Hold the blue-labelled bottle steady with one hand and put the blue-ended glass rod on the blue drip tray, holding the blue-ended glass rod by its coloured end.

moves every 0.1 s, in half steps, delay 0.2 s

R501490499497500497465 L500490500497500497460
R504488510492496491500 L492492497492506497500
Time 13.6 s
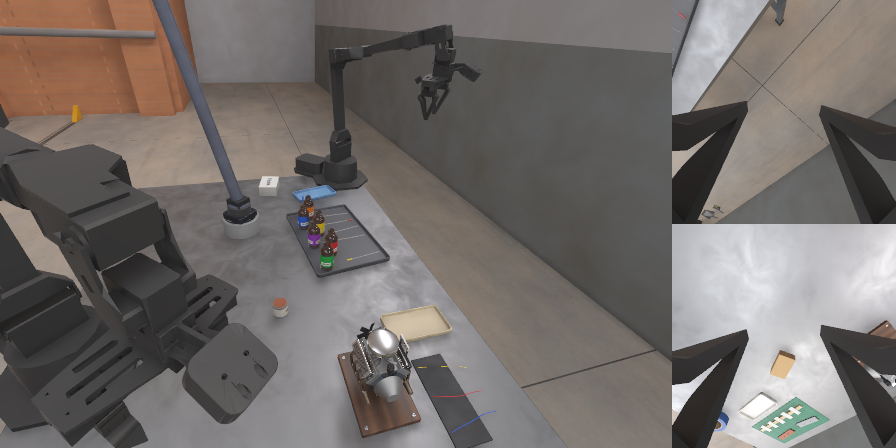C532 R465585294498600501551500586066 L575559494499600501550500586066

R504484528484490482500 L479492492482514495500
R506482548477482472500 L467496484472524493500
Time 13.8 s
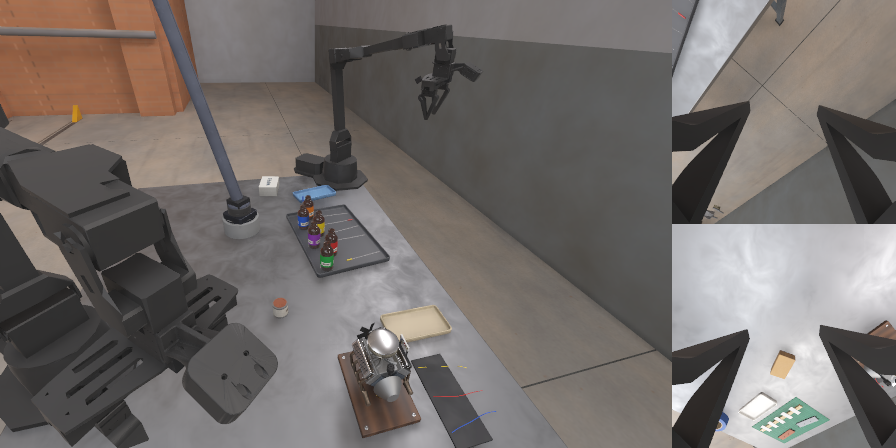C532 R465585294498600501551500586060 L575559494499600501551500586057

R507480561475476466500 L458498481465528494500
R509486563473474465500 L456504478463530496500
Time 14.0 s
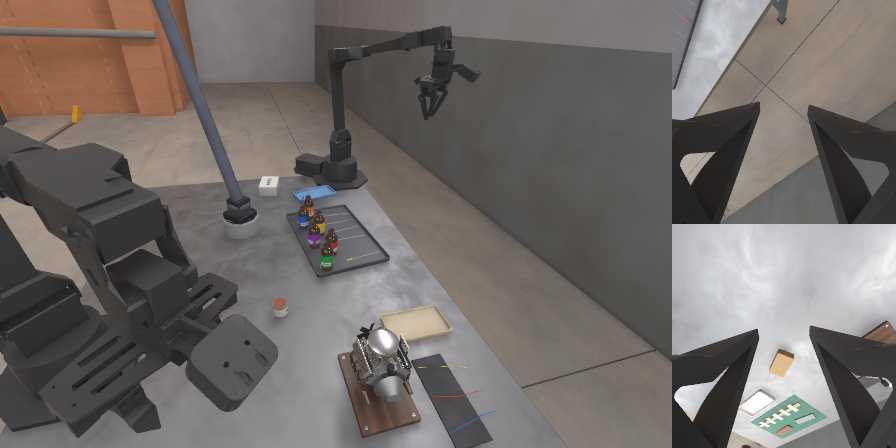C532 R466585296501600498549502587042 L574559493499600497555503584039

R509492563476474465500 L454508477465530497500
R507494564477472464500 L453510475463530498500
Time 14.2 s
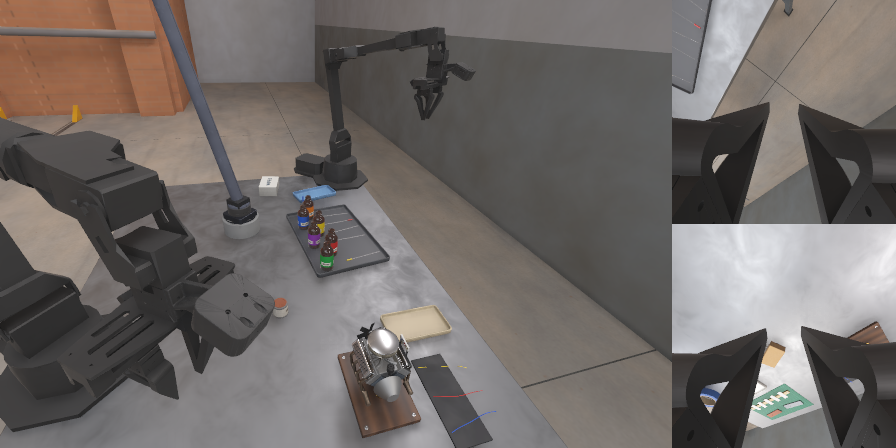C532 R466584301510599491542504591031 L571560491499599488562510578026

R507494567480470464500 L452510471463532498500
R507494567482470462500 L452510471463532498500
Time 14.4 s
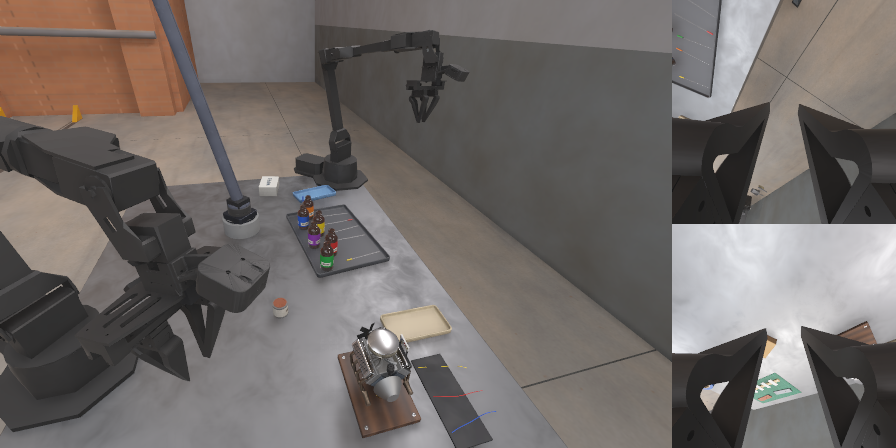C532 R467585307519597486536506593031 L567562489497598479569517571026

R508496568483468464500 L452512471463532498500
R510496570485468463500 L450512472463530498500
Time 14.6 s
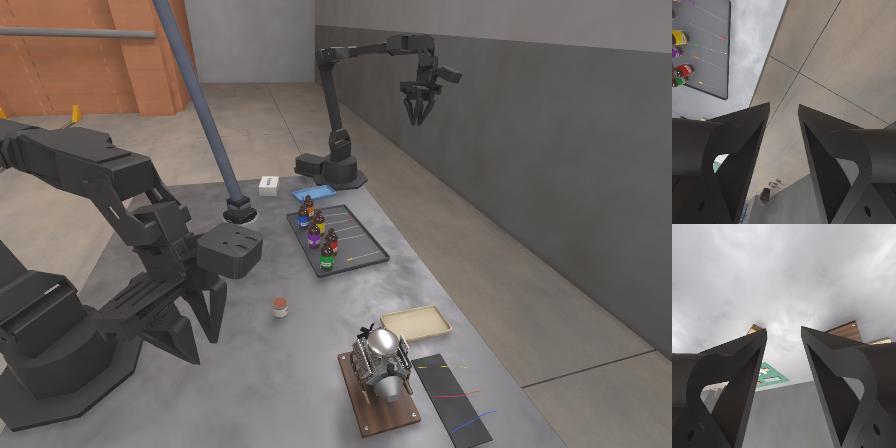C532 R468585312529594483529508595031 L564563487494595471575524562026

R510496573487468463500 L450512472462530500500
R510494575490466463500 L449512471462530500500
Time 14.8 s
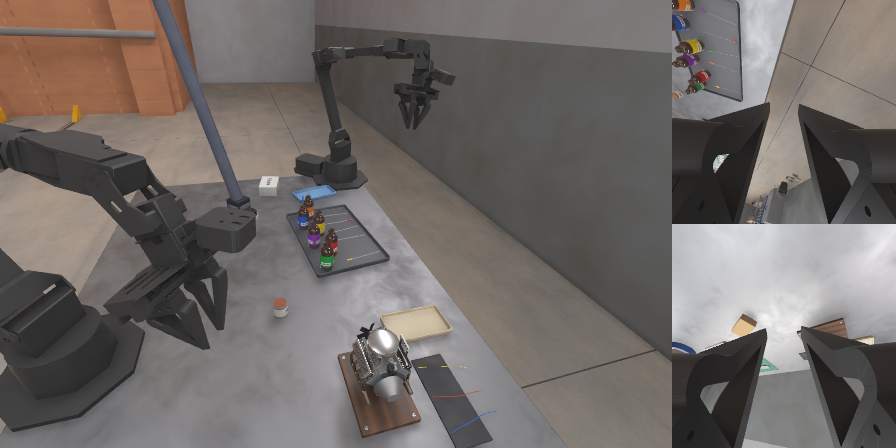C532 R468585318539590482521510597031 L560565485490592463580529552026

R508492577492466464500 L448514469462530500500
R508492580494464464500 L448514469463530498500
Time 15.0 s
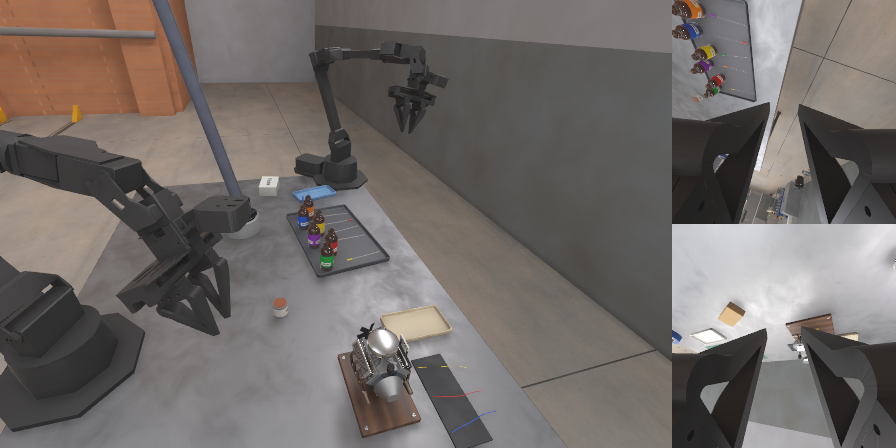C532 R469586323549586483513512598031 L556567482486588455585534541026

R508494582497464464500 L446514471463532498500
R509494584499462466500 L443514471463532498500
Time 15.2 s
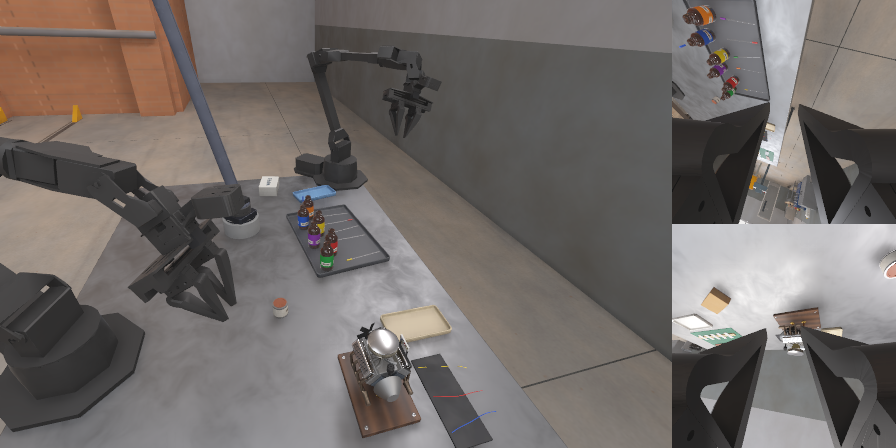C532 R470586331560579488502513599031 L551569480480582447588538527026

R508494585500462467500 L443514471463532501500
R506498589501460469500 L442516469464532503500
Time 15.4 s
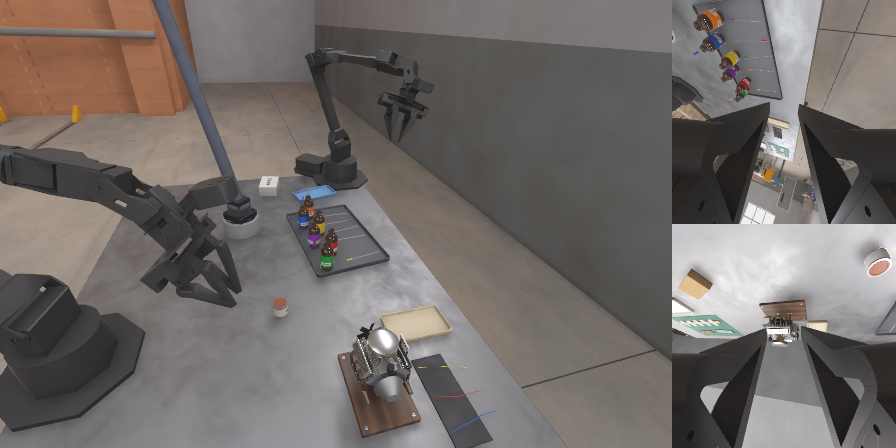C532 R470586336565575492496514599031 L548571478476579443590540517026

R506504595503460470500 L442520469464532503500
R506506601504458472500 L441522468466530504500
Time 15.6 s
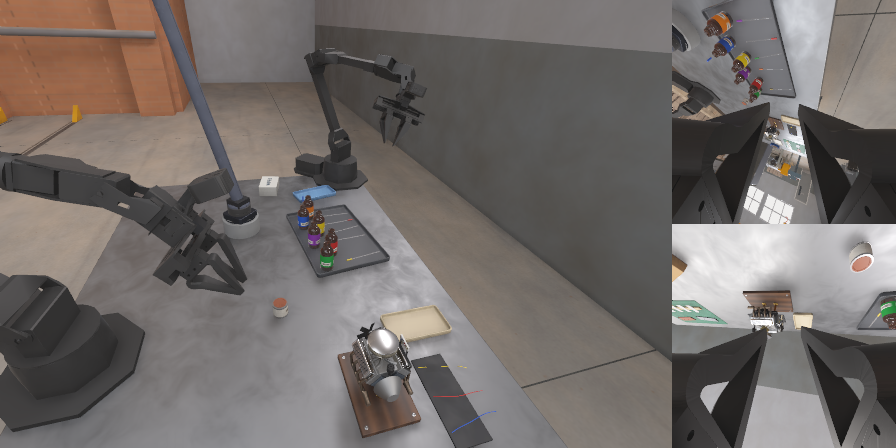C532 R471587345573568501484515598031 L542573475469571438591541502026

R504506605505458473500 L441524468466530504500
R502508609508456476500 L438524468466530504500
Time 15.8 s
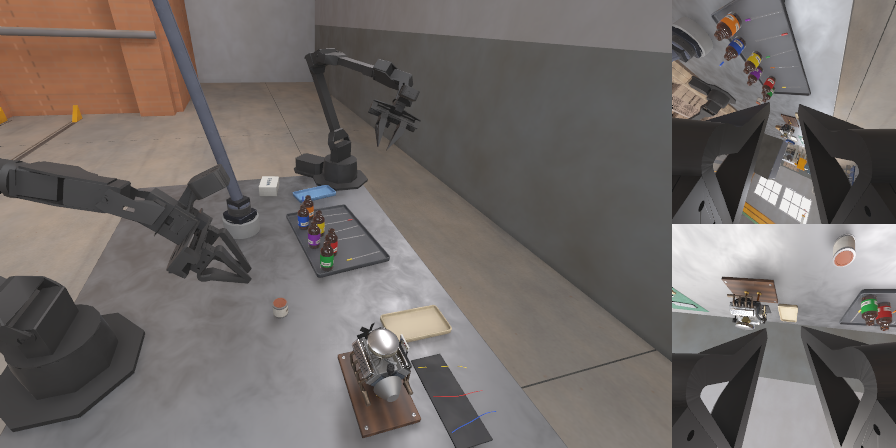C532 R471587350576564508477515596031 L539575474464567435591541492026

R504508613508456479500 L438524468466532504500
R505504612509458481500 L439524469466530504500
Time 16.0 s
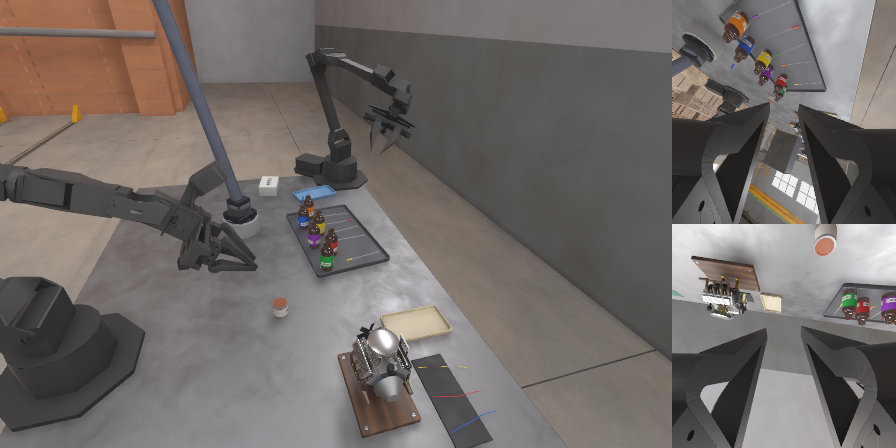C532 R472588359579558518467516593031 L534577471457561433589541480026

R507500611512462484500 L445522472469526504500
R507496608513462485500 L449522474472524504500
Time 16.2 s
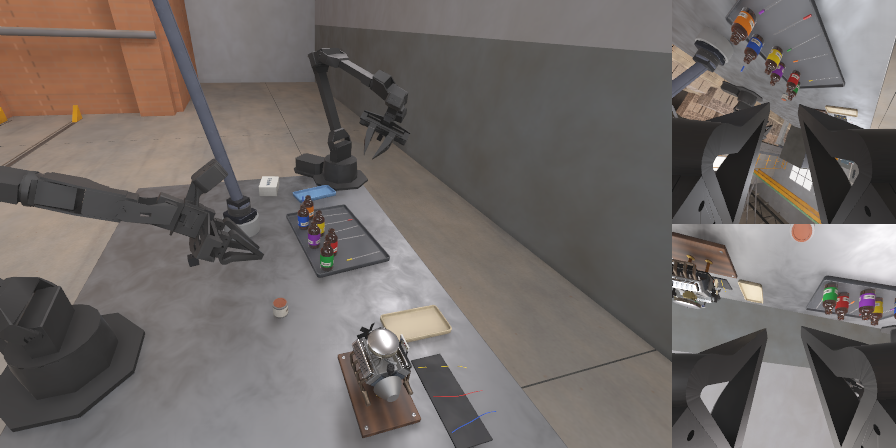C532 R472589367579554529457516589031 L529579469451554432587538468026

R506498616515460486500 L446524474473526503500
R510496624516460485500 L442528472472528504500
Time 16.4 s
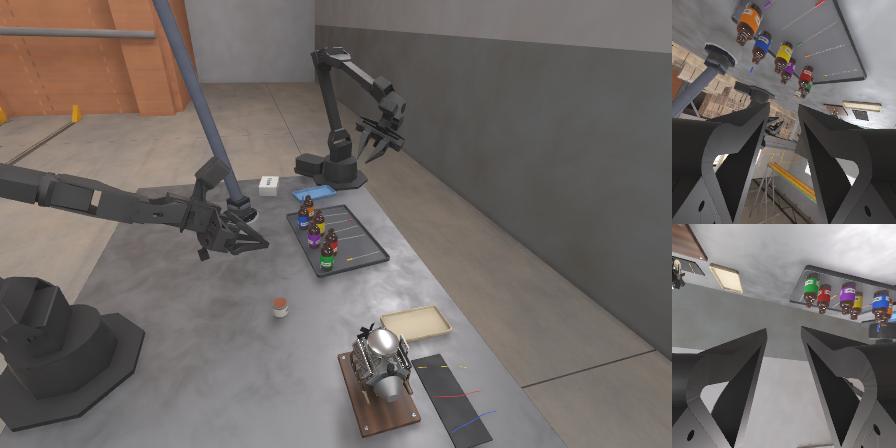C532 R472590376578550539448516584031 L525581467445548432583535458026

R513494638516456485500 L435530470469532504500
R511498648519454485500 L430530472467532506500
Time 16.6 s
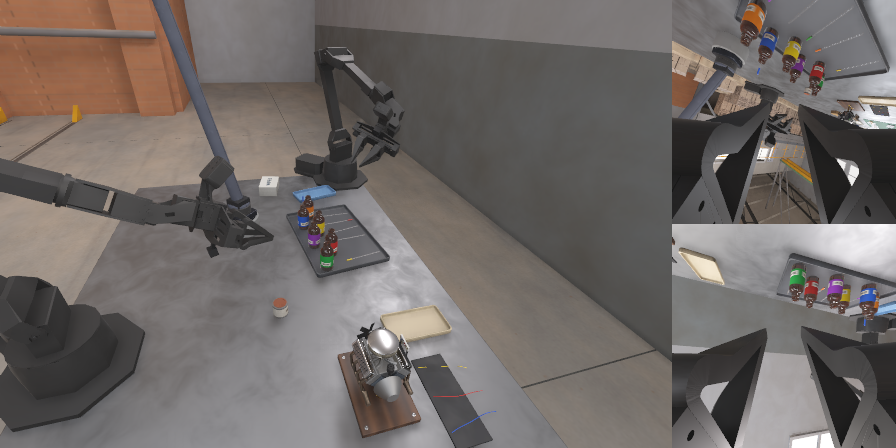C532 R472591384575546548441513580031 L521583465439543433580532449026

R511504648523456490500 L426530470467532506500
R514510645524458491500 L425530471467532506500
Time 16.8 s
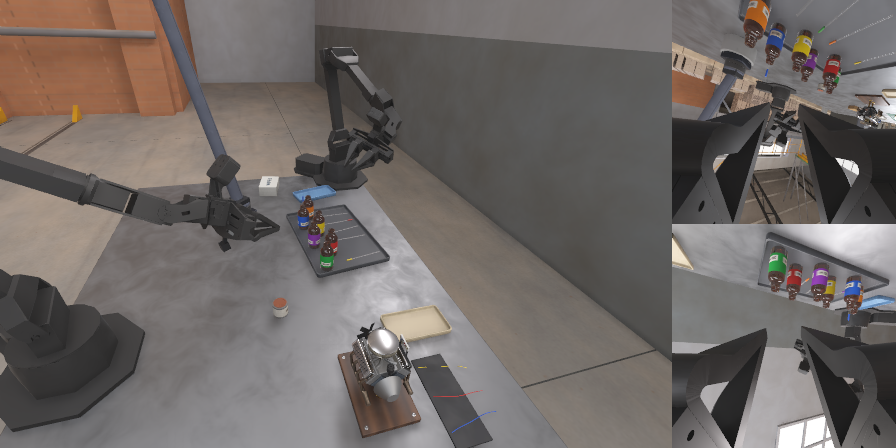C532 R473591395570541558432513572031 L516586463433537435574527439026

R514516645524460494500 L426532467466532504500
R517522642524462494500 L429534464466532504500
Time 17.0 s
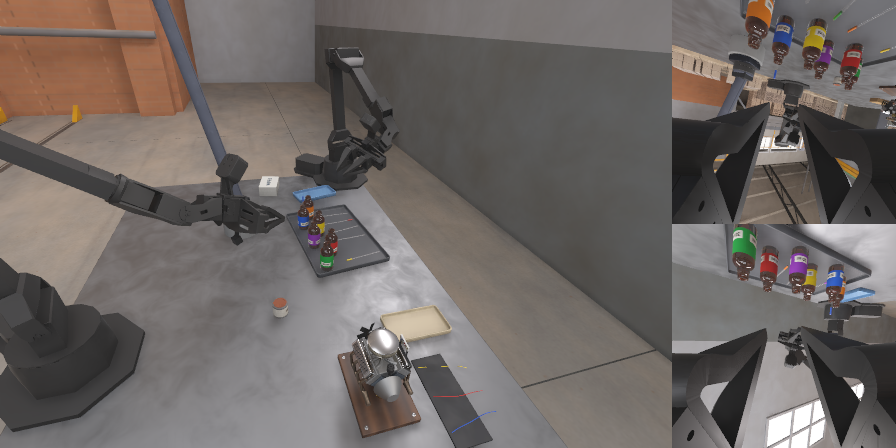C532 R474593406563536568424510565031 L510589461427530439568521430026

R517528631523466495500 L434536463467532503500
R518532614523470495500 L438534462470528503500
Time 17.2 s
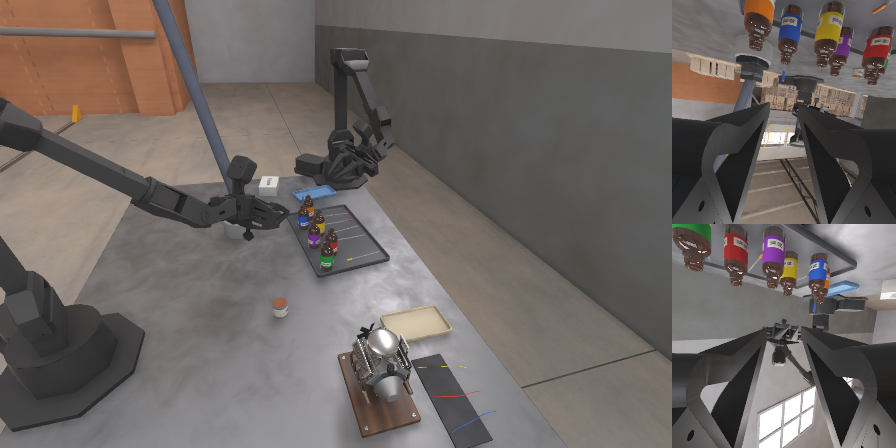C532 R475596417556532577418507557031 L504592458421525443561514422026

R517530593520476498500 L448528467473524503500
R515524570517482498500 L460522474479518503500
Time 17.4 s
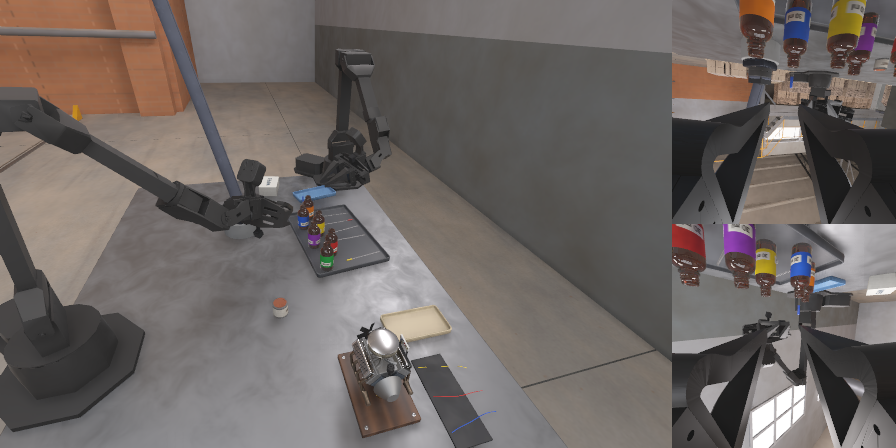C532 R476599427549527583413505550031 L498596456416520449553507416026

R515510546 L477512481
L489502485491506502500
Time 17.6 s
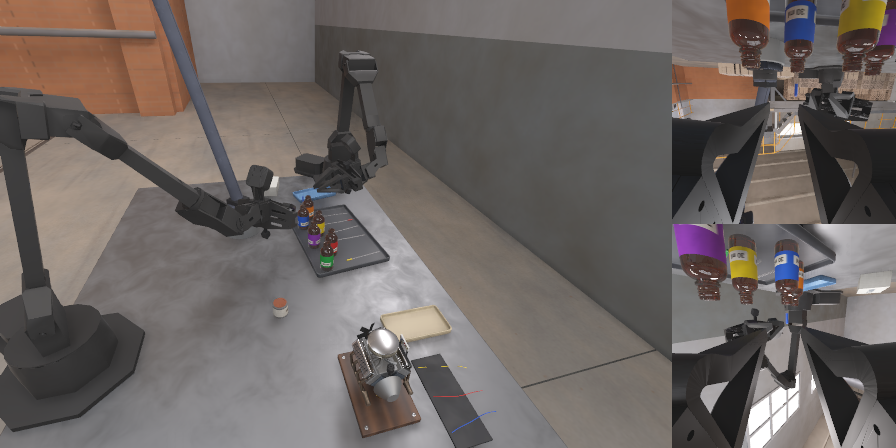C532 R477603434543523587410502544031 L494599454413516454547502412026

R506488516
hold
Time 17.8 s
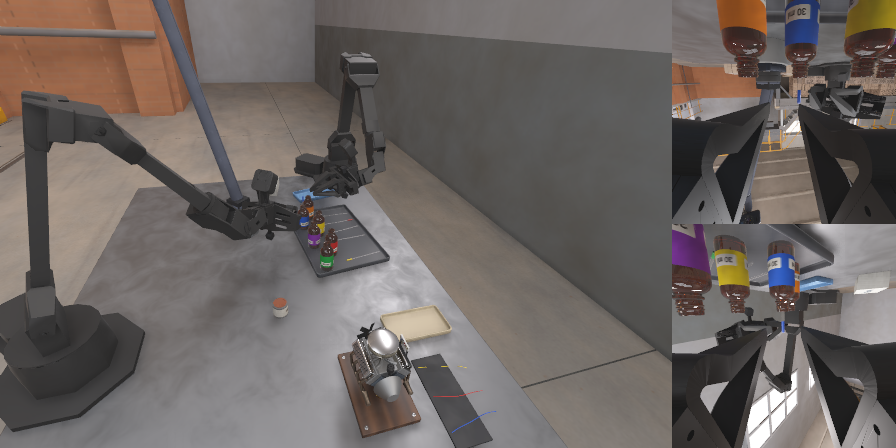C532 R478605437541522589409501542031 L492601453411514456545499410026

R504484510
R509488516 L500494489497498500500
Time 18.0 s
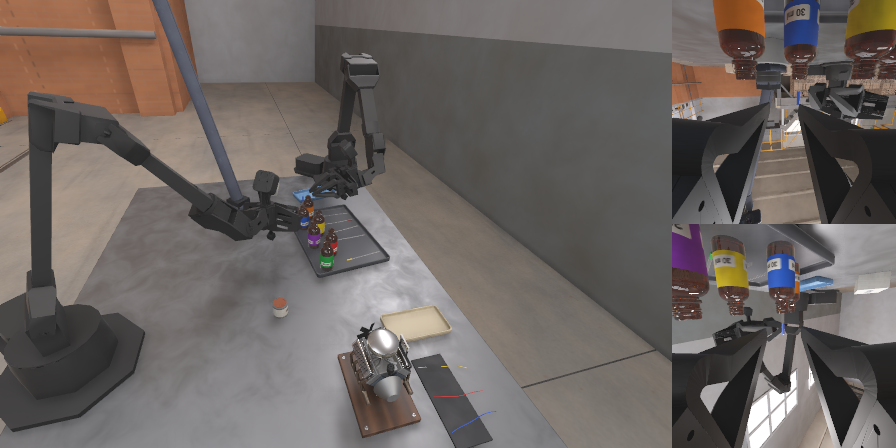C532 R478606437541521589409501542031 L492601453411514456544499410026

R517496525504504499500 L501496483500494503500
R524504538504506499500 L497498479503490506500
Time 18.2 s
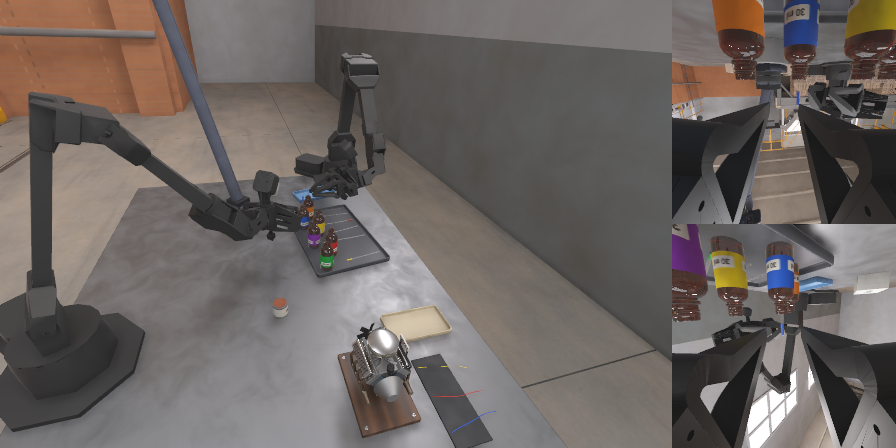C532 R478606437541521589409501541031 L492601453411514456544499410026

R528508551506508500500 L495502477505488509500
R530508556506508500500 L491502478504486510500
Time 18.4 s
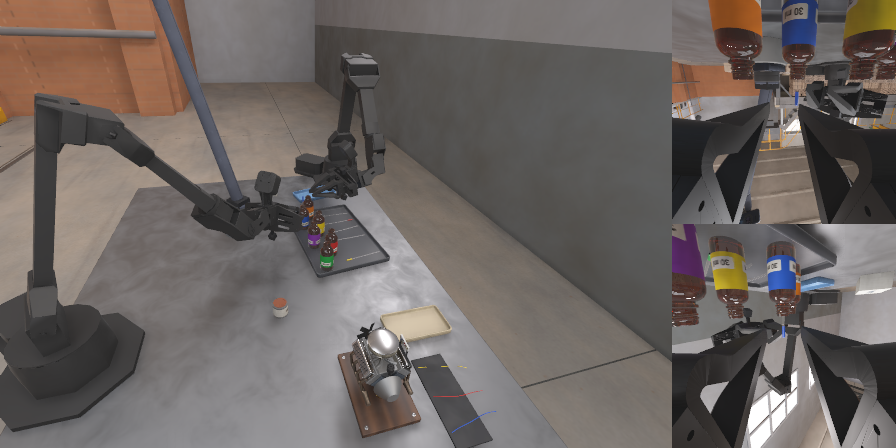C532 R479607439541521589409500542031 L492601452412513455545500411026

R529504558 L490504480504488510500
R528498551504504499500 L486502485501490507500
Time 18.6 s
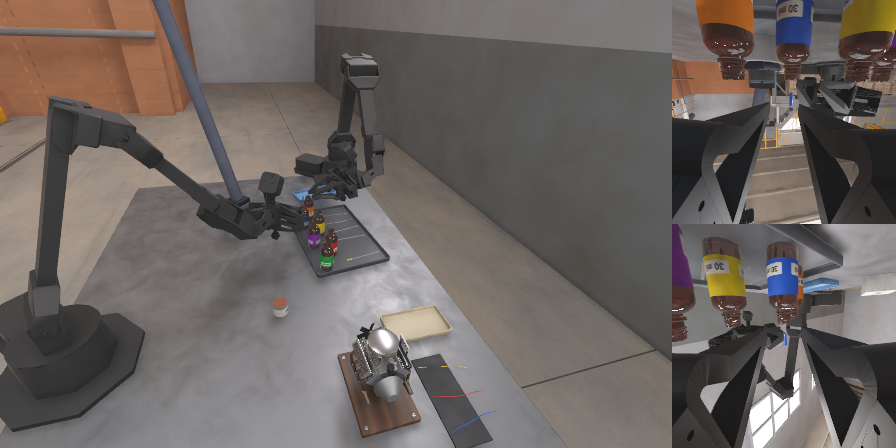C532 R481609443543521588411499545031 L491601449413511452549503413026

R522492542504504499500 L486500488501494504500
R519488529
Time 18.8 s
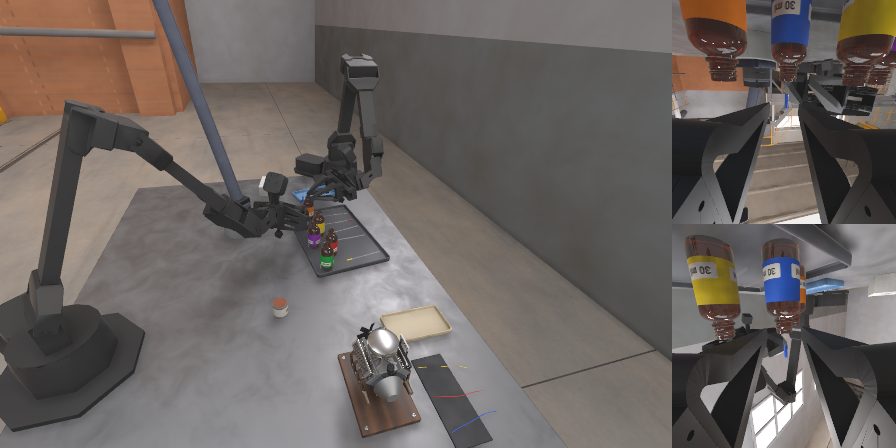C532 R483610447544521587411498546031 L490602448414510450551505414026

hold
L496500498
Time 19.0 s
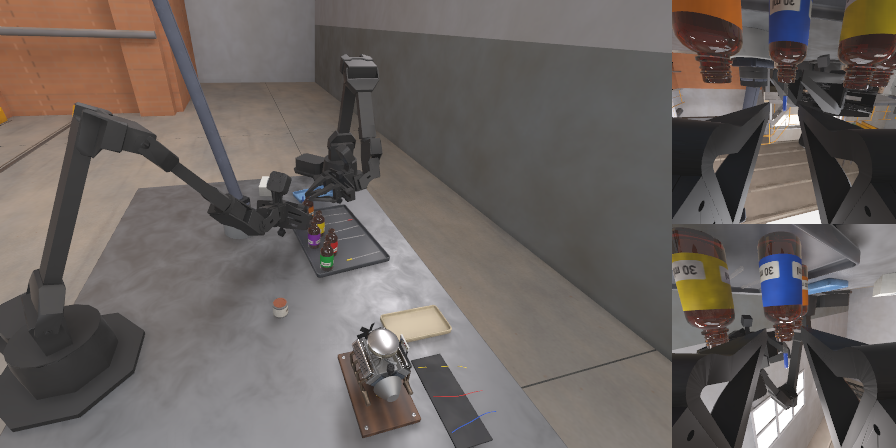C532 R484611449545521587411498546031 L490602448415509448552505415026

hold
R504482507503500497495 L497498500500498500495
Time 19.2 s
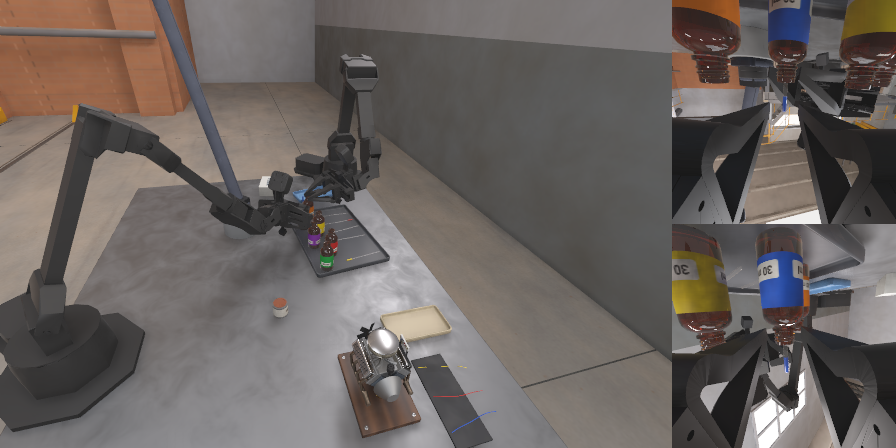C532 R485611450545521587412497547031 L489602447415509448552505415026

L494498497
R504482507504500496495 L493496493
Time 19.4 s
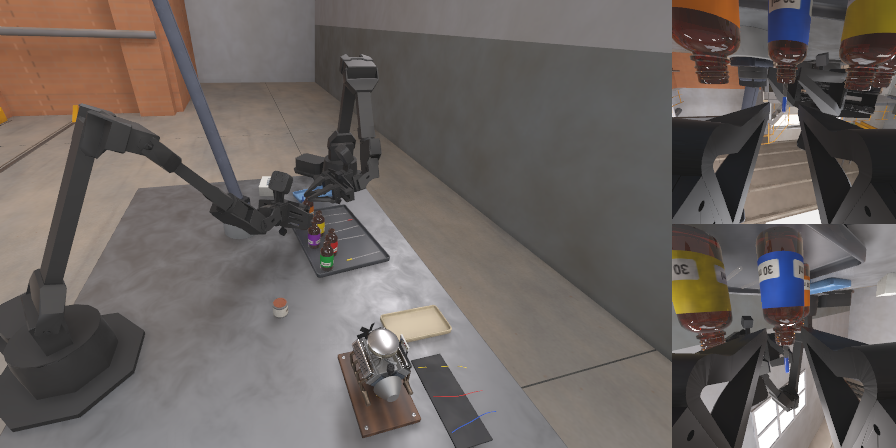C532 R485611450545521587412497547031 L489602447415509448552506415026

L489496488497500500495
R504482507504500496495 L486494485
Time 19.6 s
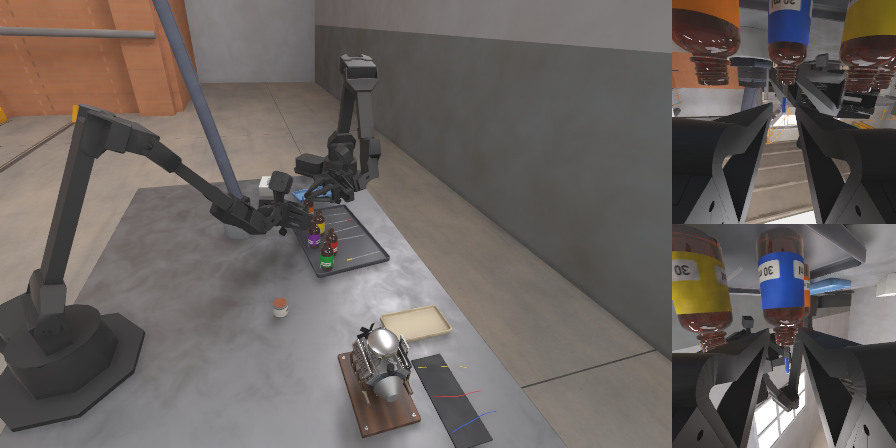C532 R485612450545521587412497547022 L489602447415509448553506415021

L487494482
R504482507503500497495 L487494482
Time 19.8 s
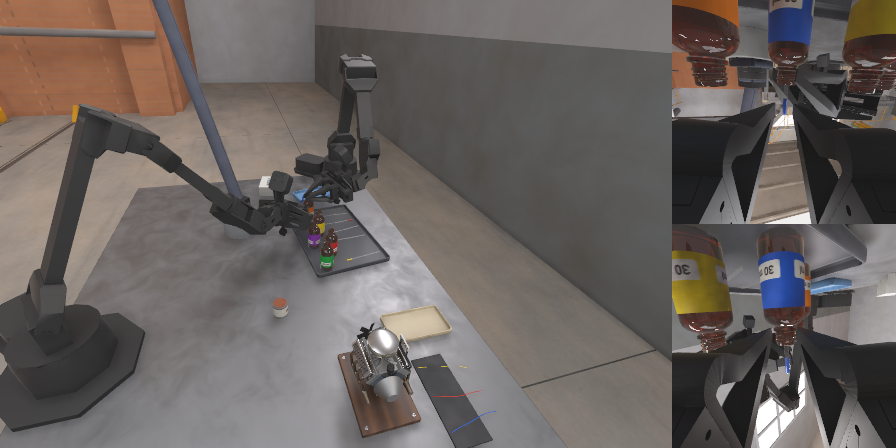C532 R485611450546521587412498547018 L488602447415509448553506415016

hold
hold
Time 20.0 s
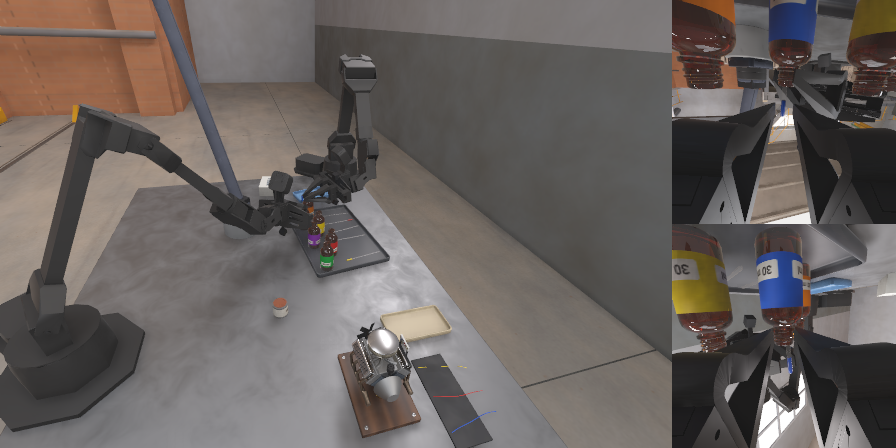C532 R485611450546521587412498547017 L487602446415509448553506415016

hold
hold
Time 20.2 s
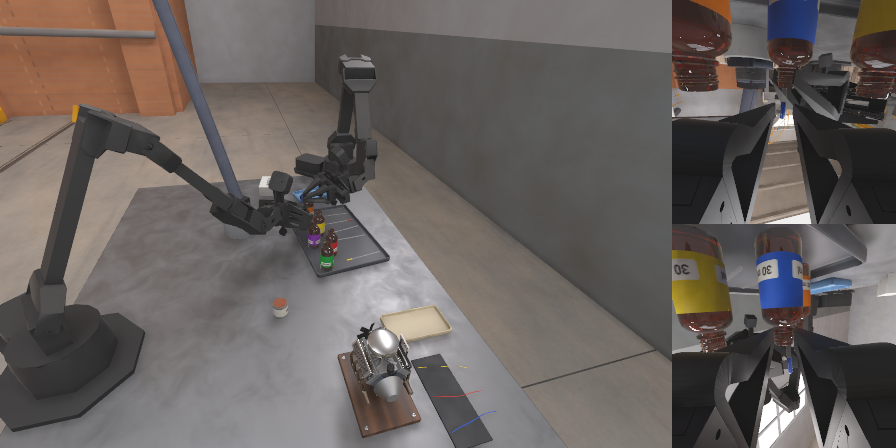C532 R485611450546521586412498547017 L486602446415509448553506415016

L500492492497498500495
hold
hold
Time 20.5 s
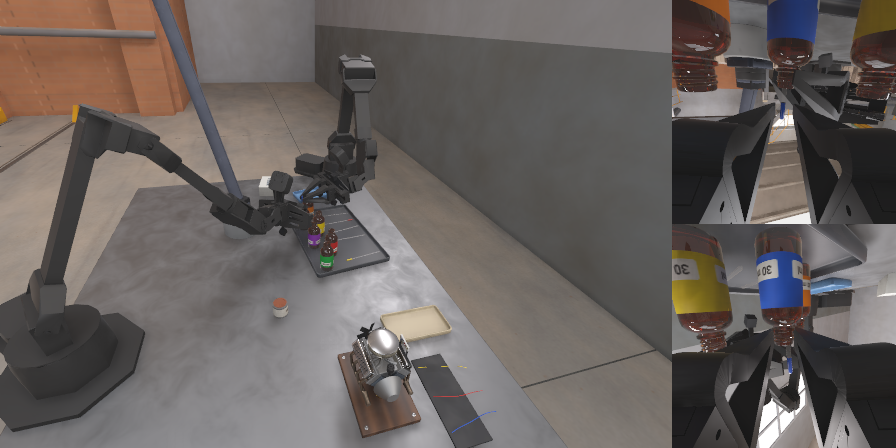C532 R485611450546521586412498547017 L486602445415509448553506415016

L500492494497500500497
hold
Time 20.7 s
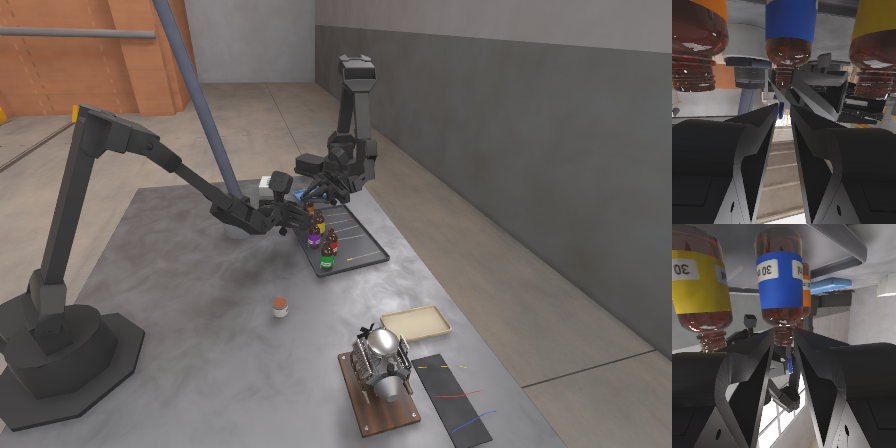C532 R485611450546521586412498547017 L486602445415509447553506416011

L500494494497500500497
hold
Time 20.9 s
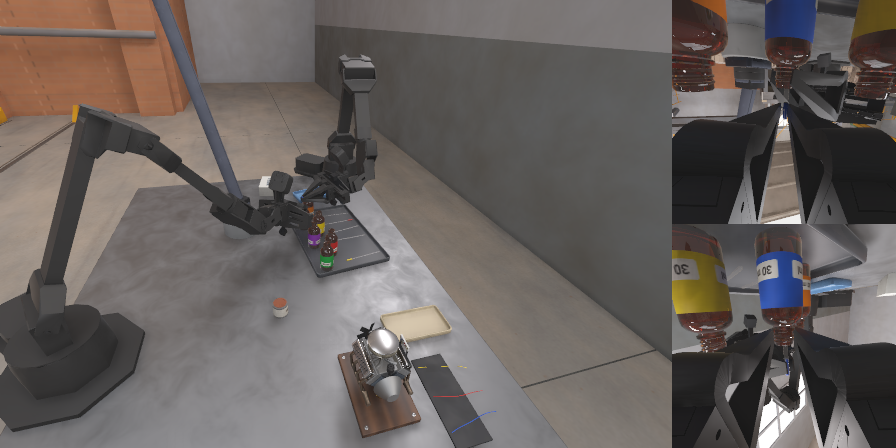C532 R485611450546521586412498547017 L486602445415509447553506416006

hold
hold
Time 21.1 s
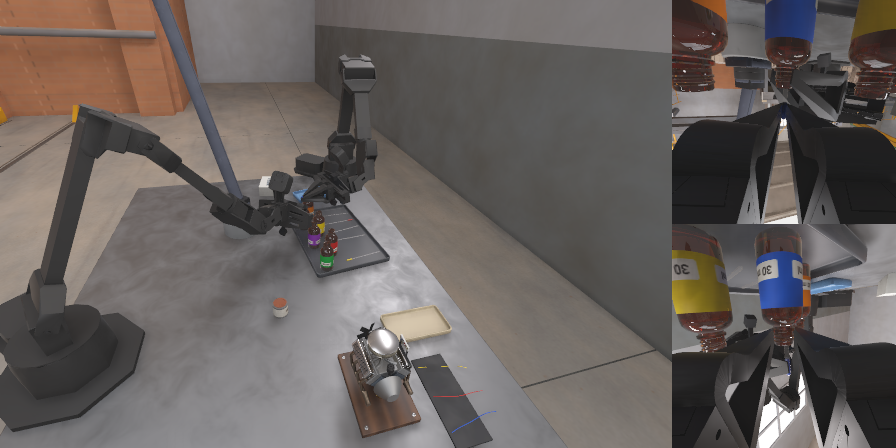C532 R485611450546521586412498547017 L486602445415509447553506416003

hold
L499474496494502500505
L499456499493502498500
L499436499
L499422496
L500420494
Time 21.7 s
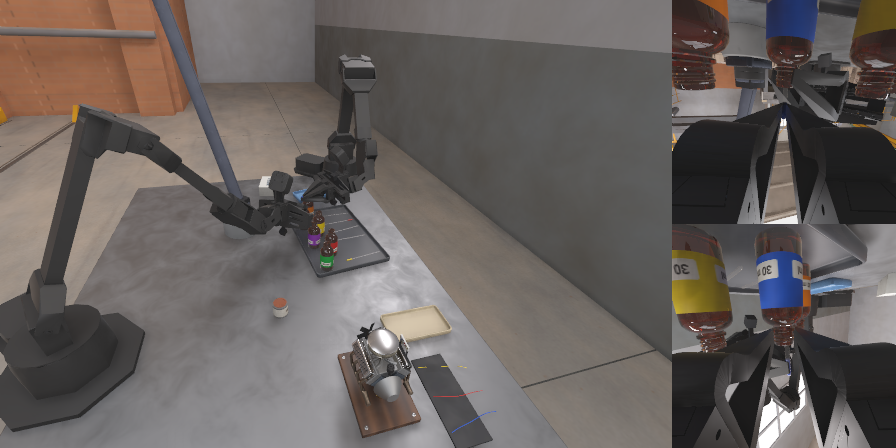C532 R485611450546521586412498547017 L486602445415509448553507415003

L500422494
L500422494
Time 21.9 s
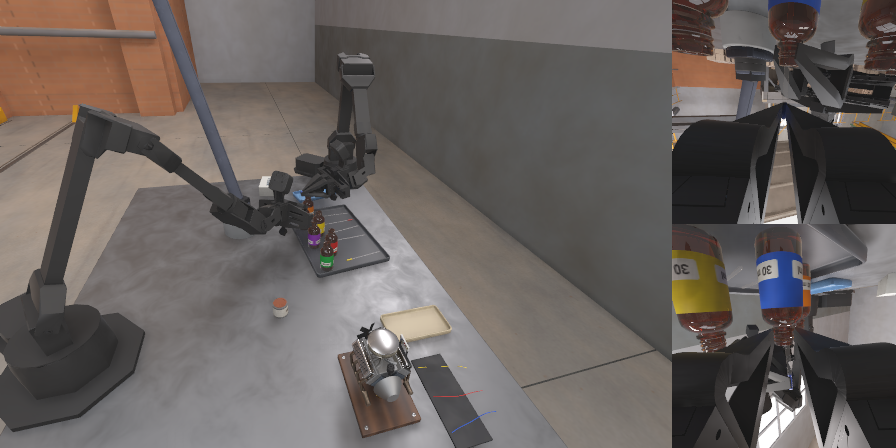C532 R485611450546521586412498547017 L486597446415509448553507415003

L500422497
L500420503496500493500
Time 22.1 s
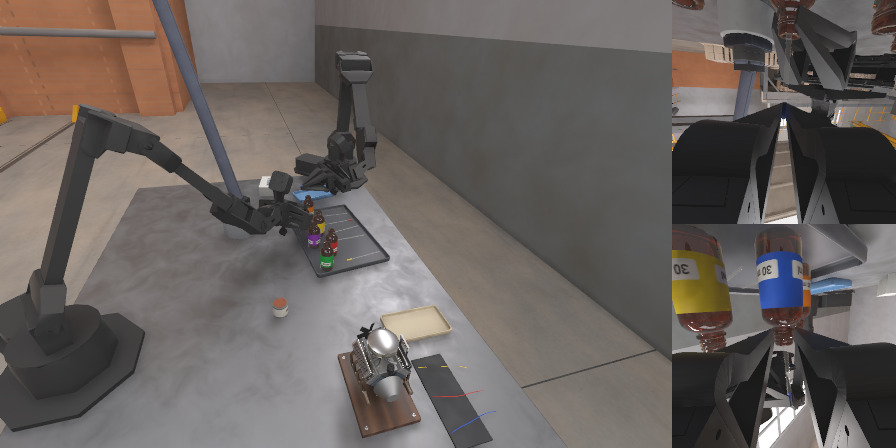C532 R485611450546521586412498547017 L486592445415509448553507415003

L498424513503500489500
L494440529512502481500
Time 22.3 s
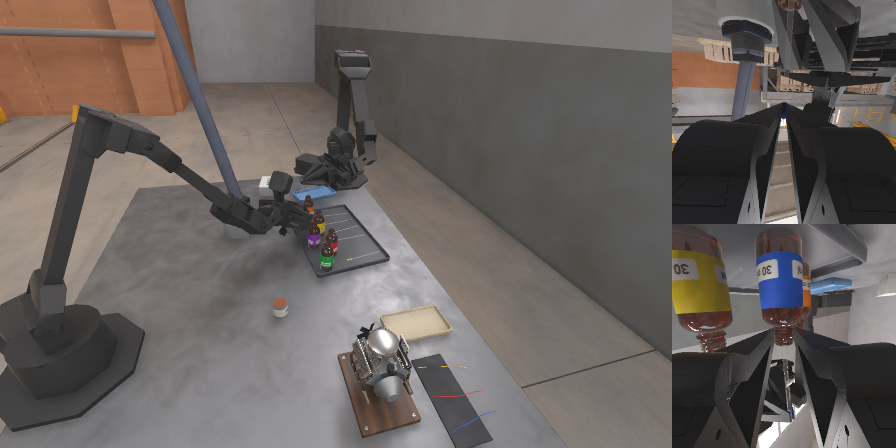C532 R485611450546521586412498547017 L486588445415509448553507415003

L491460544521504475500
L491482552525506471500
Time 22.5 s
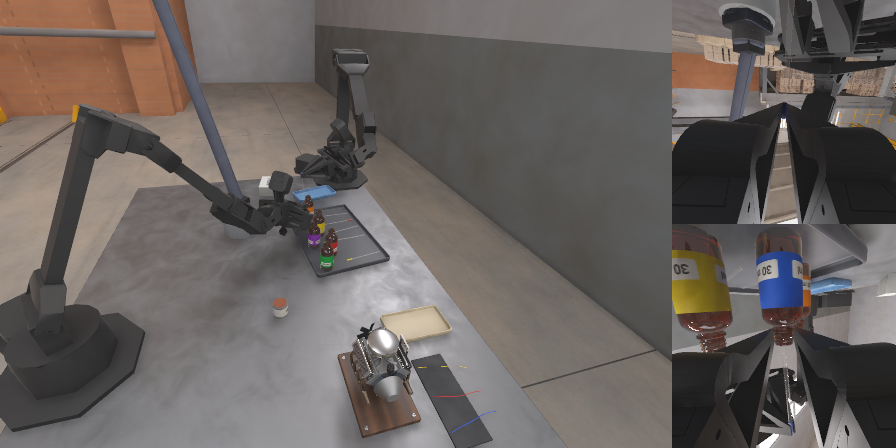C532 R485611450546521586412498547017 L486583446415512448553509415003

L489496556528508469500
L490506558530508467500
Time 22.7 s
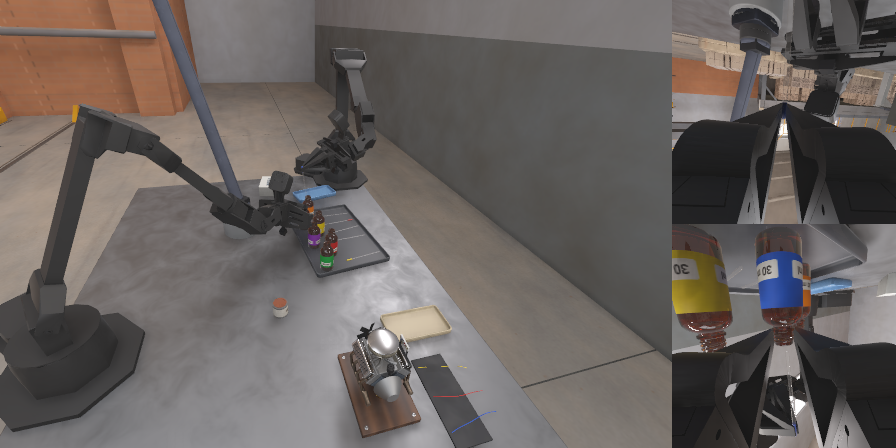C532 R485611450546521586412498547017 L485580450416520450553512416003

L495510559530508467500
L496514561527506467500
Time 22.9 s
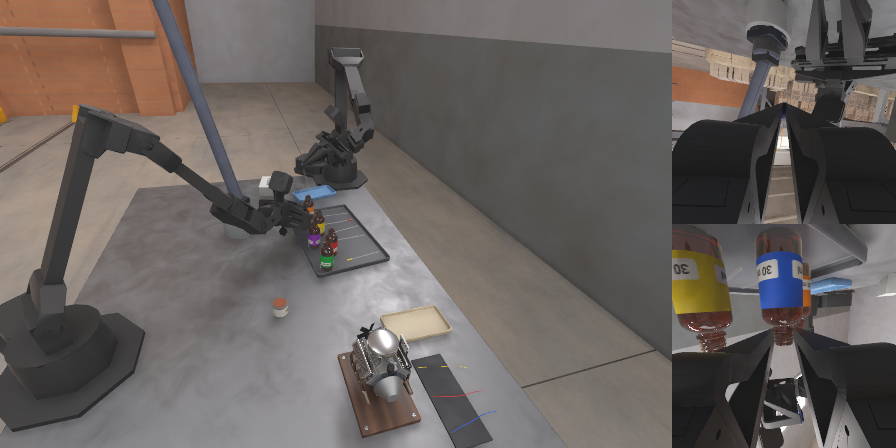C532 R485611450546521586412498547017 L484581454417531454552517416003

L496516561527508467500
L493520563528508469500
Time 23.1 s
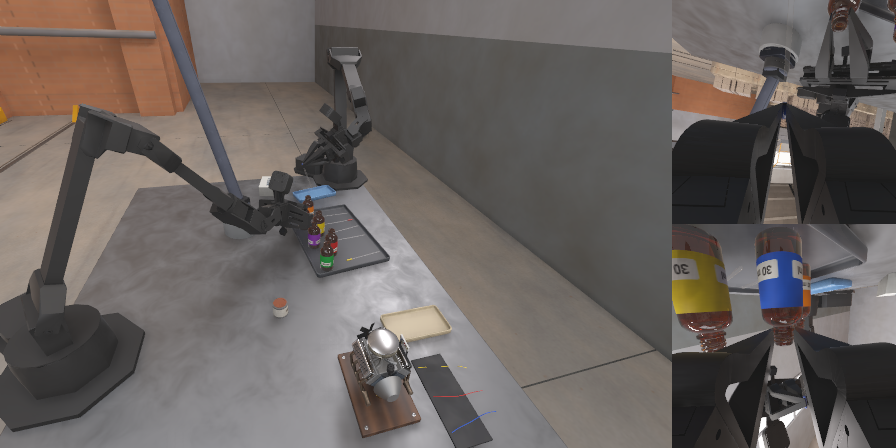C532 R485611450546521586412498547017 L484583461419545462552523418003

L493526566531510469500
L493530569531510469500
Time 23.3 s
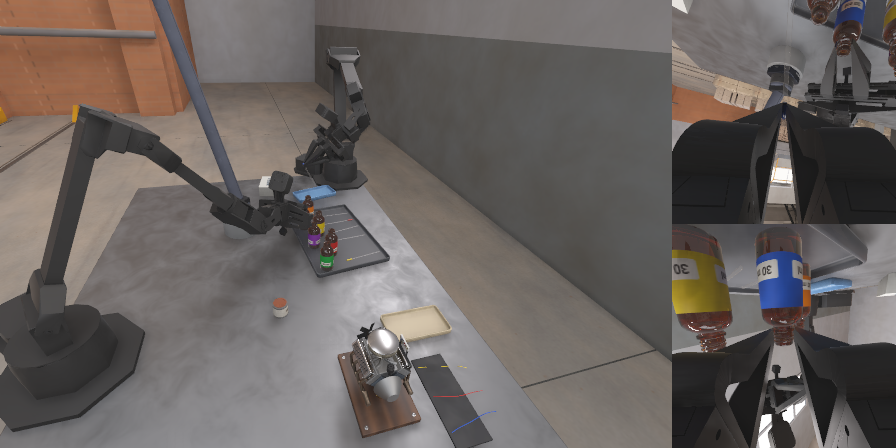C532 R485611450546521586412498547017 L483585464422552466553525419003

L496534569531510469500
L496538569531508469500
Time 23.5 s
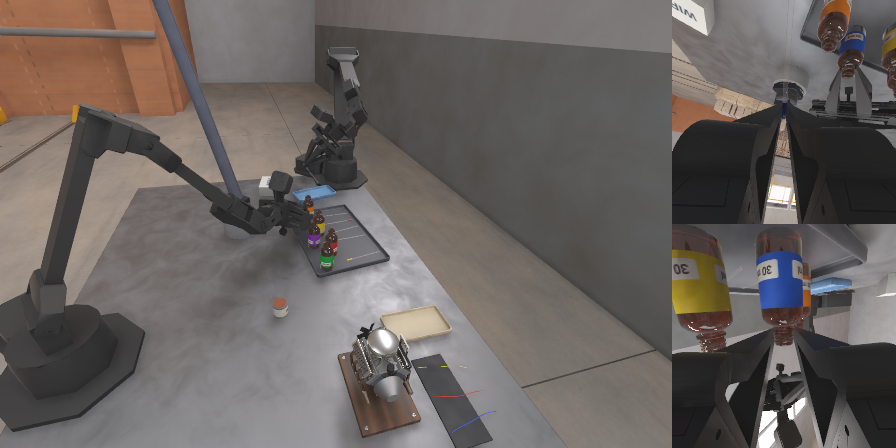C532 R485611450546521586412498547017 L483587469426562473554529421003

L494542568531508469500
L493550566532508470500
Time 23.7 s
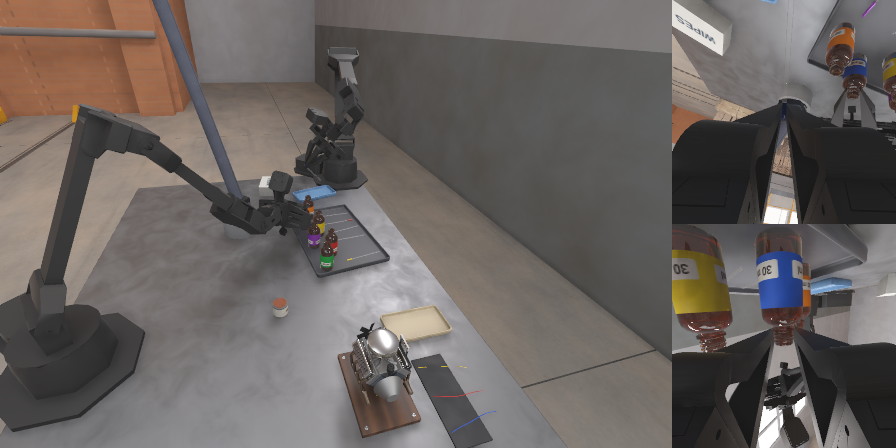C532 R485611450546521586412498547017 L483591475431570481554533423003

L494560565534508469500
L497570562534508469500
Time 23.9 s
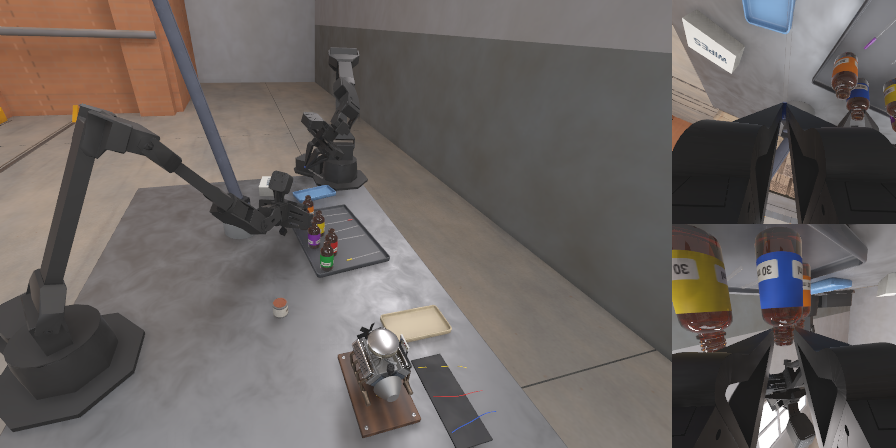C532 R485611450546521586412498547017 L482595481439579491557536426003

L497580559535508470500
L496582549532508473500
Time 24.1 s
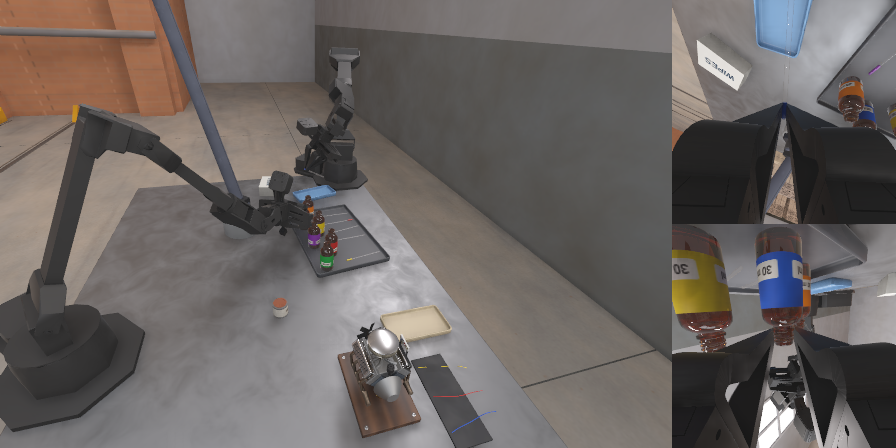C532 R485611450546521586412498547017 L482599485444583498558538428003

L497578541529506476500
L499566528522506480500
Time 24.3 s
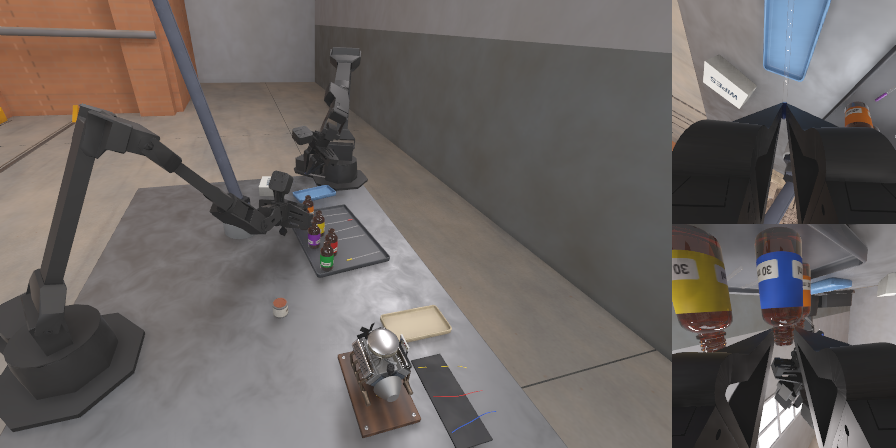C532 R485611450546521586412498547017 L481605490451587508560540431003

L501552518518504484500
L500534508
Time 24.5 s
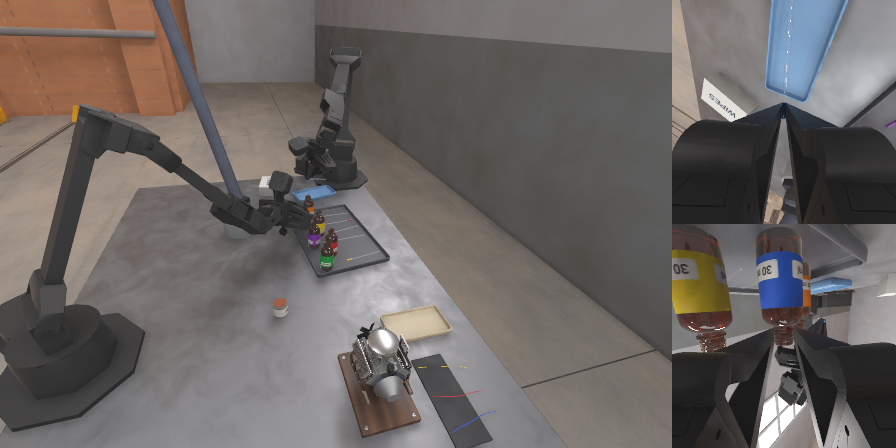C532 R485611450546521586412498547017 L481611494457589516562542434003

hold
hold
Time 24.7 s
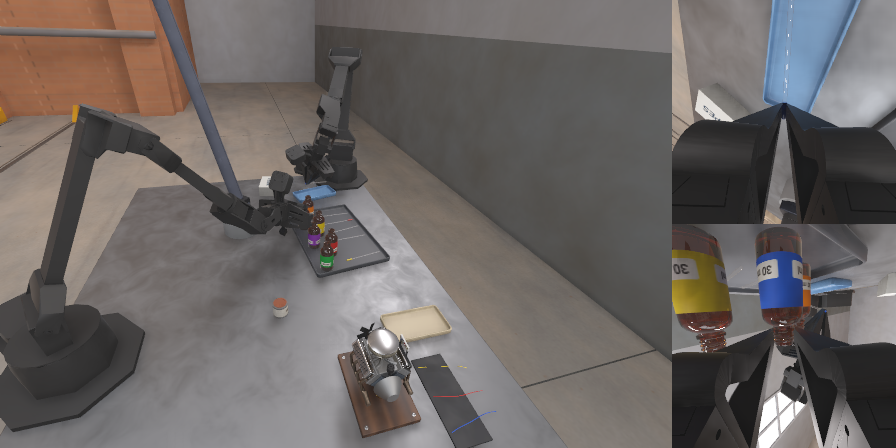C532 R485611450546521586412498547017 L481616496462590522563542435003

hold
L499508501500502497500
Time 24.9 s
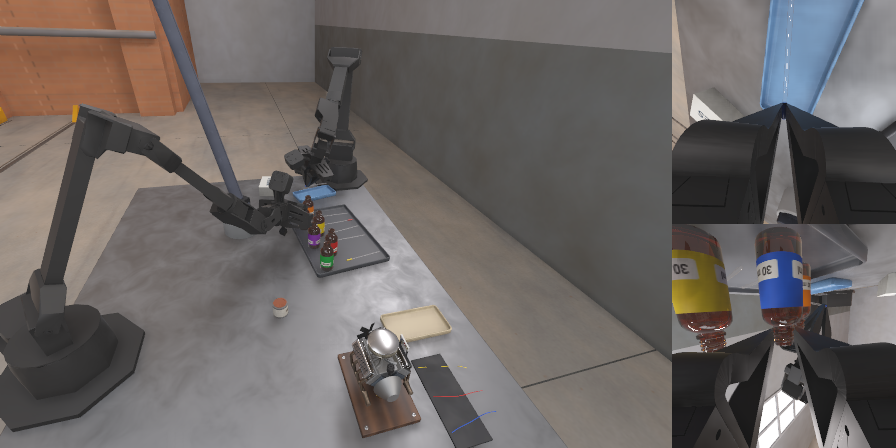C532 R485611450546521586412498547017 L481618496464590524564543436003

L497514503500502494500
L494526503500504492500
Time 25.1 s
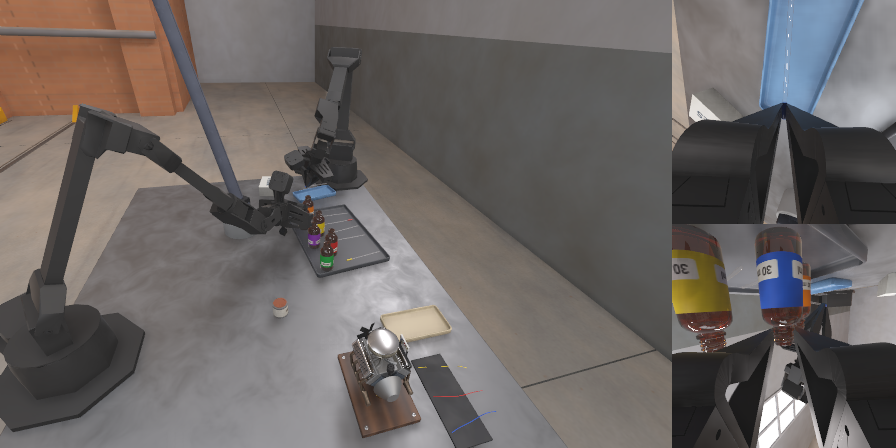C532 R485611450546521586412498547017 L481618496464590524564543436003

L494534503499504490500
L496538501498504491500
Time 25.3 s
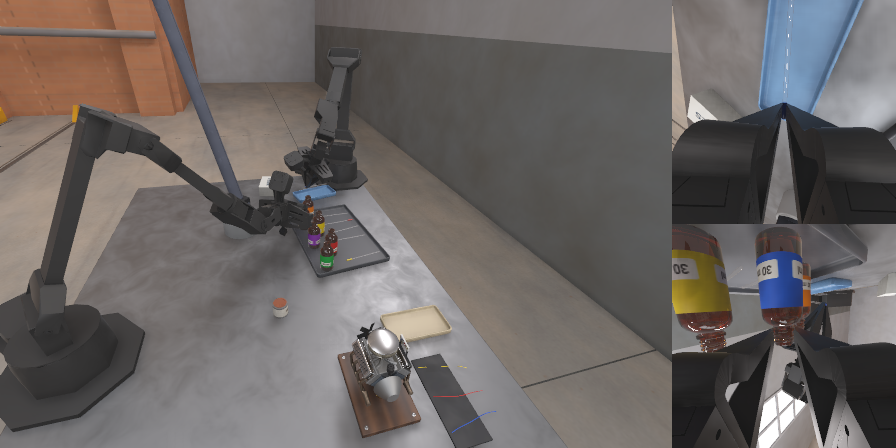C532 R485611450546521586412498547017 L481619496465590524564542436003

L497536503498502491500
L497530503499502496500
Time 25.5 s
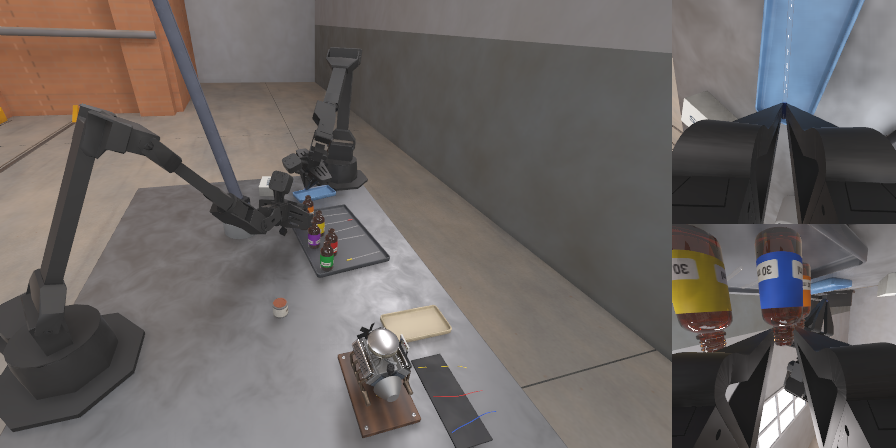C532 R485611450546521586412498547017 L481621496468591525565540435003

L494524503
hold
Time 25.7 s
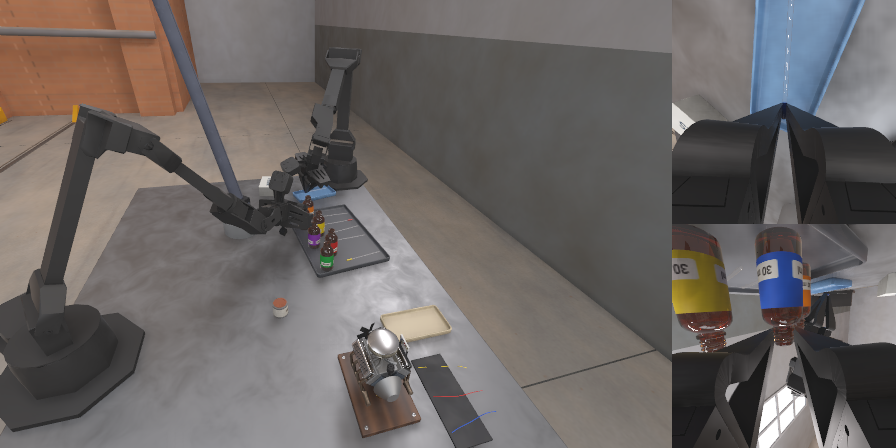C532 R485611450546521586412498547017 L480624496470592524565539434003

L496508501
hold
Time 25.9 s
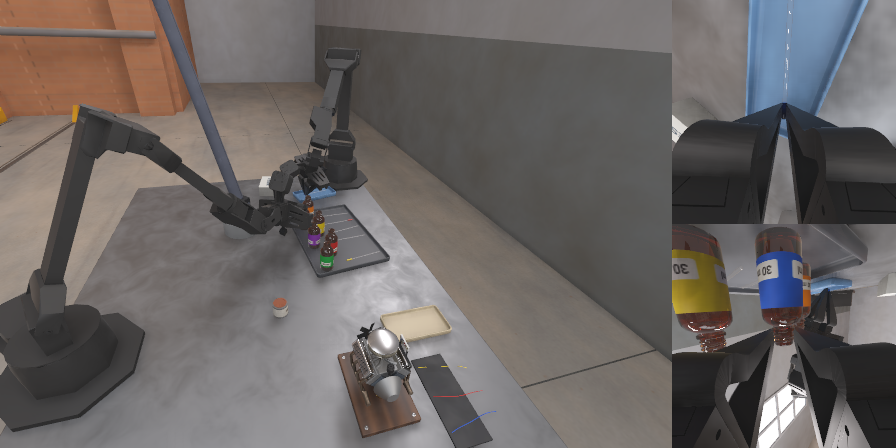C532 R485611450546521586412498547017 L480626496471593524565538434003

hold
L499500501499502501510
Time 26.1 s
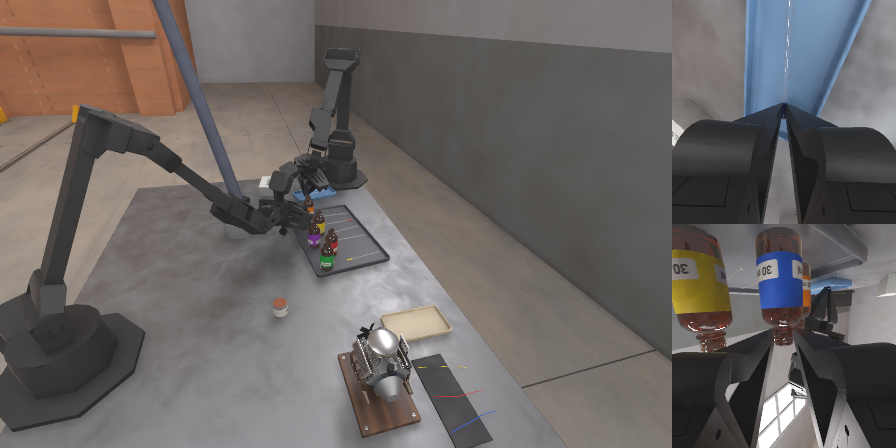C532 R485611450546521586412498547017 L480627496471593525565538435003

hold
hold
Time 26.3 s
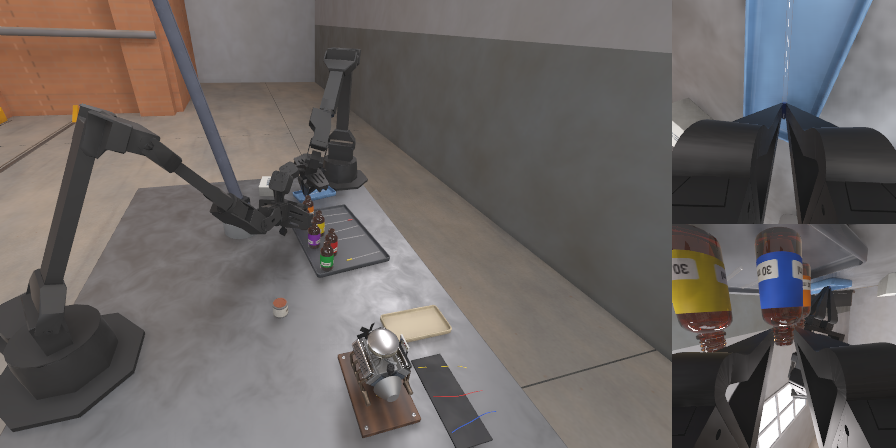C532 R485611450546521586412498547017 L480627496471593525566538435003

hold
hold
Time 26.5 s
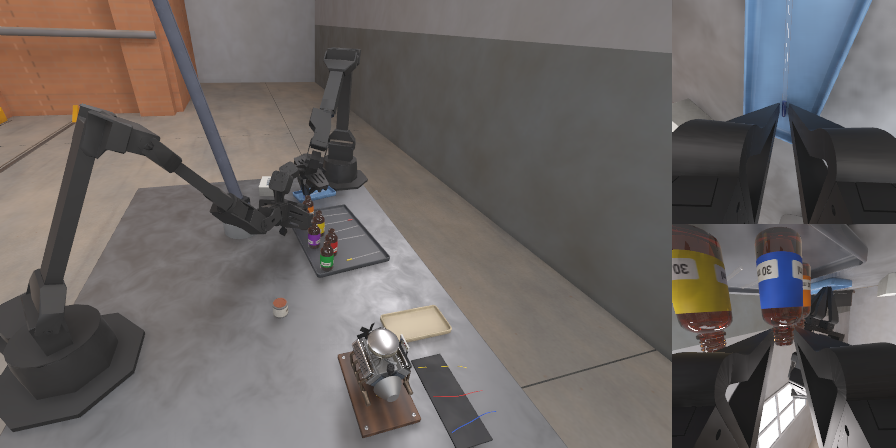C532 R485611450546521586412498547017 L480627497471593525565538434013

hold
R503482506503498497514 L497478494496500501500
L498452489
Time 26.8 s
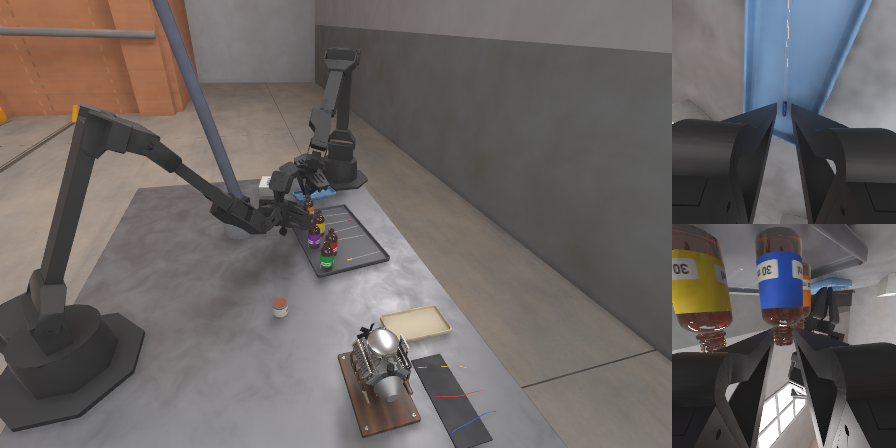C532 R485611450546521586412498547017 L480627497471593525565538434013

L502420485
L504398480493500501500
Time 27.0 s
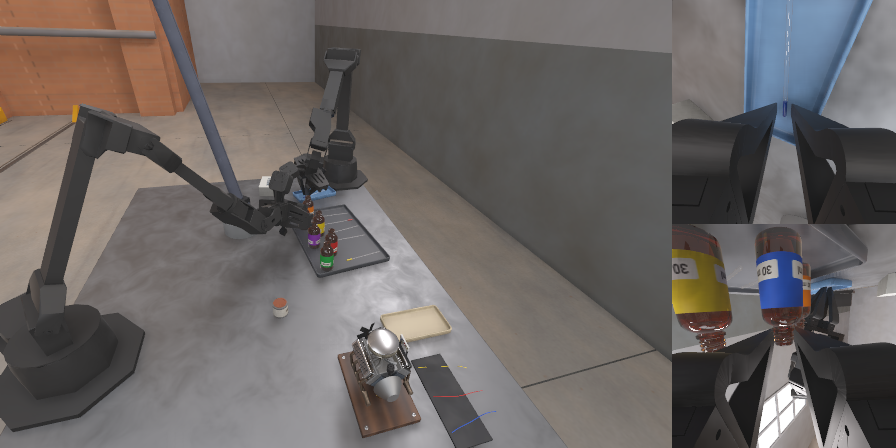C532 R485612450545521587412498547021 L480627497471592525565538434013

L509394481
R504478502 L509400483
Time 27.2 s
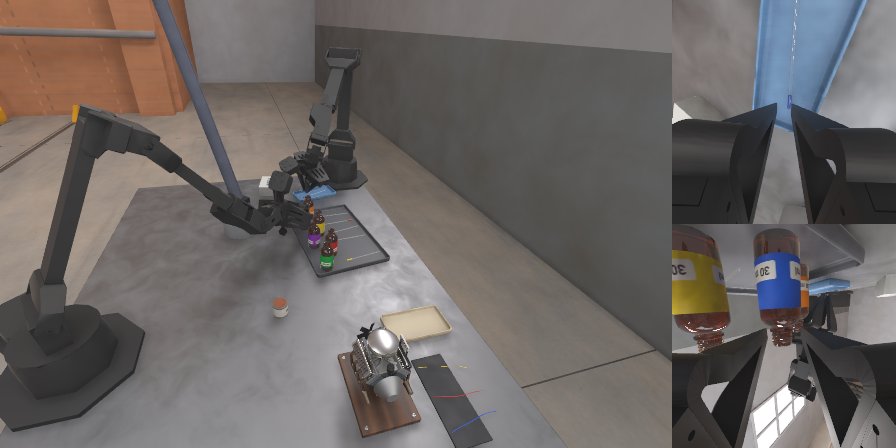C532 R485612450545521587411498546031 L480621496471592525565538434013

R496466487506500495500 L509414483
R486454467 L508428485
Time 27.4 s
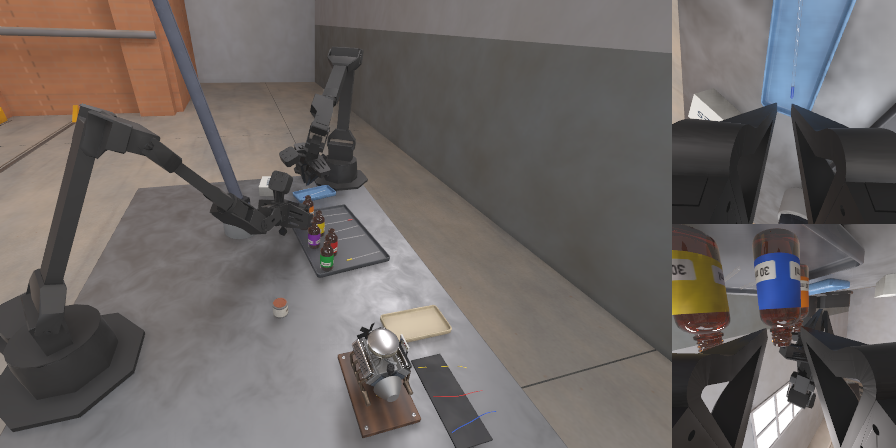C532 R485612451545521587411498546031 L481613496471593524565538434013

R474438442 L505450487
R468422426
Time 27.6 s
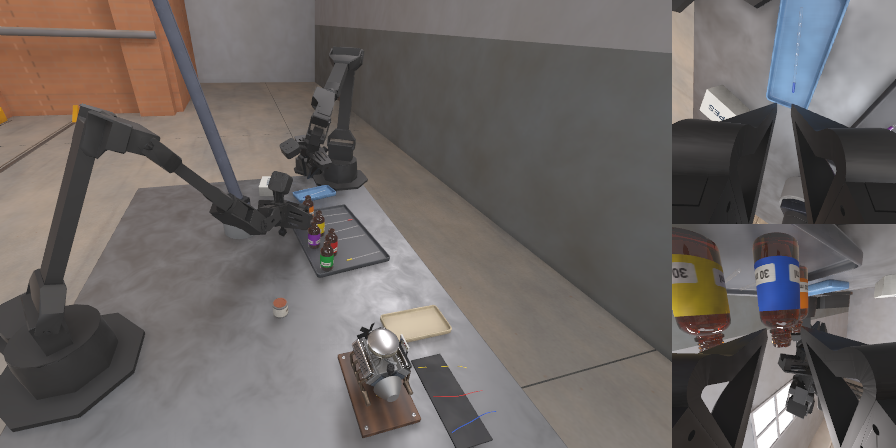C532 R484612450545522587411498546031 L482608495471593524565538434013

R465422423 L499480490
R465426429504502496500 L499484490
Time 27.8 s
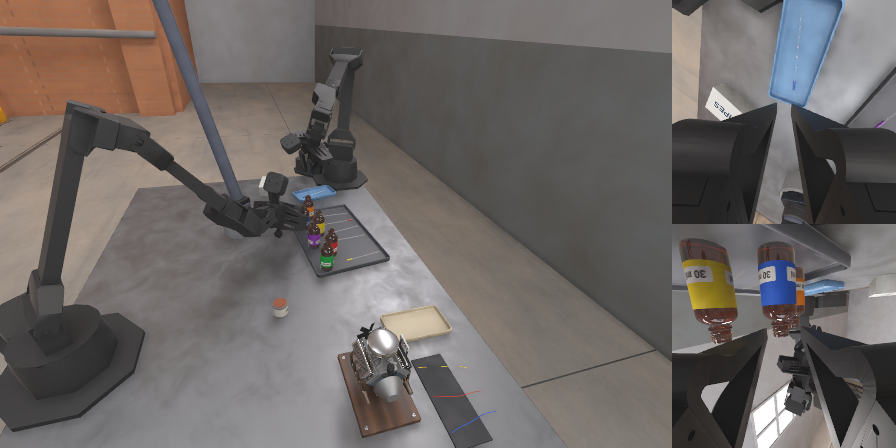C532 R482610445545521587411498546031 L482605495471593525565538434013

R471432445
R476438459
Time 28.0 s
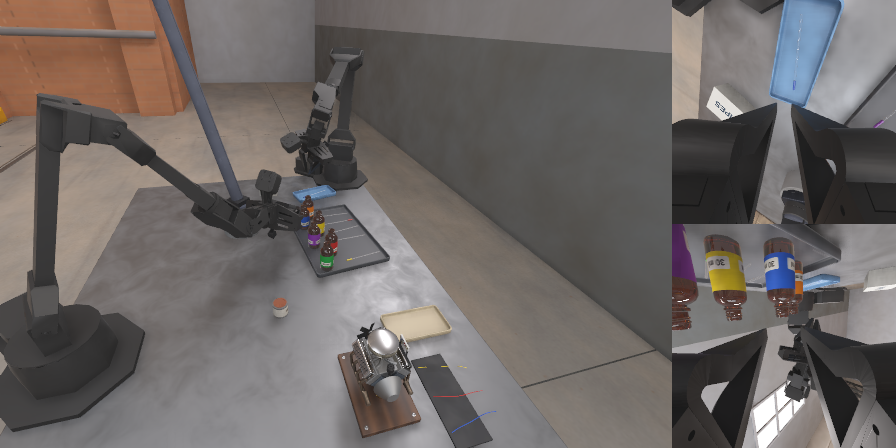C532 R479606439545521587411498546031 L482604495471593525565538434013

R487452474503500497500
hold
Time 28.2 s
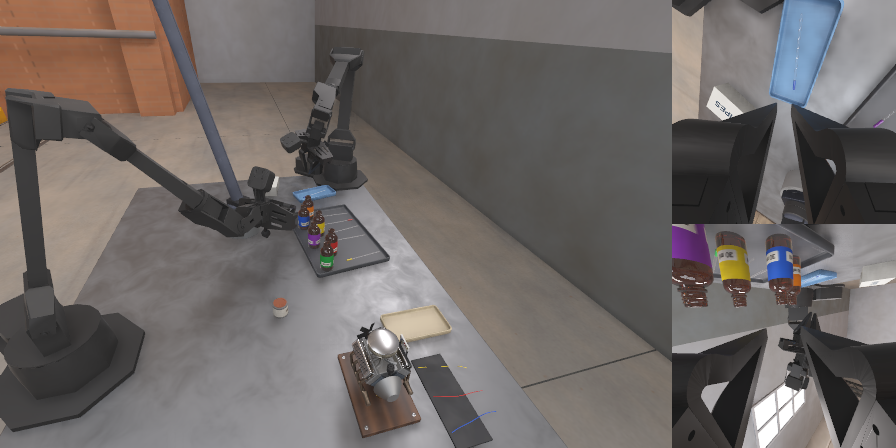C532 R476602434545521587412498547031 L482604495471593525565538434013

hold
hold
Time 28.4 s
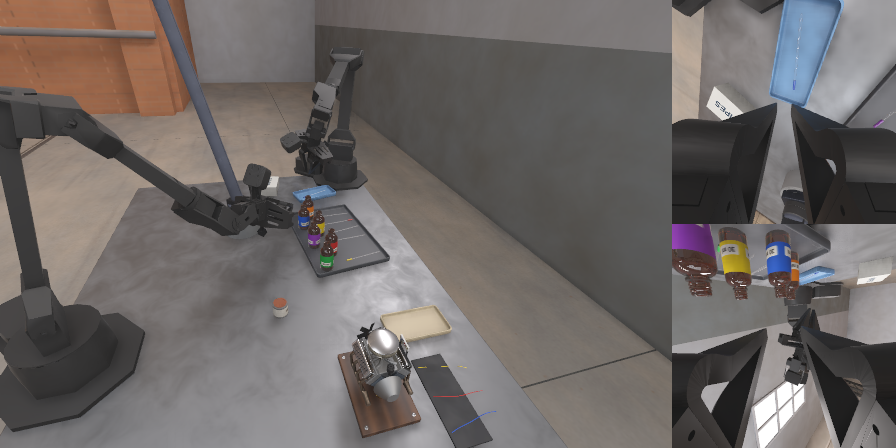C532 R475600433545521587412498547031 L482604495471593525565538434013

R500476497
hold
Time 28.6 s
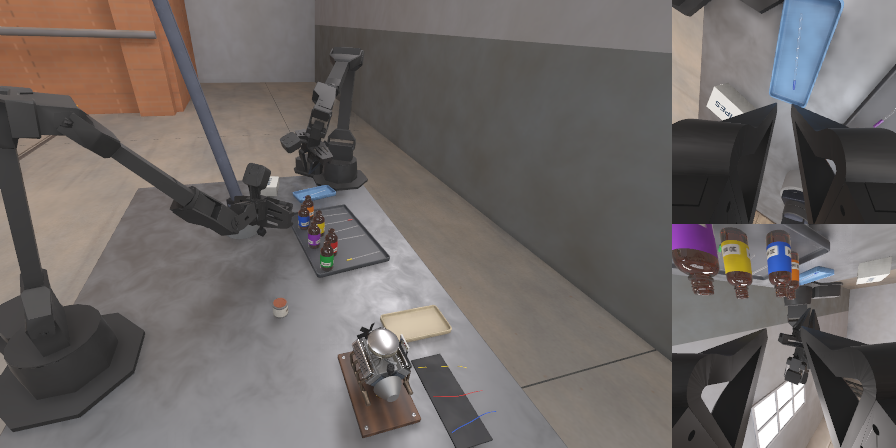C532 R475600432545521587411498546031 L482604495471593525565538434013

hold
hold
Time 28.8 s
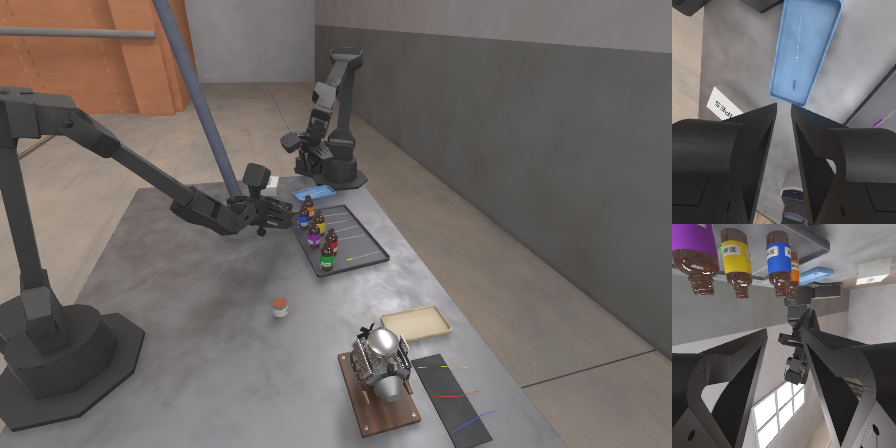C532 R475600432545521587411498546031 L482604495471593525565538434013

hold
hold
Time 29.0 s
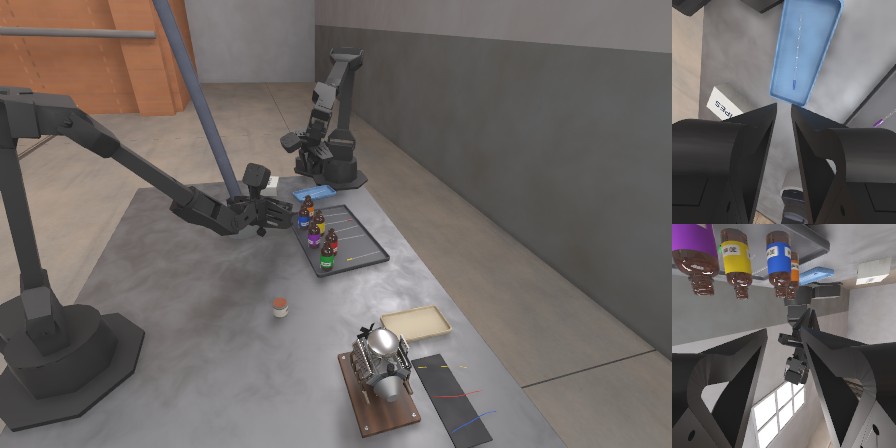C532 R475600432545521587411498546031 L482604495471593525565538434013

hold
hold
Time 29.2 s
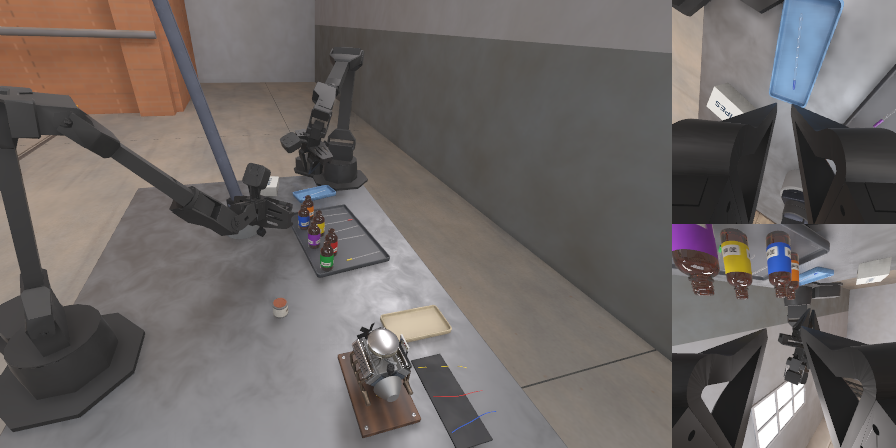C532 R475600432545521587411498546031 L482604495471593525565538434013

hold
hold
hold
hold
hold
hold
hold
hold
hold
hold
hold
hold
hold
R501476499
done
